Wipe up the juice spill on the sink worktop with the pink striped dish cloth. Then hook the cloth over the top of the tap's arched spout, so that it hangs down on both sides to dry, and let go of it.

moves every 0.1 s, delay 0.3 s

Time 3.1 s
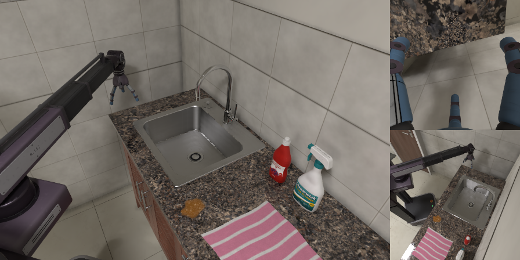C539 R392708579500600500403500525142t500418647i571541647m429541647e388646554

hold
R502500496501502500500t500506500i495497500m505497500
R505500491502506500500t500512500i490494500m510494500
R511500481503512499500i490494500m510494500
R517500471504518499500t500509499i491495499m509495499
R523499461505522498500t500506500i491495500m509495500
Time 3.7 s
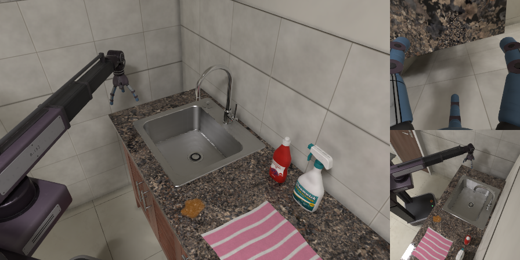C539 R392708579500600500403500525142t500419647i570540647m430540647e388646554

R527499454506523498500t500505500i490495500m510495500
R530499448506523498500t500506500i490494500m510494500
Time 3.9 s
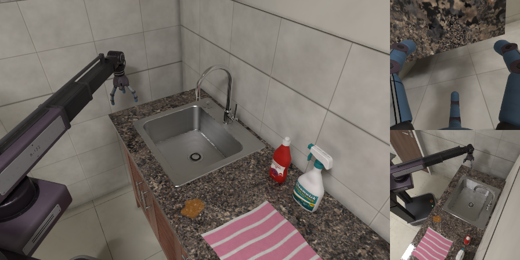C539 R394708577500600502405500530127t500429647i562536647m438536647e389646551

R532499445506523498500t500507500i490494500m510494500
R535499442505523498500t500508500i490494500m510494500
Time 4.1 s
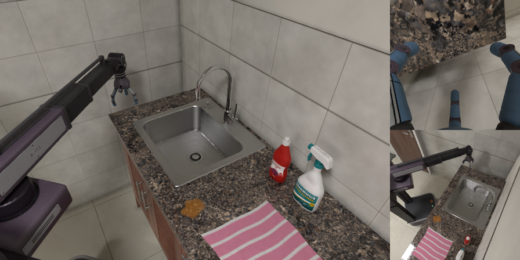C539 R397708571501600504409500541117t500433647i557533647m443533647e391646544

R535499441505522497500t500508500i491495500m509495500
R536498440504522497500t500508500i496498500m504498500
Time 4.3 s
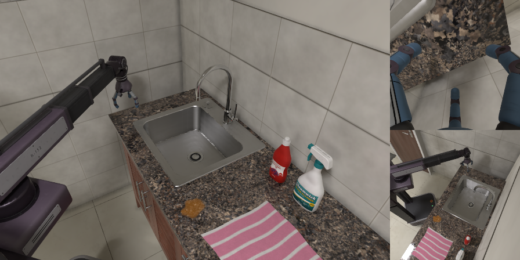C539 R402708563503600508415499552106t500436647i551530647m449530647e394646534

R535498440504521497500t500508500i496498500m504498500
R536498439504520497500t500509500
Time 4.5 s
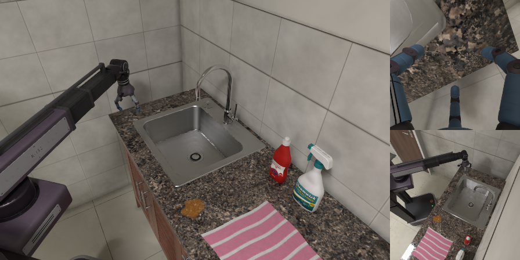C539 R408707554505599510422498563094t500441647i545526647m455526647e398646524

R536498439504519497500t500501500i495497499m505497499
R536498439504518497500t500508499i486492497m514492497
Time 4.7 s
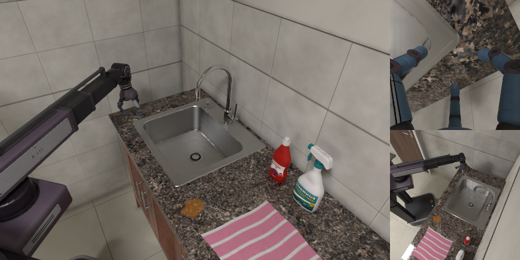C539 R414707545508599512431497572084t500446647i541524647m459524647e401646513

R535498440503518497500t500501500i499499500m501499500
R536498440503518497500t500509499i495497499m505497499
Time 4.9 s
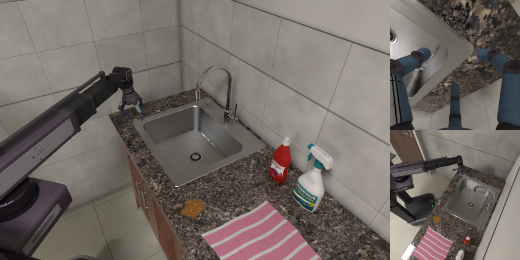C539 R420707535511599513440496580079t500451647i540523647m460523647e404646503

R536498440503517497500t500500501i507504501m493504501
R536498440503517496500
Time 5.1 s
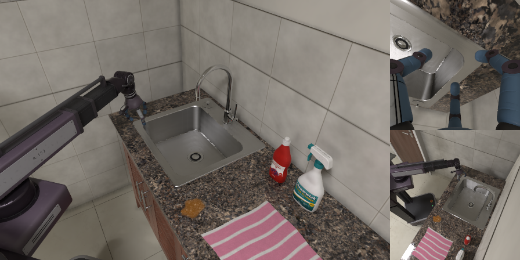C539 R425707527513598514446495584075t500452647i538522646m462522646e407646493

R535497440503516496500t500497500
R535497440503516496500
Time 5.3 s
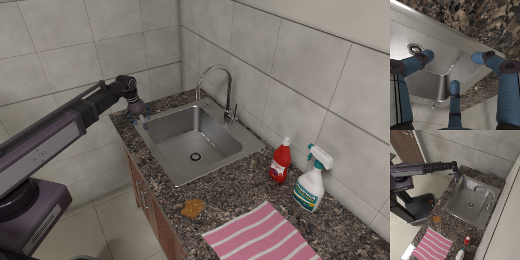C539 R432706515517597515457494590066t500455646i534519646m466519646e410646484

R535498440503516497500
R536498440502516497500
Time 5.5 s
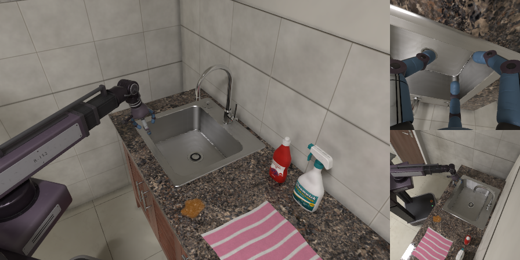C539 R437706508519597515464493593066t500457647i535520646m465520646e413646474

R536498440502516497500
R536497440502516496500
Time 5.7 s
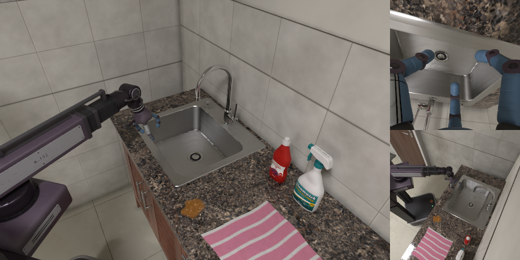C539 R443706498523596515473492596073t500455647i538522646m462522646e416646466

R536497440502515496500
R535497440502515496500
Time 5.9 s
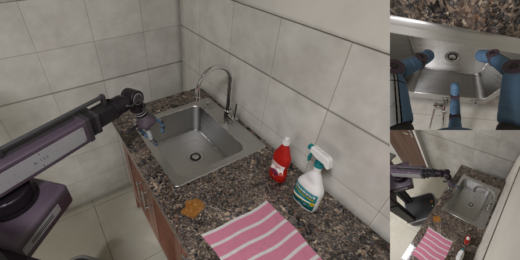C539 R449705488525596514481490598073t500455646i538522646m462522646e419646457

R536497440502515496500
R536497440502515496500
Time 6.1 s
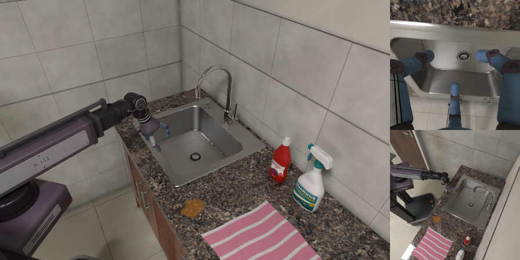C539 R455705478528595513490489599074t500455646i538522646m462522646e422646449

R536497440501514496500
R535497440501514496500
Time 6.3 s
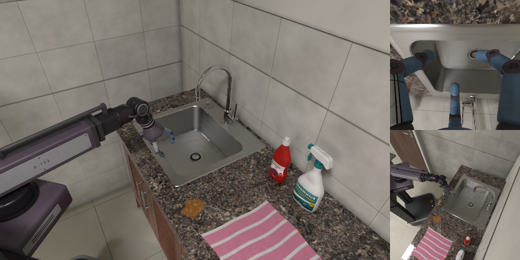C539 R463704466532594512500488599074t500455646i538522646m462522646e425646441

R535497440501514497500
R535497440501514497500
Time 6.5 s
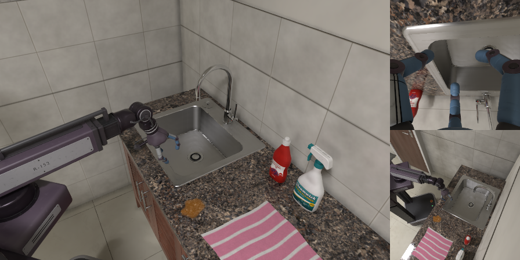C539 R467704459534593511506486599074t500455646i538522646m462522646e428646434

R536497440501514496500
R536497441501514496500
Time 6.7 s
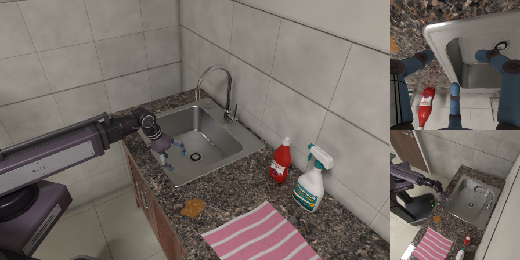C539 R475703446537592508516485598074t500455646i538522646m462522646e431646427

R536496441501514496500
R536497441501514496500
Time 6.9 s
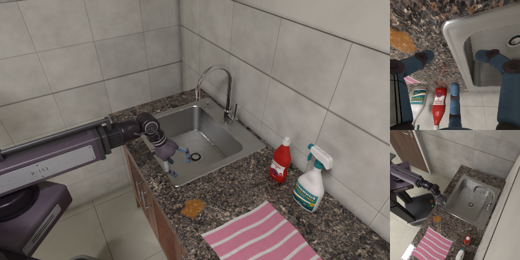C539 R481703436539592506523484596074t500455646i538522646m462522646e435646420

R536496440501514496500
R536497440501513496500
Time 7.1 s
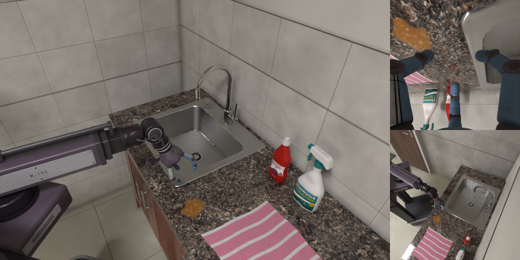C539 R487702426541591504530482594074t500455646i538522646m462522646e439646414

R536496440500513496500
R536496441500513496500
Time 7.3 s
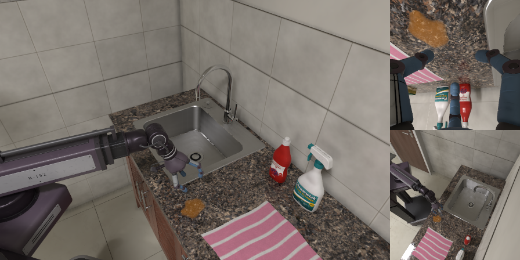C539 R493702417543590501537481591074t500455646i538522646m462522646e443646407

R536496441500513496500
R536496441500513496500
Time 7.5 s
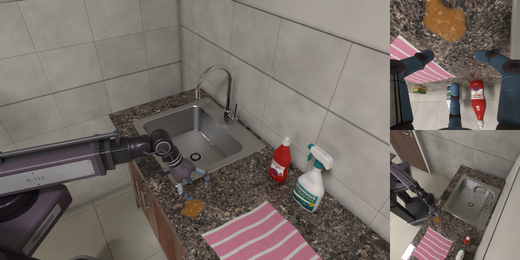C539 R499701407545589499544479587074t500455646i538522646m462522646e447646401

R536497440500513497500
R532497446500512497500
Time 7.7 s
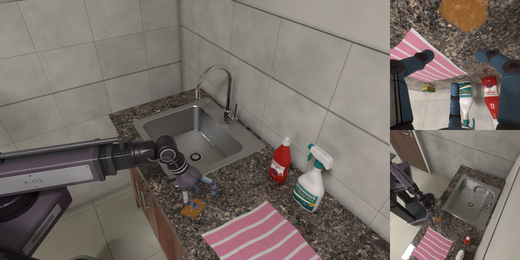C539 R505701397547588496549478584074t500455646i538522646m462522646e452646395

R526497455500510497500
R517498470500507498500
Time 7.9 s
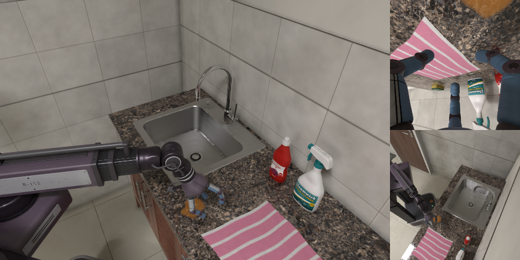C539 R511700387548587493555476580074t500455646i538522646m462522646e457646388

R509498484
hold
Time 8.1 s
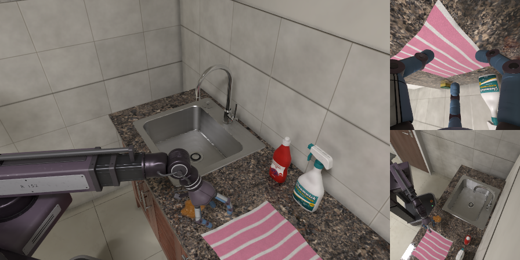C539 R517700378549587489560475576074t500455646i538522646m462522646e462646382

hold
hold
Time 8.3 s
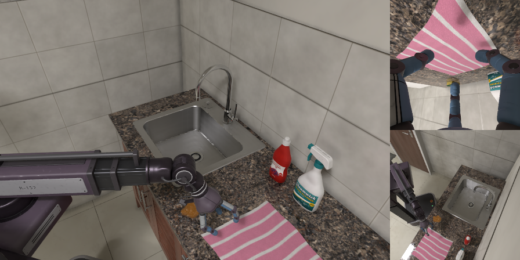C539 R521699371550586487563474573074t500455646i538522646m462522646e465646378

hold
R500502501
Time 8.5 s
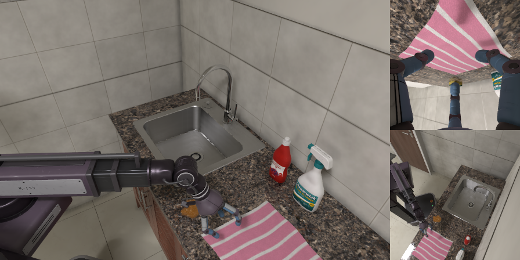C539 R522699370550586486564474572074t500455646i538522646m462522646e466646377

R500509501e500509500
R500519500e501518500
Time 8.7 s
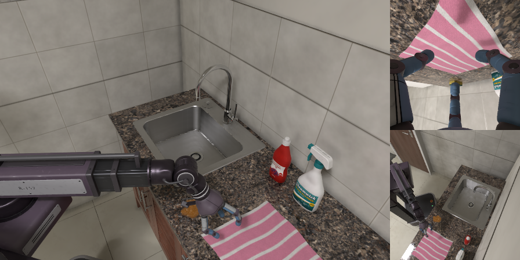C539 R522699370550586486564474572074t500455646i538522646m462522646e466646378

R500529500e502526499
R500535500e503529499
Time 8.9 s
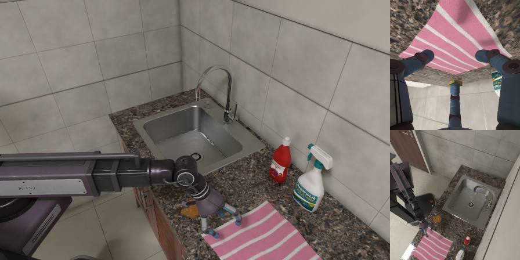C539 R522699370550586486564474572074t500455646i538522646m462522646e466646378

R500536500e503530499
R500535500e502530499
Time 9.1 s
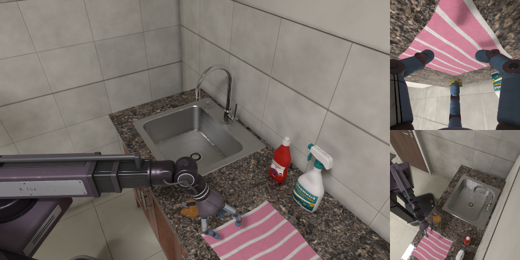C539 R522700370550586486564474572074t500455646i538522646m462522646e466648378

R500531500e499530500
R500524500e496526501
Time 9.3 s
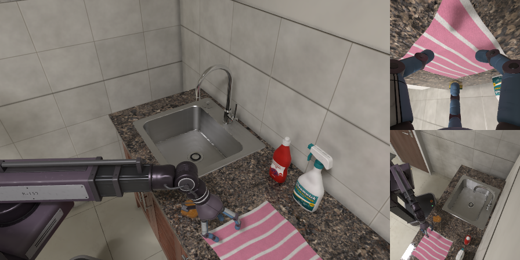C539 R522706370549586486565475572074t500455646i538522646m462522646e467653378

hold
hold
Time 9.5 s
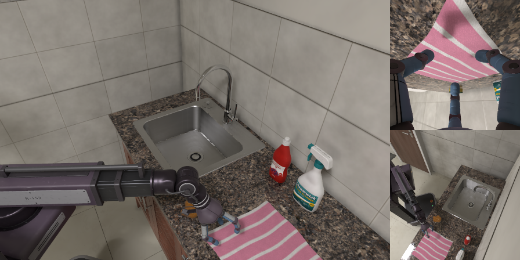C539 R522712370548587487565475572074t500455646i538522646m462522646e467658377

hold
hold
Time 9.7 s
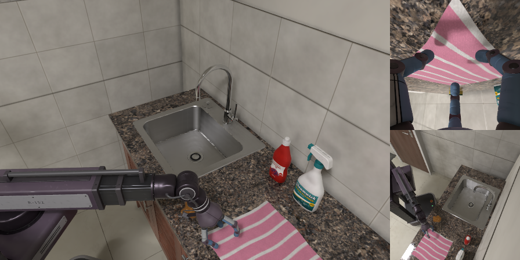C539 R522716370549586486565475572074t500455646i538522646m462522646e467663378

hold
hold
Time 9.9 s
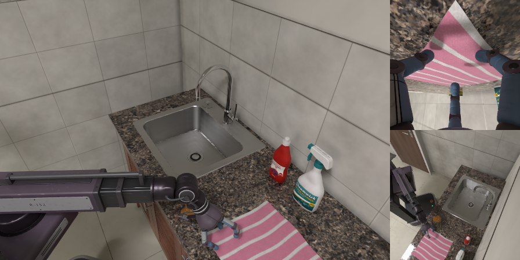C539 R522718370550586486564474572074t500455646i538522646m462522646e466665378

R500501500
R500502500
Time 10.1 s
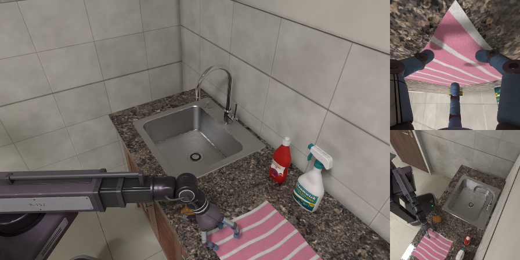C539 R522718370550586486564474572074t500455646i538522646m462522646e466665378

R500503500
R500504500
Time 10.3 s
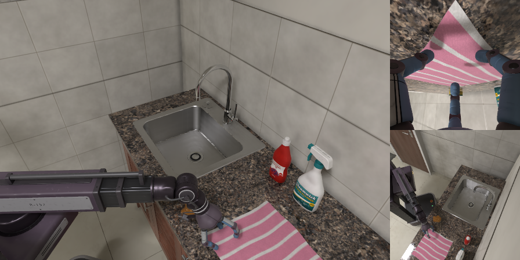C539 R522718370550586486564474572074t500455646i538522646m462522646e466665378

R500505500
R500505500
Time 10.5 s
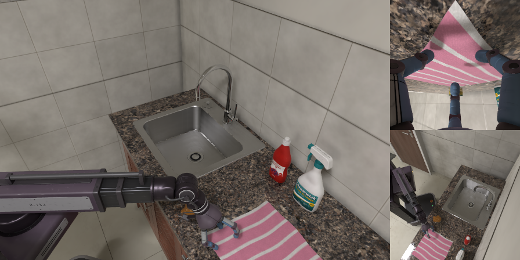C539 R522718370550586486564474572074t500455646i538522646m462522646e466665378

R500506500
R500506500
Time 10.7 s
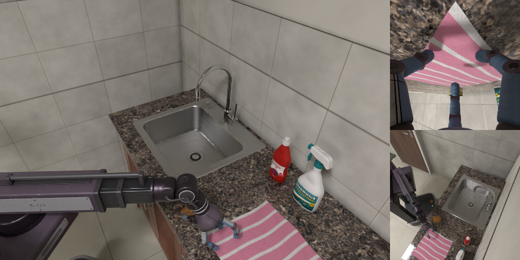C539 R522718370550586486564474572074t500455646i538522646m462522646e466666378

R500506500
R501499501t500499501e500499500
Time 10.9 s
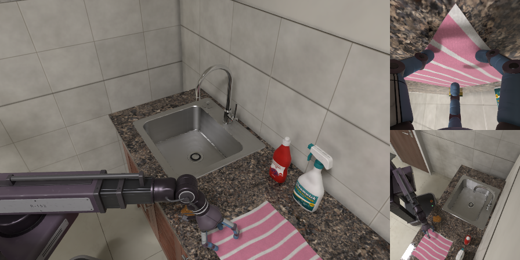C539 R522719370550586486564474572074t500455646i538522646m462522646e466667378

Ri502498501
R502498502t500496502
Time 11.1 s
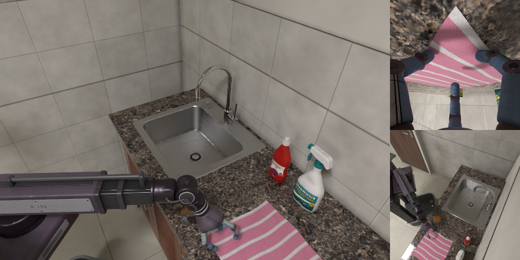C539 R522720370550586486564475572073t500456646i538523646m462522646e466668378

Ri504497501
Rt500498501
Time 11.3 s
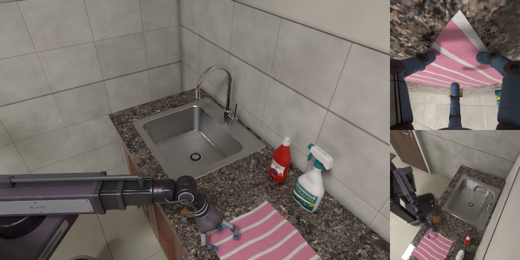C539 R521721369550586485564475573071t500458645i536525645m462522646e466668378

Rt500503500i498497500m503498500
R500501500501500500500t500505500i496497500m504498500
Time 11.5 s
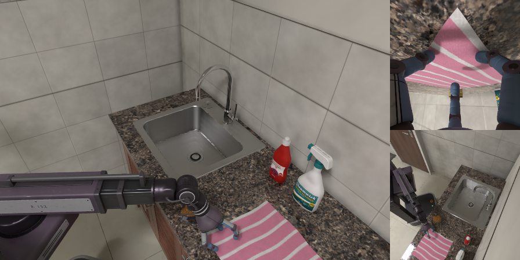C539 R522720370549586486564476572073t500456646i537523646m462522646e467667378

R499502500501500501500
Rt500505500i496497500m504498500
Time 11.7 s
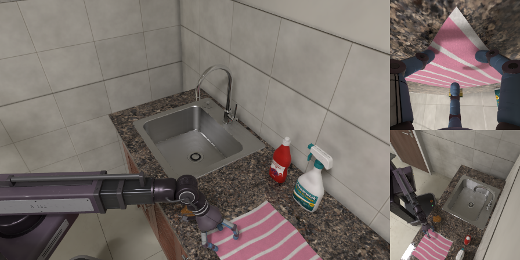C539 R522720370549586486564475572073t500455647i538522646m462522646e466667378

R499501501t500505500i496497500m504498500
R499501502501500501500t500505500i496497500m504498500
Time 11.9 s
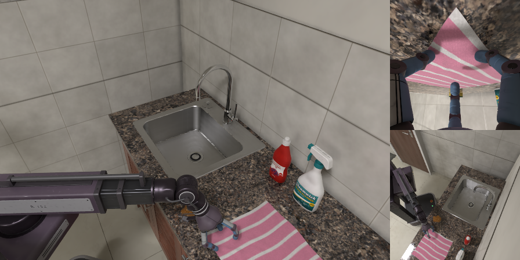C539 R522720370549586486564475572071t500456647i537522646m463522646e466667378

R499501502t500505500i496497500m504498500
R499501501t500505500i496498500m504497500
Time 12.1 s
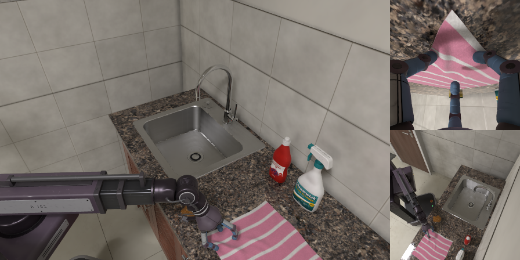C539 R521720370548586486565475572064t500460647i534520646m465520646e467667378

R499501501t500505500i496498500
R498501501500500501500t500505500i496498500m504498500
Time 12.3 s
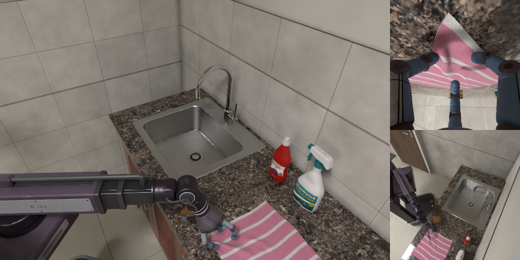C539 R521721370548587486565476572058t500463647i532519646m468519646e467667378

R498501500t500505500i496497500m504498500
R498502500500500501500t500505500i496497500m504498500
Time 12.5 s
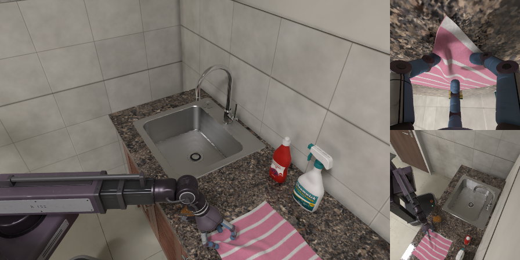C539 R521721370548587487565476572054t500466647i530517646m469518646e467667378

R499502500501500501500t500505500i496497500m504498500
R498501501t500505500i496498500m504498500
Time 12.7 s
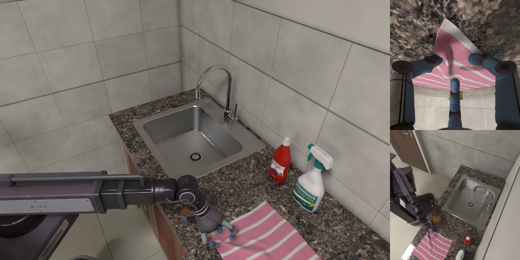C539 R521721370547587487565476572048t500469647i527516646m472516646e467667378

R498501501501500501500t500504500i496498500m504498500
Rt500504500i496498500m504498500
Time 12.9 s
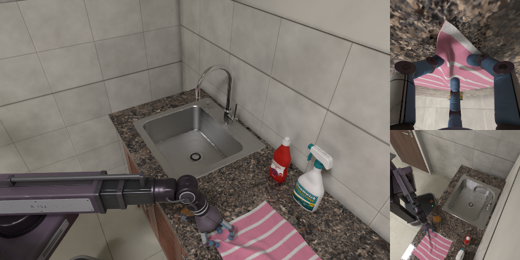C539 R520721370547587487565476572042t500472647i525515646m474515646e467667378

R499501501500500501500t500504500i496497500m503498500
R499501500500500501500t500504500i496497500m503498500
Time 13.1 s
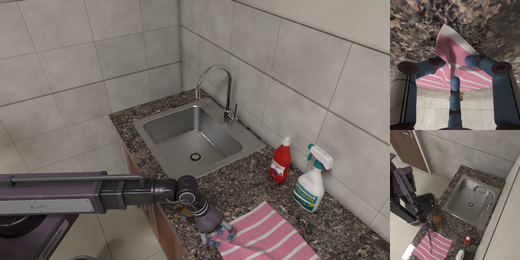C539 R520721370546588487565476572036t500476646i522513646m476514646e467668377

R499501501t500504500i496497500m503498500
R498501501500500501500t500504500i496498500m504498500
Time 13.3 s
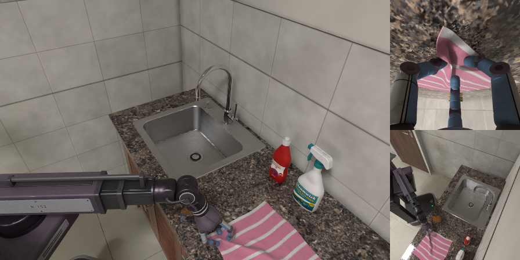C539 R520722370546588487565476572032t500478646i520512646m478513646e467667377

R498501501t500504500i496498500m504498500
R498501500500500501500t500504500i496498500m504498500
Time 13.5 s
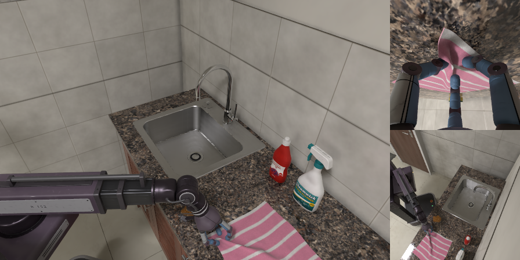C539 R520722370545588487565477572028t500480646i519511646m480512646e467667377

R498501500501500501500t500504500i496497500m504497500
R498501500t500504500i496497500m504497500
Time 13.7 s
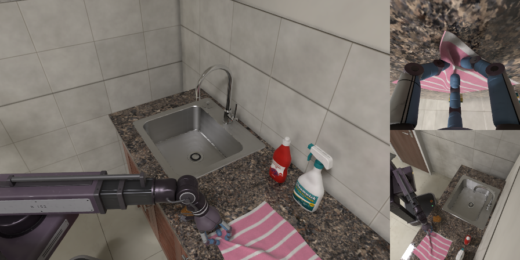C539 R519722371545589487566477572022t500483646i516509646m482511646e467667378

R498501501t500504500i496497500m504497500
R498501501500500501500t500504500i496497500m504498500
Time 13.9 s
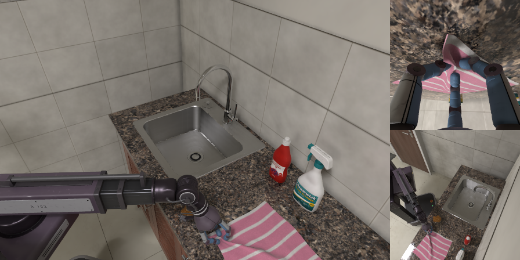C539 R519722371544589487566477572017t500485646i514508647m484510646e467667378

Rt500504500i496497500m504498500
Rt500504500i495497500m504497500
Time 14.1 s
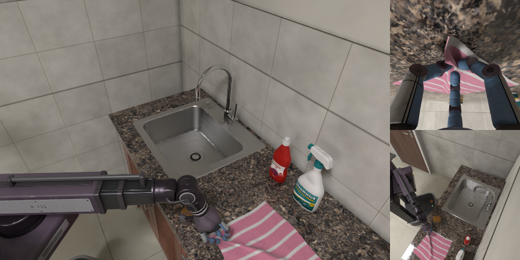C539 R519722371544589488566477572012t500488646i512507647m486508646e467667377

Rt500505500i495496500m505497500
Rt500501499i499498499m505497499
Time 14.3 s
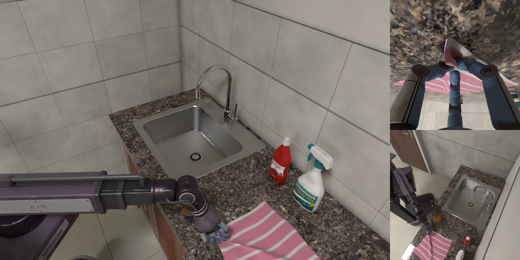C539 R518722371544589488566477572008t500490646i510506647m488507647e467667377

Rt500500499m506496499
hold
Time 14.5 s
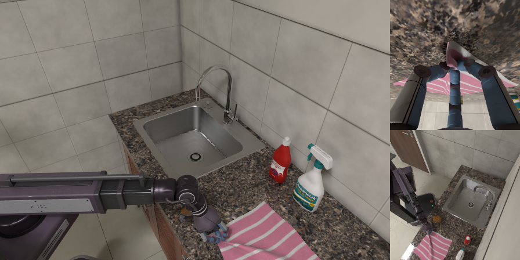C539 R518722371543589488566478572005t500491647i508506647m489506647e467667377

Rt500506498i493494497m506495496
Rt500509497i489492494m510493493
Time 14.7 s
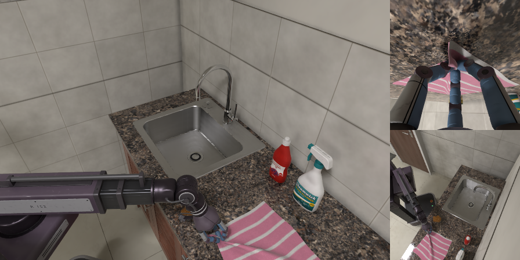C539 R518722371543589488566478572004t500492648i508506648m490507648e466667377

Rt500512495i486490492m513492491
hold
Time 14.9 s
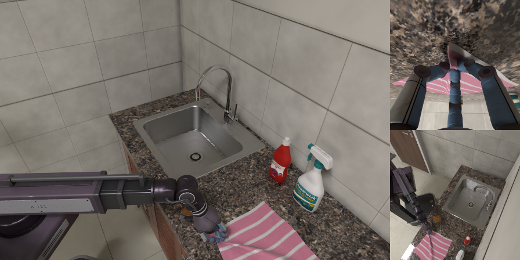C539 R518722371543589488566478572004t500491647i508506647m491506648e467667377

hold
R497500504500501500500
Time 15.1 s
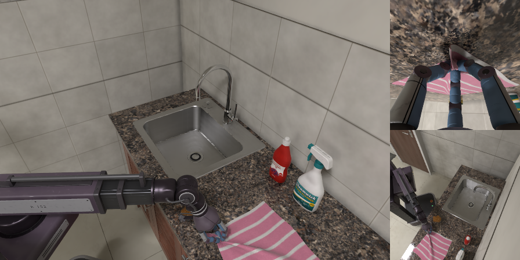C539 R518722371543589488566478572004t500492647i508506648m491506648e467667377

R491500509
R481500516500503500500
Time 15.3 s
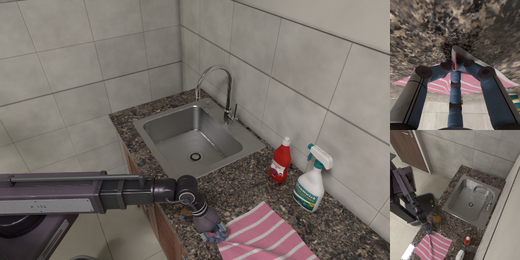C539 R518722371543589488566478572003t500492647i507506648m491507648e466667377

R473500522500504500500
R468500527500505500500
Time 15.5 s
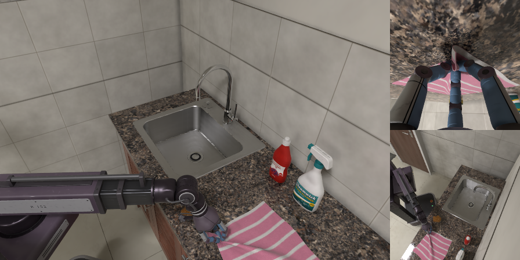C539 R518722371543589488566478572003t500492647i507506648m491507648e466667378

R467500530500505500500
R467500532500505500500
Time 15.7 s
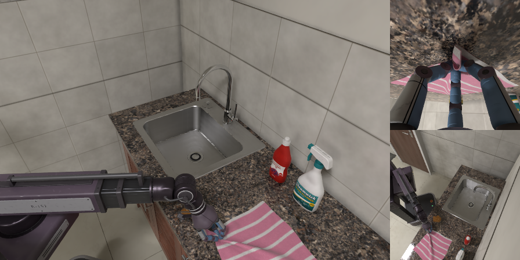C539 R516722373543589487567478571003t500493647i507507648m491507648e464667380

R468500532500505500500
R470500534501505500500
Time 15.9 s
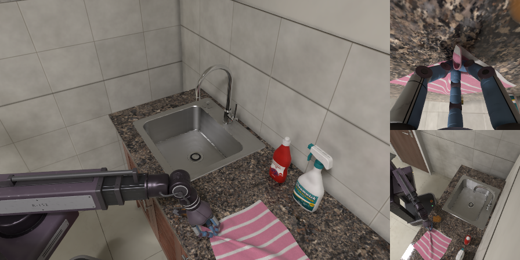C539 R511722377543589486569478569003t500493647i507506648m491507648e459667383

R473500535501505500500t500510495i487491492m512491492
R477500538501505500500t500507496i491493494m509493494
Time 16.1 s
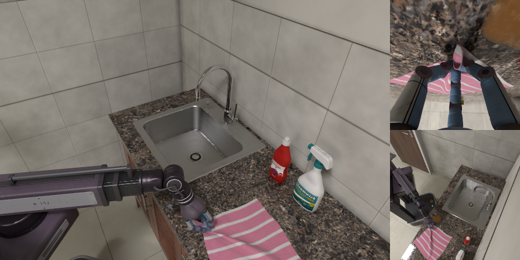C539 R506722380542589485570478568003t500492647i507506648m491507648e454667388

R482500540500505500500t500506498i493494496m507494496
R490500542500505500500
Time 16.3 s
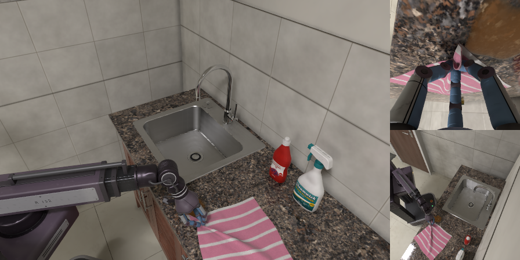C539 R501722386542589484572478566003t500492647i507506648m491507648e450667393

R498500543500505500500
R508500542500505500500t500507497i491493495m508494495
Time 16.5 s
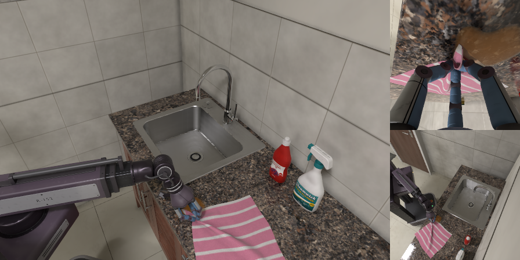C539 R496722393542589483574478563003t500492647i507506648m491507648e446667397

R515500541500505500500t500508496m509493494
R513499539499505498500i489492494m510493494
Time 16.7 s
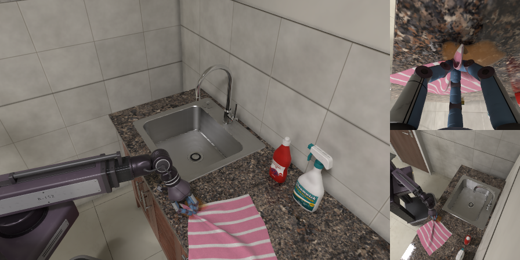C539 R493722400541589481576478561003t500492648i508506648m491506648e444667403

R504496537498505496500i490492494m509493494
R487495528498505495500t500506497i492494496m507494496
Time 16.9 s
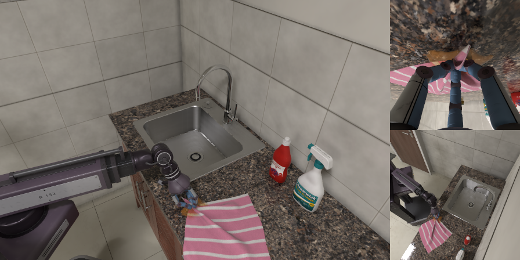C539 R493722406541589480578478559003t500492648i508506648m492507648e445667410

R471494515498505495500
R461495504498505497500
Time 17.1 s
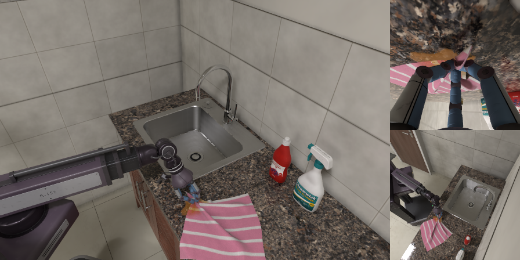C539 R496722413540589478580478556003t500492648i507506648m492506648e448667416

R457496499499505498500
R460498505
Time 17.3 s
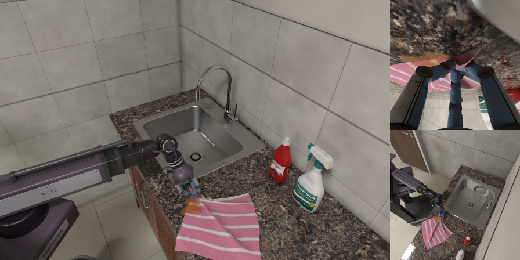C539 R496721419542587476580476554003t500492648i507506648m492506648e447668422

R467499515500500499500
R483499525499497499500
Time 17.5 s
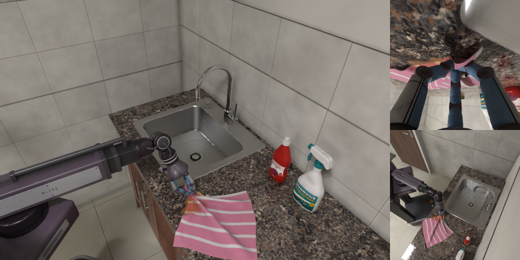C539 R490720420544586473581475552003t500492648i507506648m492506648e441668424

R502499531499495499500
R520499532499494499500
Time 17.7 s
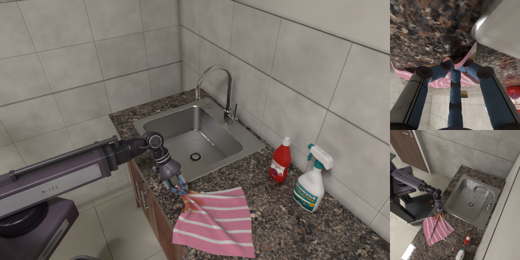C539 R484720419544585472582474551003t500492648i507506648m492506648e434667424

R529500531500494500500
R529500532500494500500
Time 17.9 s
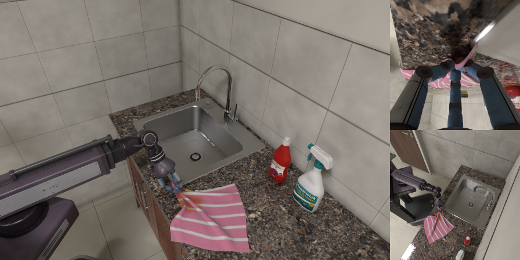C539 R478720423545585472582474551003t500492648i507506648m492506648e430667426

R524499535500494499500
R512499537500493499500
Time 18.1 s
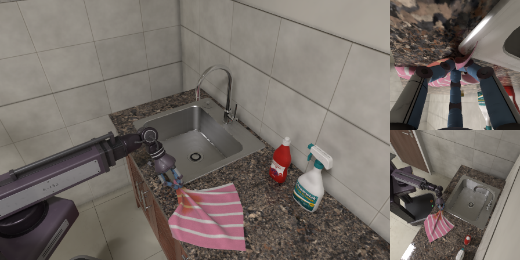C539 R480719428546585473580474554003t500492648i507506648m492506648e432667430

R497498537499493498500
R482498536499493499500
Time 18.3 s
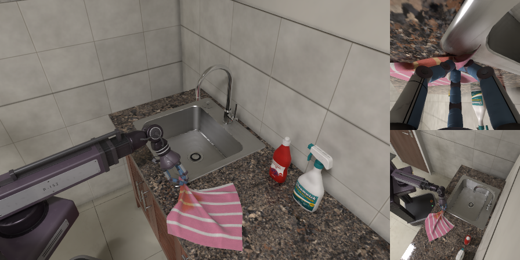C539 R485719433547585475578474556003t500492648i507506648m492506648e436667434

R473498533500494498500
R468499530500494499500
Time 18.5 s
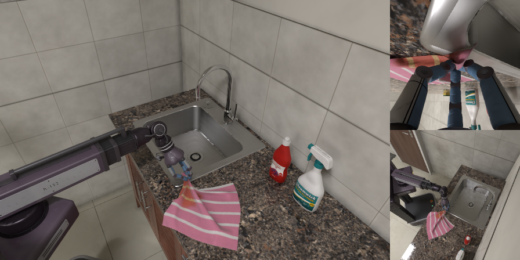C539 R488719440548584476576473559003t500492648i507506648m492506648e439667439

R466499527500494499500
R468499523500494499500
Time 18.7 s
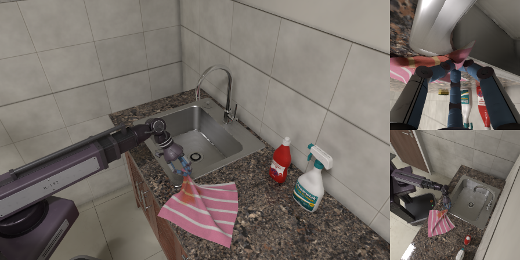C539 R486719446550584477573473562003t500492648i507506648m492506648e437667443

R473499518500495499500
R482500511
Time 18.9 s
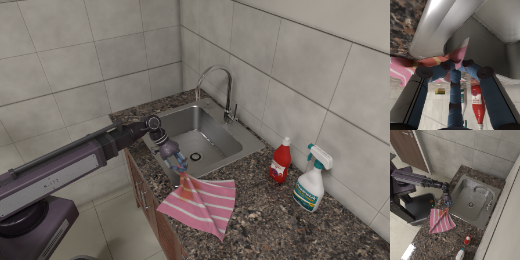C539 R483719450551583479572473564003t500492648i507506648m492506648e432667446

R491500506
hold
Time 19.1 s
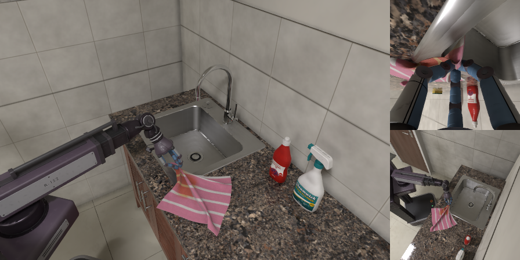C539 R477718454552583480569472567003t500492648i507506648m492506648e426667449

hold
hold
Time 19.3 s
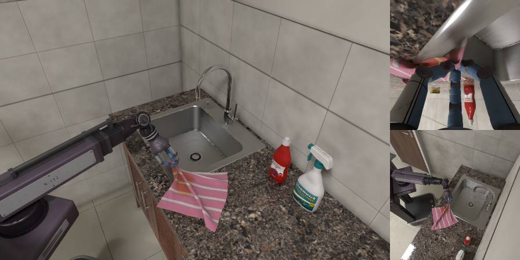C539 R473718457553583482567472569003t500492648i507506648m492506648e422667450

hold
hold
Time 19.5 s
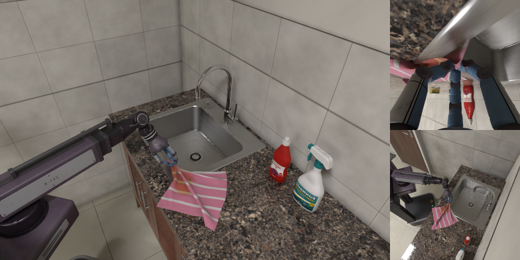C539 R471718458553583482567472569003t500492648i507506648m492506648e422667450

R500497500
R500492500e500492501
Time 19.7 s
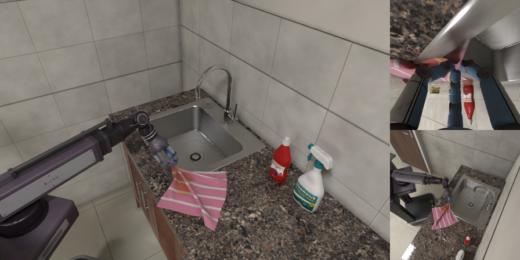C539 R471718458553583482567472569003t500492648i507506648m492506648e422667450

R500486500e500486501
R500479500e500480501
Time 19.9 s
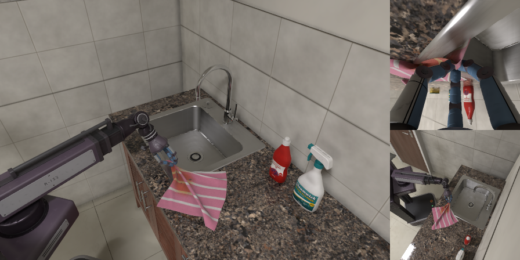C539 R471718458553583482567472569003t500492648i507506648m492506648e422667450

R500474500e499475501
R500468500e498472501
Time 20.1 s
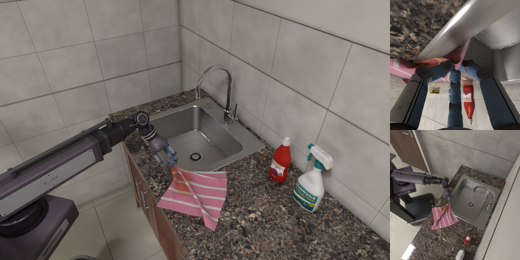C539 R471717458553583482567472569003t500492648i507506648m492506648e422667450

R500465500e497471501
R500465500e497470501
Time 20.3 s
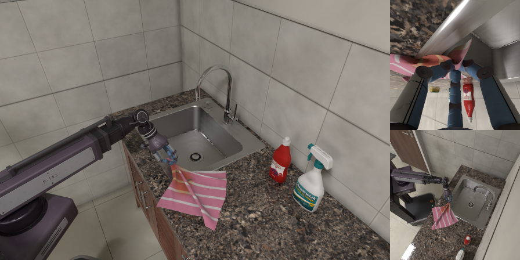C539 R471715458553583482567472569003t500492648i507506648m492506648e422664450

R500465500500500501500e498470501
R500466500e499471501
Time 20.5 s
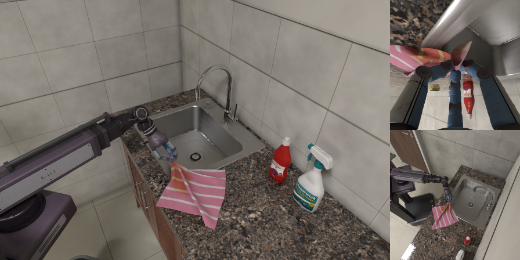C539 R471710458554583482567472569003t500492648i507506648m492506648e422659450

R500465500e499471501
R500466500e499471500
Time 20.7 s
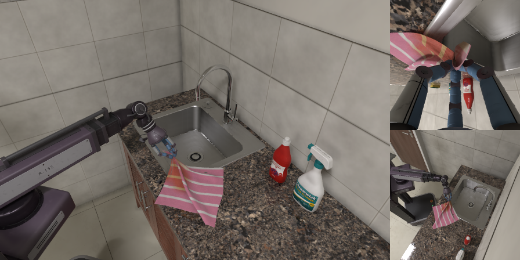C539 R471704458554582482566471569003t500492648i507506648m492506648e421654450

R500466500e499471500
R500466500e499471500
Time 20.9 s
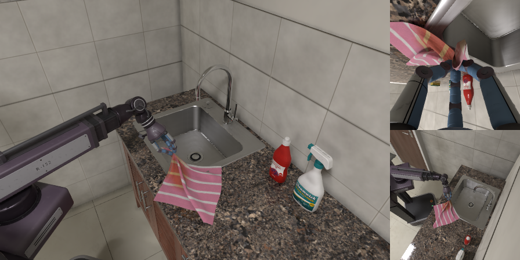C539 R471701458555582482566471569003t500492648i507506648m492506648e421649450

R500466500e500471500
R500467500e500471500
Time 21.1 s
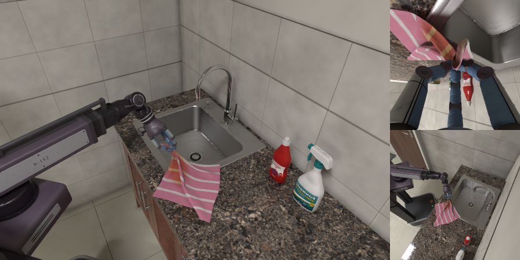C539 R471694458555582481566471569003t500492648i507506648m492506648e421644450

R500466500e499471500
R500466500e500471500
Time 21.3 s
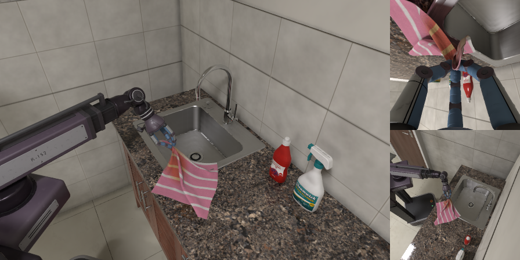C539 R471689458555582482566471569003t500492648i507506648m492506648e421639450

R500466500e499471500
R500466500e499471500
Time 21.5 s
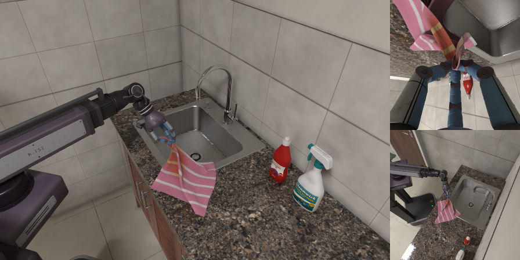C539 R471684458555582482566471569003t500492648i507506648m492506648e421634450

R500467500e500471500
R500467500e500471500
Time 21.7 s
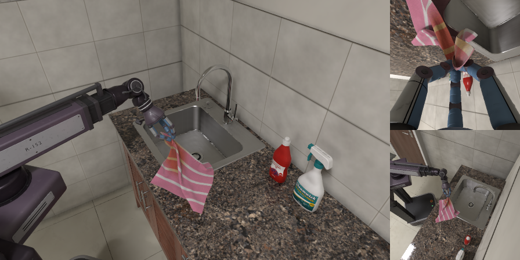C539 R471679458555582482566471569003t500492648i507506648m492506648e421629450

R500466500e500471500
R500467500e500471500
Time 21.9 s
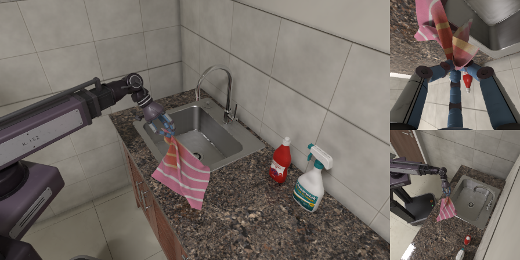C539 R471674458555582482566471569003t500492648i507506648m492506648e421624450

R500470500e501471500
R500475500e503473499
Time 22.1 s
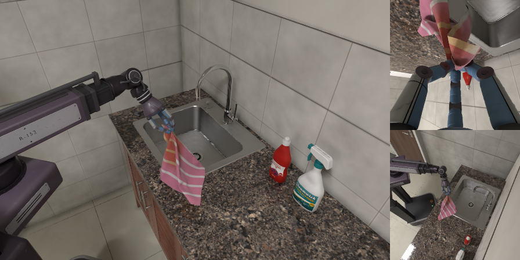C539 R471669458555582482566471569003t500492648i507506648m492506648e421619450

R500482500e502480499
R500490500e501489500
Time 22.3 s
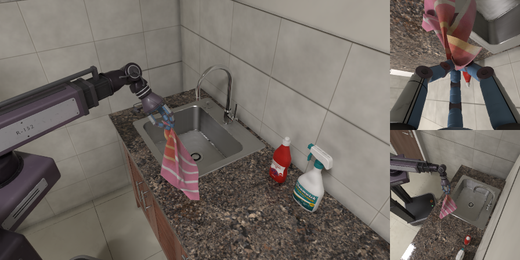C539 R471664458555582482566471569003t500492648i507506648m492506648e421614450

hold
hold
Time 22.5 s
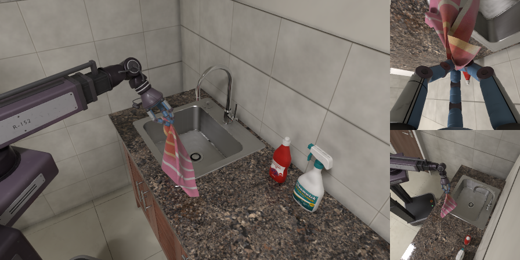C539 R471660458554582482567472569003t500492648i507506648m492506648e422609450

hold
hold
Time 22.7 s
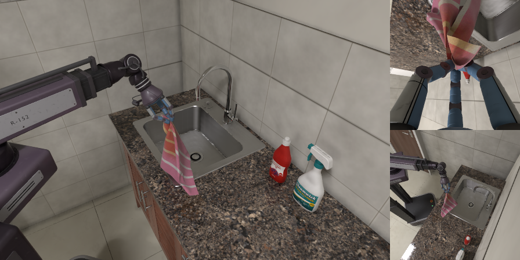C539 R471657458553583482567472569003t500492648i507506648m492506648e422607450

hold
hold
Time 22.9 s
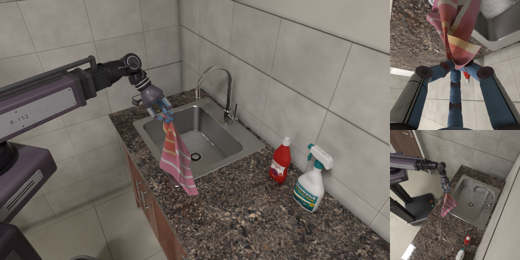C539 R471657458553583482567472569003t500492648i507506648m492506648e422606450

hold
hold
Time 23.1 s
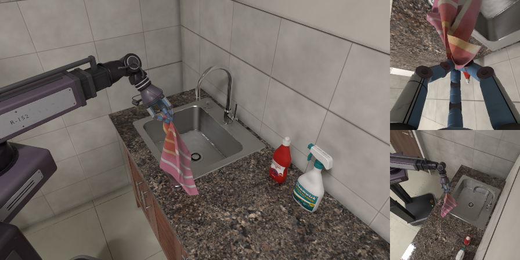C539 R471657458553583482567472569003t500492648i507506648m492506648e422606450

hold
hold
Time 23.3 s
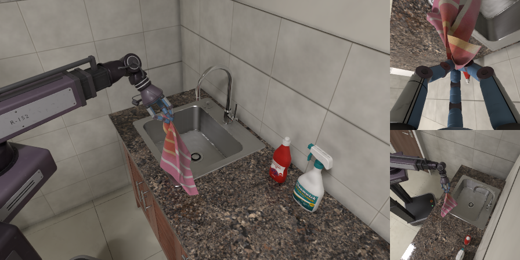C539 R471657458553583482567472569003t500492648i507506648m492506648e422606450

hold
hold
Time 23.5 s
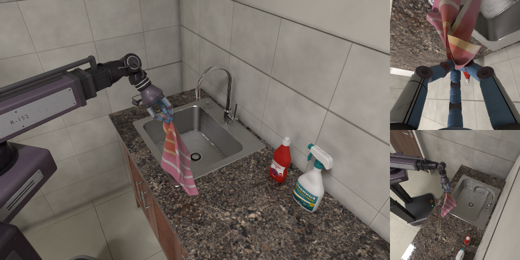C539 R471657458553583482567472569003t500492648i507506648m492506648e422606450

hold
hold
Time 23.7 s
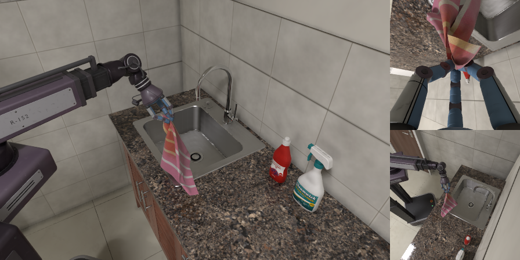C539 R471657458553583482567472569003t500492648i507506648m492506648e422606450

hold
hold
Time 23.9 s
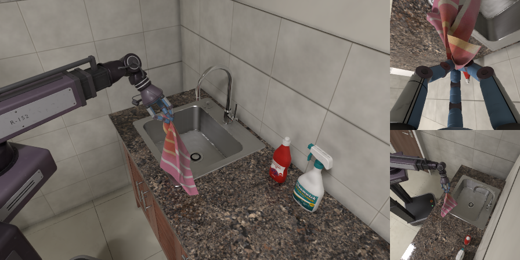C539 R471657458553583482567472569003t500492648i507506648m492506648e422606450

hold
R507498502499498499500
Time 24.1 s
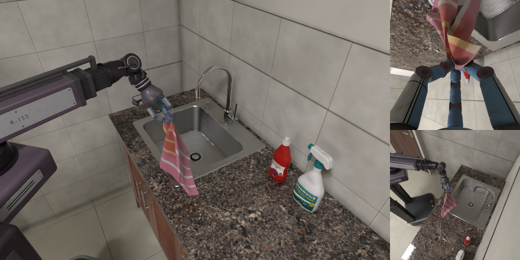C539 R471657458553583482567472569003t500492648i507506648m492506648e422606450

R515495504499497497500
R527492508498495494500
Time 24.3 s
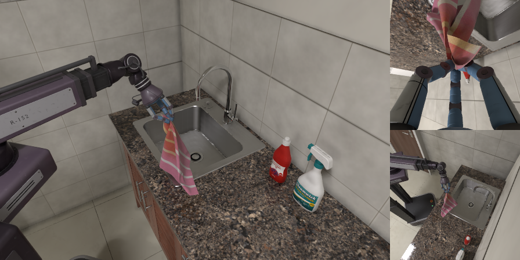C539 R471657458553583482567472569003t500492648i507506648m492506648e422606450

R536489511498493491500
R547485514497490488500
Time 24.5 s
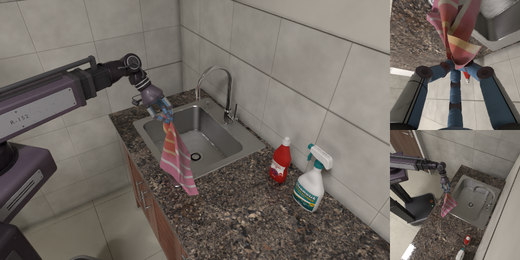C539 R471657458553583482566472569003t500492648i507506648m492506648e422606450

R554482517497488486500
R558478519497487485500
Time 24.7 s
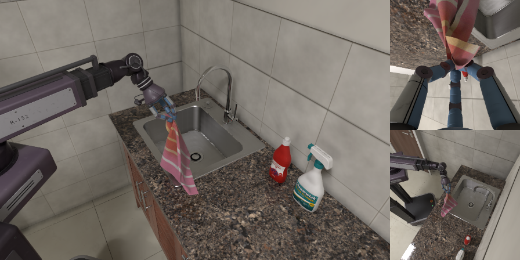C539 R475656459556581483564471571003t500492648i507506648m492506648e424606451

R559476522497486484500
R557473523498486483500
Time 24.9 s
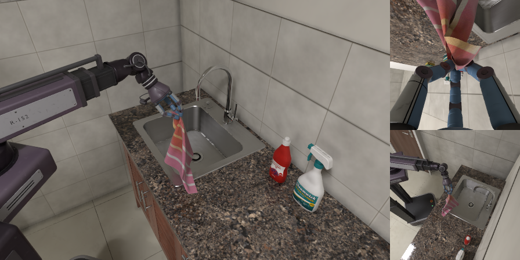C539 R480655461560579484560469573003t500492648i507506648m492506648e427606452

R555471525498486482500t500507496i492494495
R552470527499486482500t500508496i490493494m509494495
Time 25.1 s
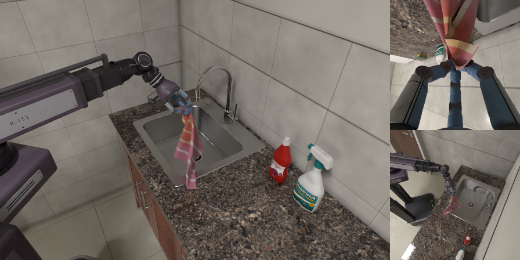C539 R492651464568572488550465579003t500492648i507506648m492506648e432607454

R549468529500486482500t500509495i489492493m510493494
R544467531501486482500t500510495i488492493m511493493
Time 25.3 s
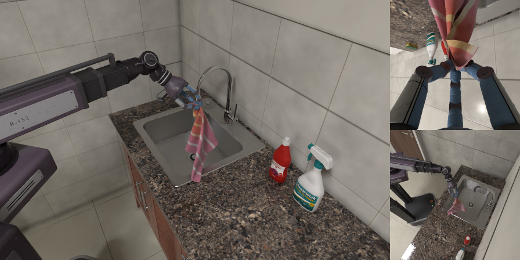C539 R499648467574567491543463582003t500492648i507506648m492506648e437607455

R539465533501486481500t500511495i487491492m512492493
R533464535502487481500t500512494i486491491m513491492
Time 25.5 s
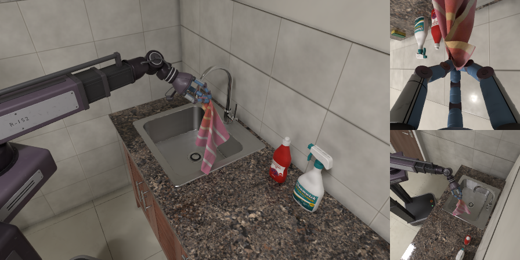C539 R510642473582557498530459586003t500491648i507506648m492506648e442607457

R528464537503487481500
R520464538503488482500
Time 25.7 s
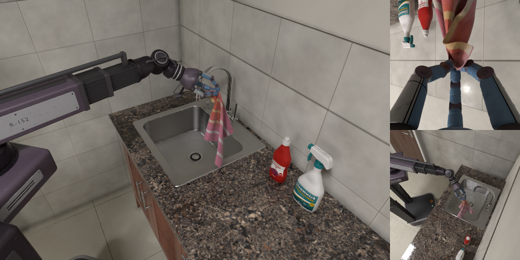C539 R518636478587548505519456588003t500492648i507506648m492506648e446607458

R513465539504489483500
R505466539504490484500
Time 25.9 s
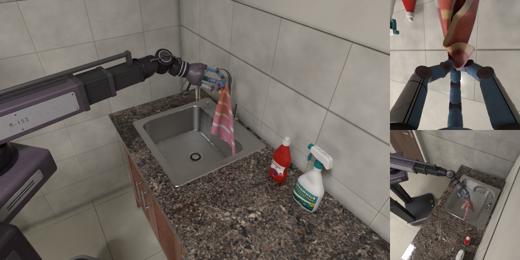C539 R524630484591539512507454589002t500492648i507506648m492506648e450607460

R499468539504491485500
R493471538504492486500
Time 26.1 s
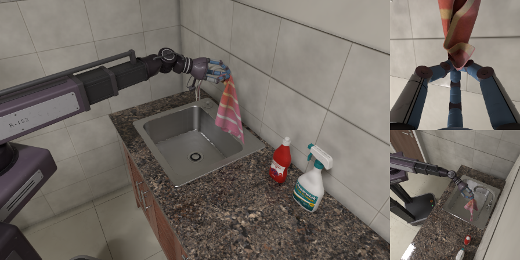C539 R528624491594529520496452588002t500492648i507506648m492506648e452607462

R488474537504493488500
R483481536503493491500
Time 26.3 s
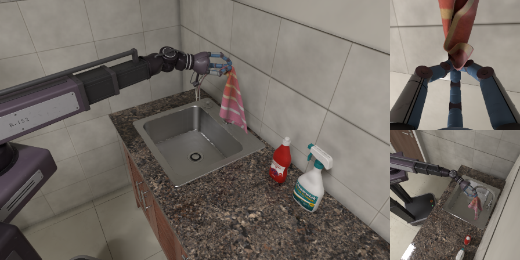C539 R530620495595522524489452587002t500492648i507506648m492506648e453607465

R481488536502494495500
R479495537501494498500
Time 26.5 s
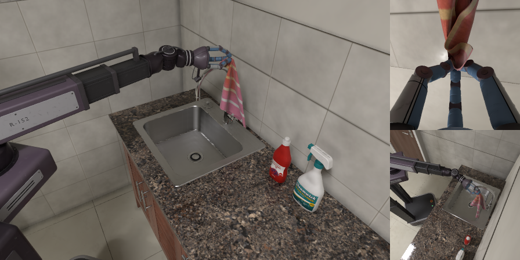C539 R529614504595512530479451584002t500492648i507506648m492506648e453607468

R479498537500494499500t500510495i488491493m511492493
R478499538500494500500t500508496i491493495m508494495
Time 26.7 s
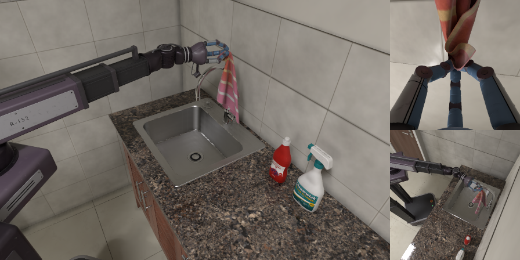C539 R527610510594505534473450583002t500492648i507506648m492506648e451607471

R478500537500494500500t500507497i492494496m507495496
R479501537500494501500
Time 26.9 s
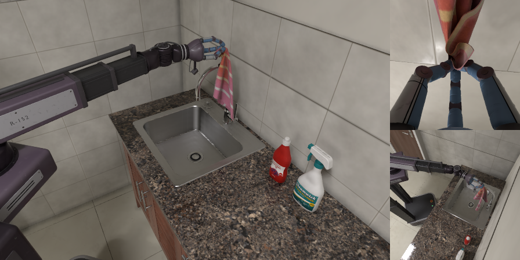C539 R523609516593503537469450581002t500492648i507506648m492506648e449607475

R480504535499495502500
R481507534498496503500
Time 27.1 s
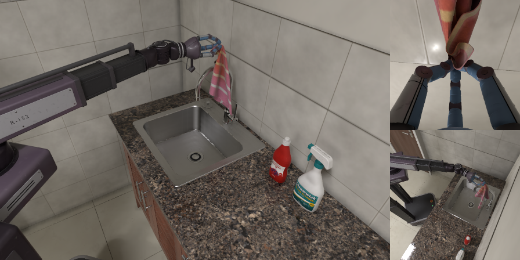C539 R520609520592503540467450580002t500492648i507506648m492506648e447607478

R482511532497497505500i492494495
R483515531496498507500
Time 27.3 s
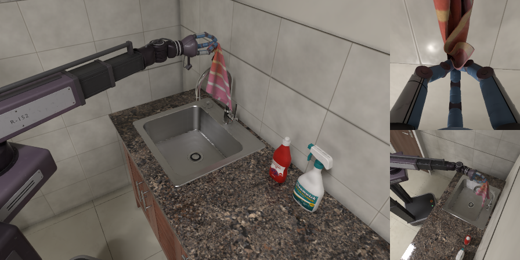C539 R516609528590503543464450579003t500492648i507506648m492506648e444607482

R484519530496498509500
R485523528495500511500
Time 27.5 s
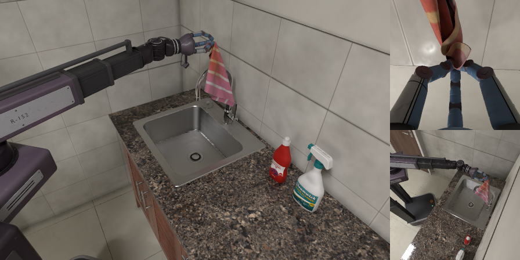C539 R513609532589504545463450578003t500492648i507506648m492506648e442607486

R486526526494501512500
R488529522493503513500
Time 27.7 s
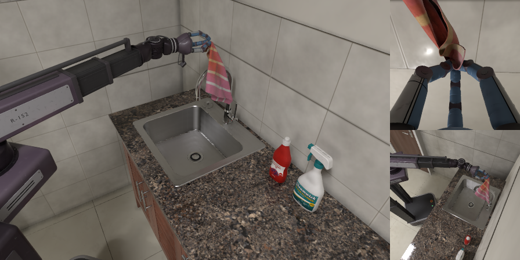C539 R509612539588508546463451579003t500492648i507506648m492506648e440607490

R490532520493504515500
R493534516492506516500
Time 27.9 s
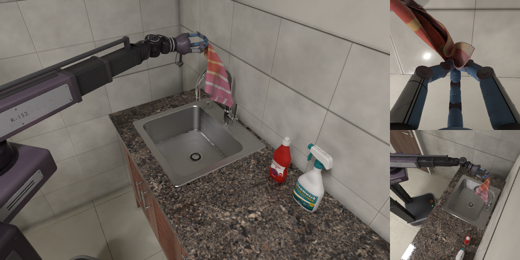C539 R507615544587514547465451580003t500492648i507506648m492506648e439607494

R495536513492508518500
R498537509492509518500t500509496i490493494m509494495
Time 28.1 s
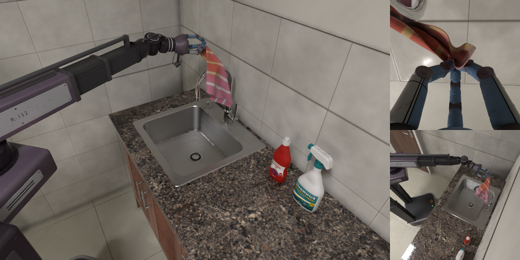C539 R505620547587522545470452582003t500492648i507506648m492506648e438607499

R499536506493510519500i489492493m510493494
R502536502494512519500t500510495i488492493m511493493
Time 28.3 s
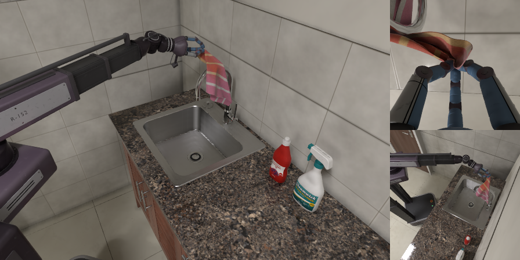C539 R503626550586531541476453585003t500492648i507506648m492506648e437607504

R503534499494512519500t500508496i492494495m507494495
R505532497495513519500i490493494m509494495
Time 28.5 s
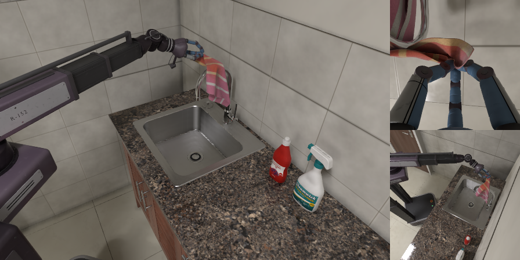C539 R503630552585539537483454587003t500492648i507506648m492506648e438606509

R506530495495513519500t500507497i492494496m507495496
R507528493496514519500i492494495
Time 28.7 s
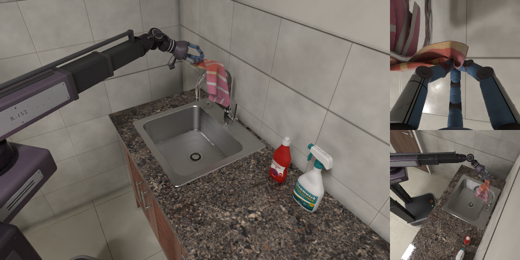C539 R503638552581551529495457590003t500492648i507506648m492506648e440607513

R509527492497514519500
R510525491498513519500
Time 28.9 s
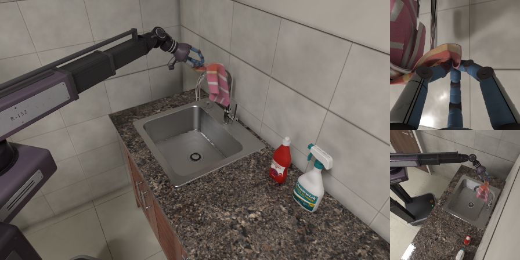C539 R503643552577560521506460591003t500492648i507506648m492506648e443607517

R510524490498513518500
R510521489499512516500
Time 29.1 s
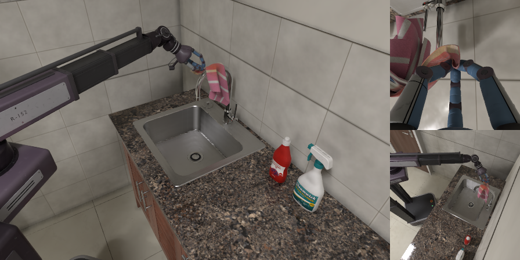C539 R504648550572568514517464592003t500492648i507506648m492506648e447606521

R509517490499510514500
R507512492500508511500
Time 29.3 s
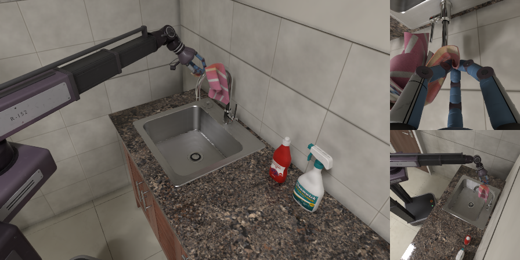C539 R506653549565576507528467590003t500492648i507506648m492506648e452606523

R505508494500506508500
hold
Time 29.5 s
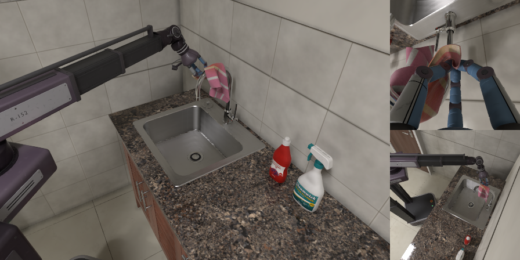C539 R507656547559581503535470589003t500492648i507506648m492506648e458606525

R501502498
R500501500500500501500
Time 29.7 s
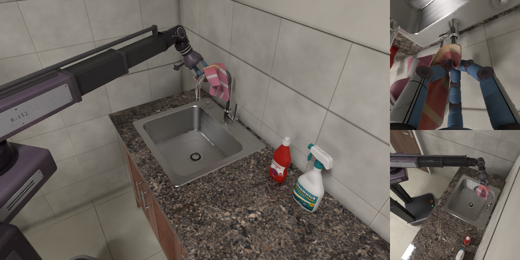C539 R508659545552586499544474586003t500492648i507506648m492506648e462606526

R500500500
hold
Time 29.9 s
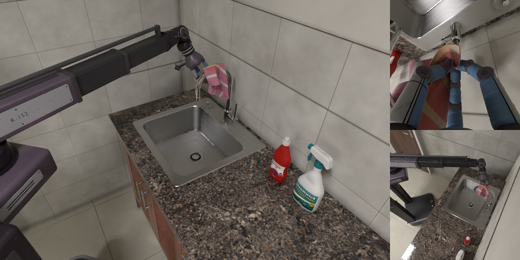C539 R509660545549587498547476585003t500492648i507506648m492506648e464606526

hold
hold
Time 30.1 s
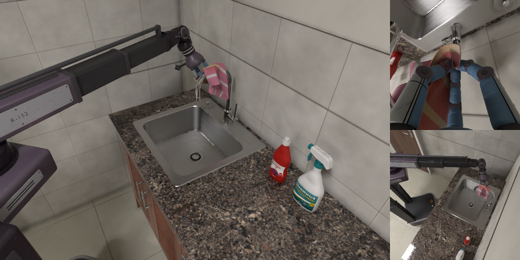C539 R509660544548588498547476585003t500492648i507506648m492506648e464606526

hold
hold
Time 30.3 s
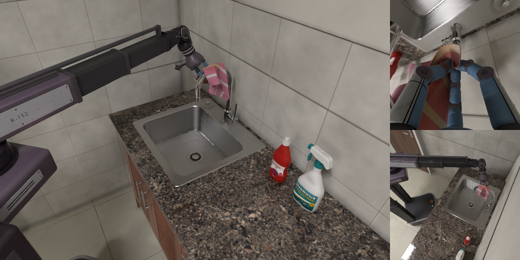C539 R509660544548588498547476585003t500492648i507506648m492506648e465606526

hold
hold
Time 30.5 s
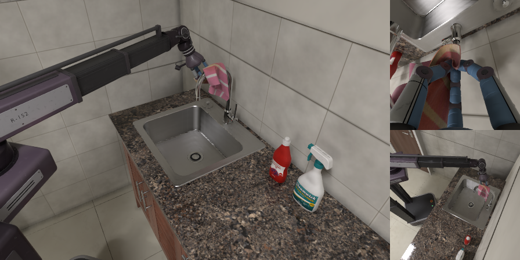C539 R509660544548588498547476585003t500492648i507506648m492506648e465606526

R500500500
R500503500e500503500
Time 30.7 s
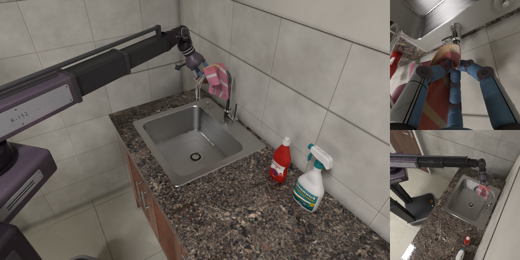C539 R509660544548588498547476585003t500492648i507506648m492506648e465606526

R500508500e500507500
R500510500e500510500
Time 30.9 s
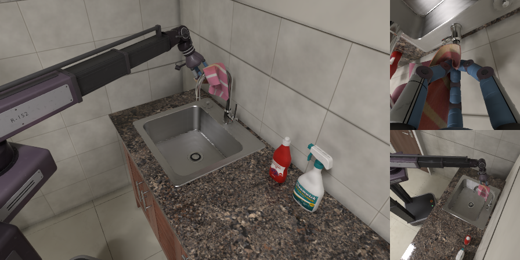C539 R509660544548588498547476585003t500492648i507506648m492506648e465606526

R500508500
hold
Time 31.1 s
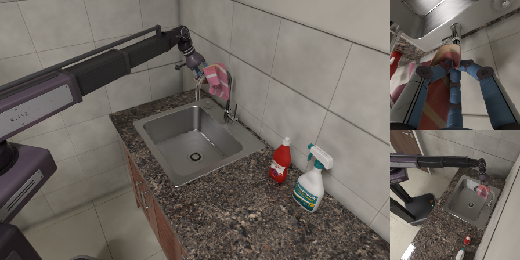C539 R509661544548588498547476585003t500492648i507506648m492506648e465607526

hold
hold
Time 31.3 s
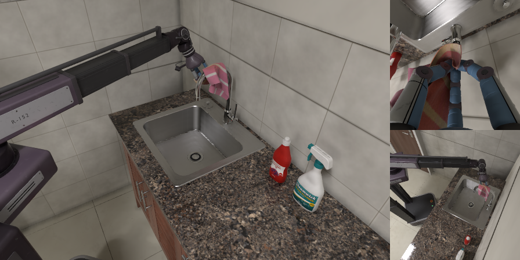C539 R509662544548588498547476585003t500492648i507506648m492506648e465608526

hold
hold
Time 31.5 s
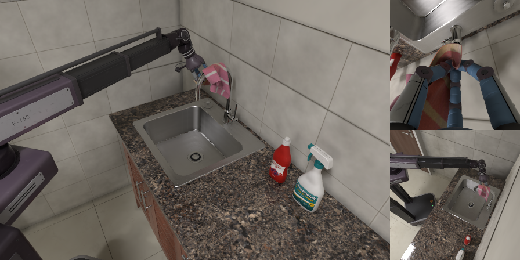C539 R509663544548588498547476585003t500492648i507506648m492506648e465609526

hold
hold
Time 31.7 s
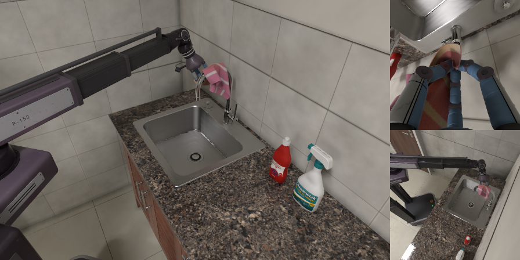C539 R509663544548588498547476585003t500492648i507506648m492506648e465609526

hold
hold
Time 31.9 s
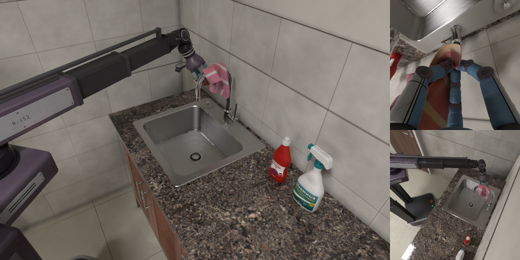C539 R509663544548588498547476585003t500492648i507506648m492506648e465609526

hold
hold
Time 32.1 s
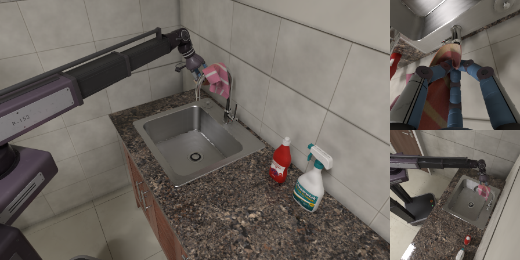C539 R509663544548588498547476585003t500492648i507506648m492506648e465609526

Rt500506497i494495496m505496496
Rt500496498i502500498m497500498
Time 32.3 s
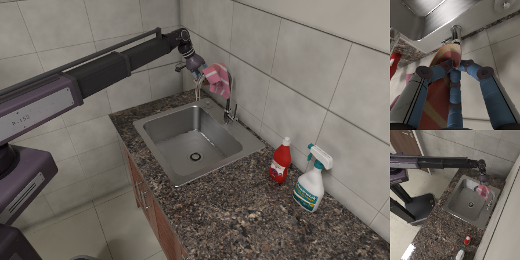C539 R509663544548588498547476585003t500492648i507506648m492506648e465609526

Rt500484499i514507499m486507499
Rt500480499i520510499m481510500
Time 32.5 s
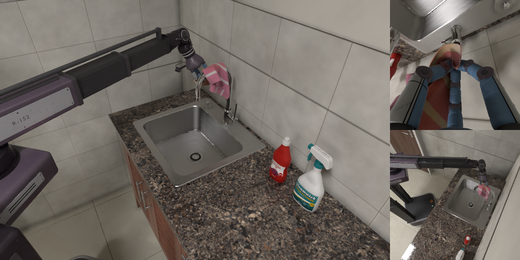C539 R509663544548588498547476585003t500492648i507506648m492506648e465609526

Rt500480500i519510500m482510501
Rt500489500i511506500m489506500
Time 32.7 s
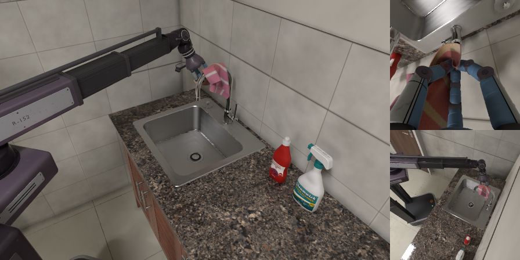C539 R509663544548588498547476585003t500491647i508506648m492506647e465609526

hold
Rm499501500
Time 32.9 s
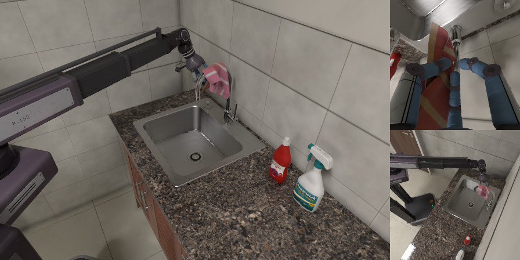C539 R509663544548588498547476585025t500479647i517510647m483510646e465609526

hold
hold
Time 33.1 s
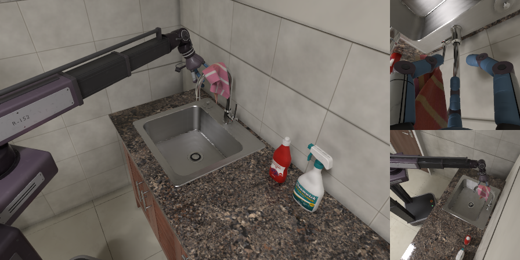C539 R509663544548588498547476585042t500471647i525515647m475515647e465609526

R497500500
R491500501
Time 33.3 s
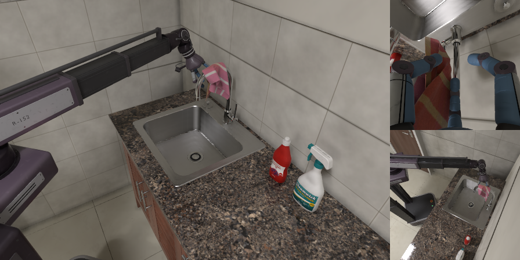C539 R509663544548588498547476585048t500468647i527516647m472516647e465609526

R481500501
R469500501
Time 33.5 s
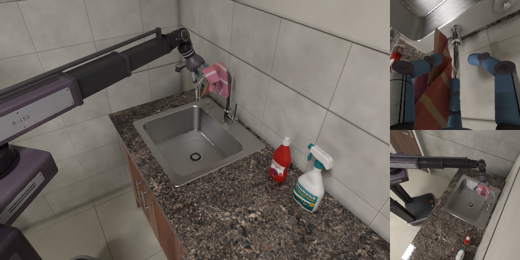C539 R509663544548588498547476585048t500468647i527516647m472516647e465609526

R458500499
R448500497
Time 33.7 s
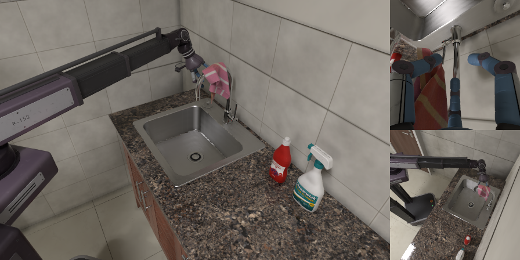C539 R508663545548588498547476585048t500468647i527516647m472516647e464609526

R440500494
R437500491
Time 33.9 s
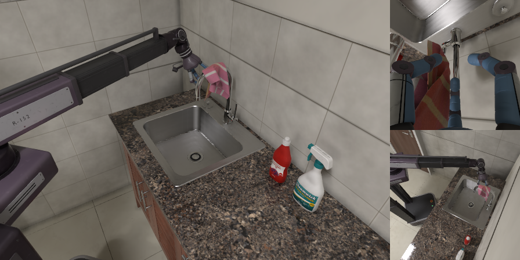C539 R505663545548588498547476585048t500468647i527516647m472516647e460609526

R439500489
R449500489
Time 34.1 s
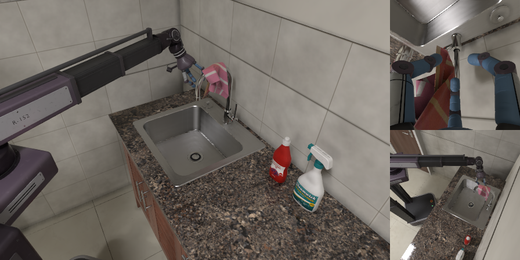C539 R498663544548588498547476585048t500468647i527516647m472516647e453609525

R463501491
R479501495
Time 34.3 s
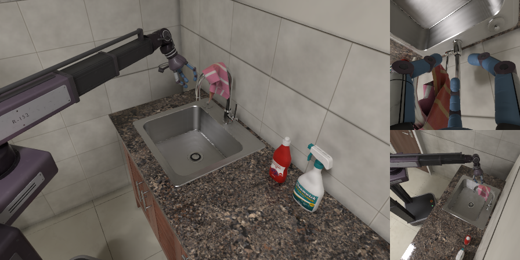C539 R488663544548588498547476585048t500468647i527516647m472516647e443609523

hold
R498500500
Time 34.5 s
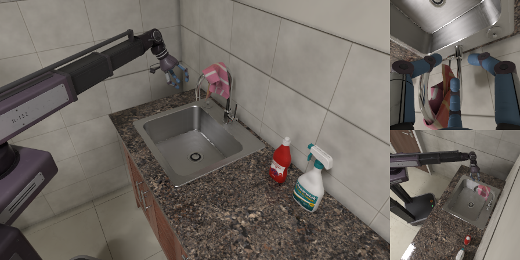C539 R476663541548588498547476585048t500468647i527516647m472516647e435609520

hold
hold
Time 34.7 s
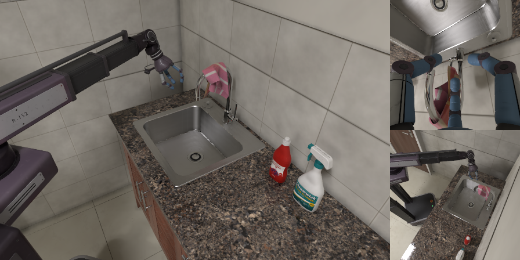C539 R472663540548588498547476585048t500468647i527516647m472516647e430609519

hold
hold
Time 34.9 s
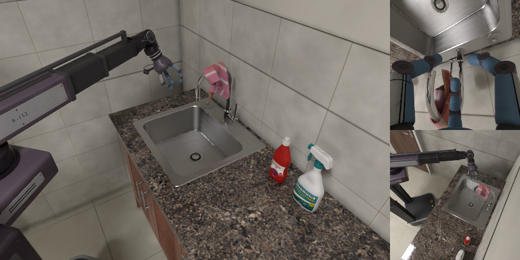C539 R471663540548588498547476585048t500468647i527516647m472516647e430609519

hold
hold
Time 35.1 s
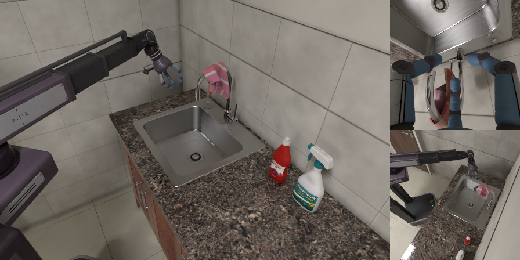C539 R471663540548588498547476585048t500468647i527516647m472516647e430609519

hold
hold
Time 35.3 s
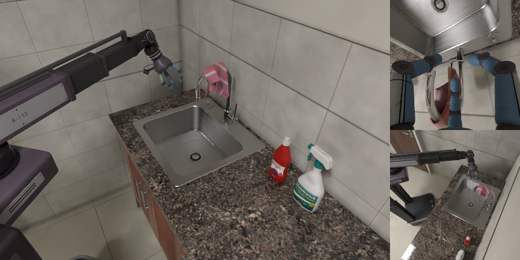C539 R471663540548588498547476585048t500468647i527516647m472516647e430609519

hold
hold
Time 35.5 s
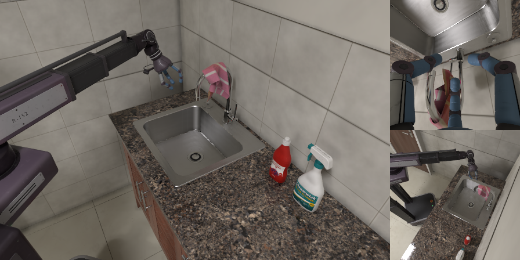C539 R471663540548588498547476585048t500468647i527516647m472516647e430609519

hold
hold
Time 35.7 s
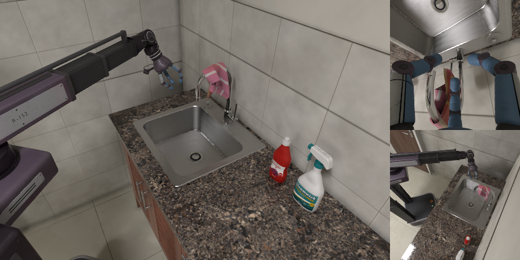C539 R471663540548588498547476585048t500468647i527516647m472516647e430609519

hold
hold
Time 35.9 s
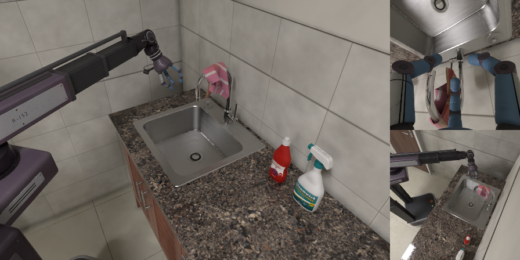C539 R471663540548588498547476585048t500468647i527516647m472516647e430609519

hold
hold
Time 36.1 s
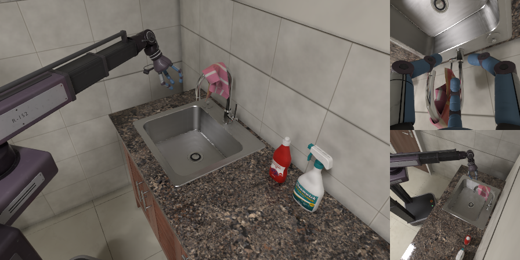C539 R471663540548588498547476585048t500468647i527516647m472516647e430609519

hold
hold
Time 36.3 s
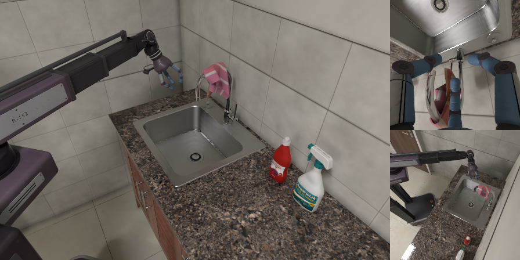C539 R471663540548588498547476585048t500468647i527516647m472516647e430609519

hold
hold
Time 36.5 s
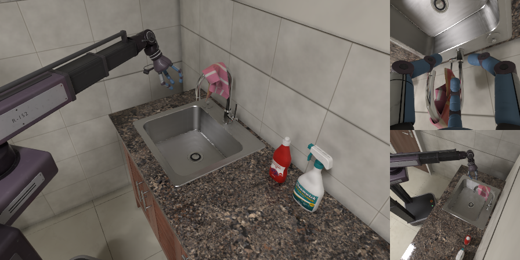C539 R471663540548588498547476585048t500468647i527516647m472516647e430609519

hold
hold
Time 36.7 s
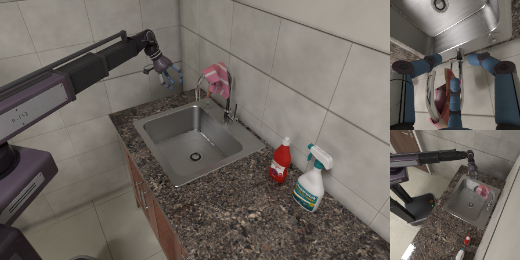C539 R471663540548588498547476585048t500468647i527516647m472516647e430609519

hold
hold
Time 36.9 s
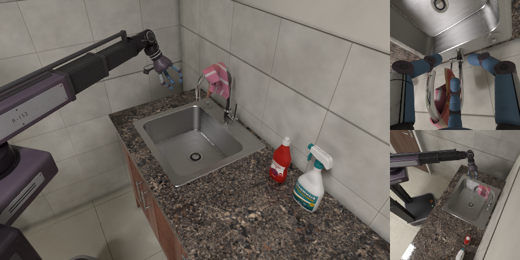C539 R471663540548588498547476585048t500468647i527516647m472516647e430609519

hold
hold
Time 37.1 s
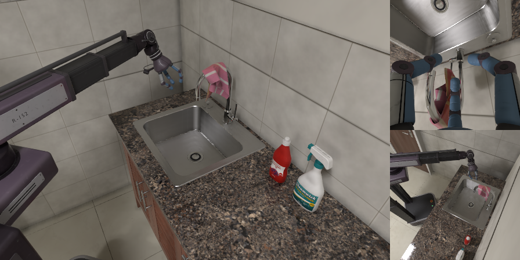C539 R471663540548588498547476585048t500468647i527516647m472516647e430609519

hold
hold
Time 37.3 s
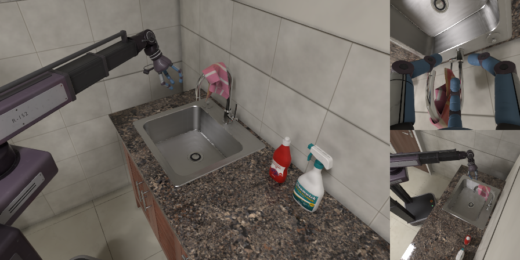C539 R471663540548588498547476585048t500468647i527516647m472516647e430609519

hold
hold
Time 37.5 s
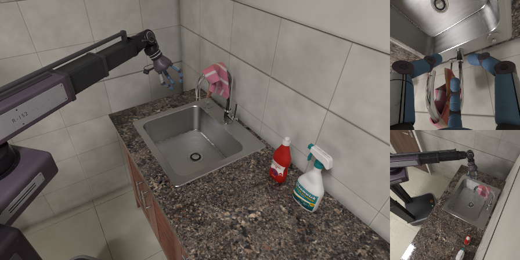C539 R471663540548588498547476585048t500468647i527516647m472516647e430609519

done
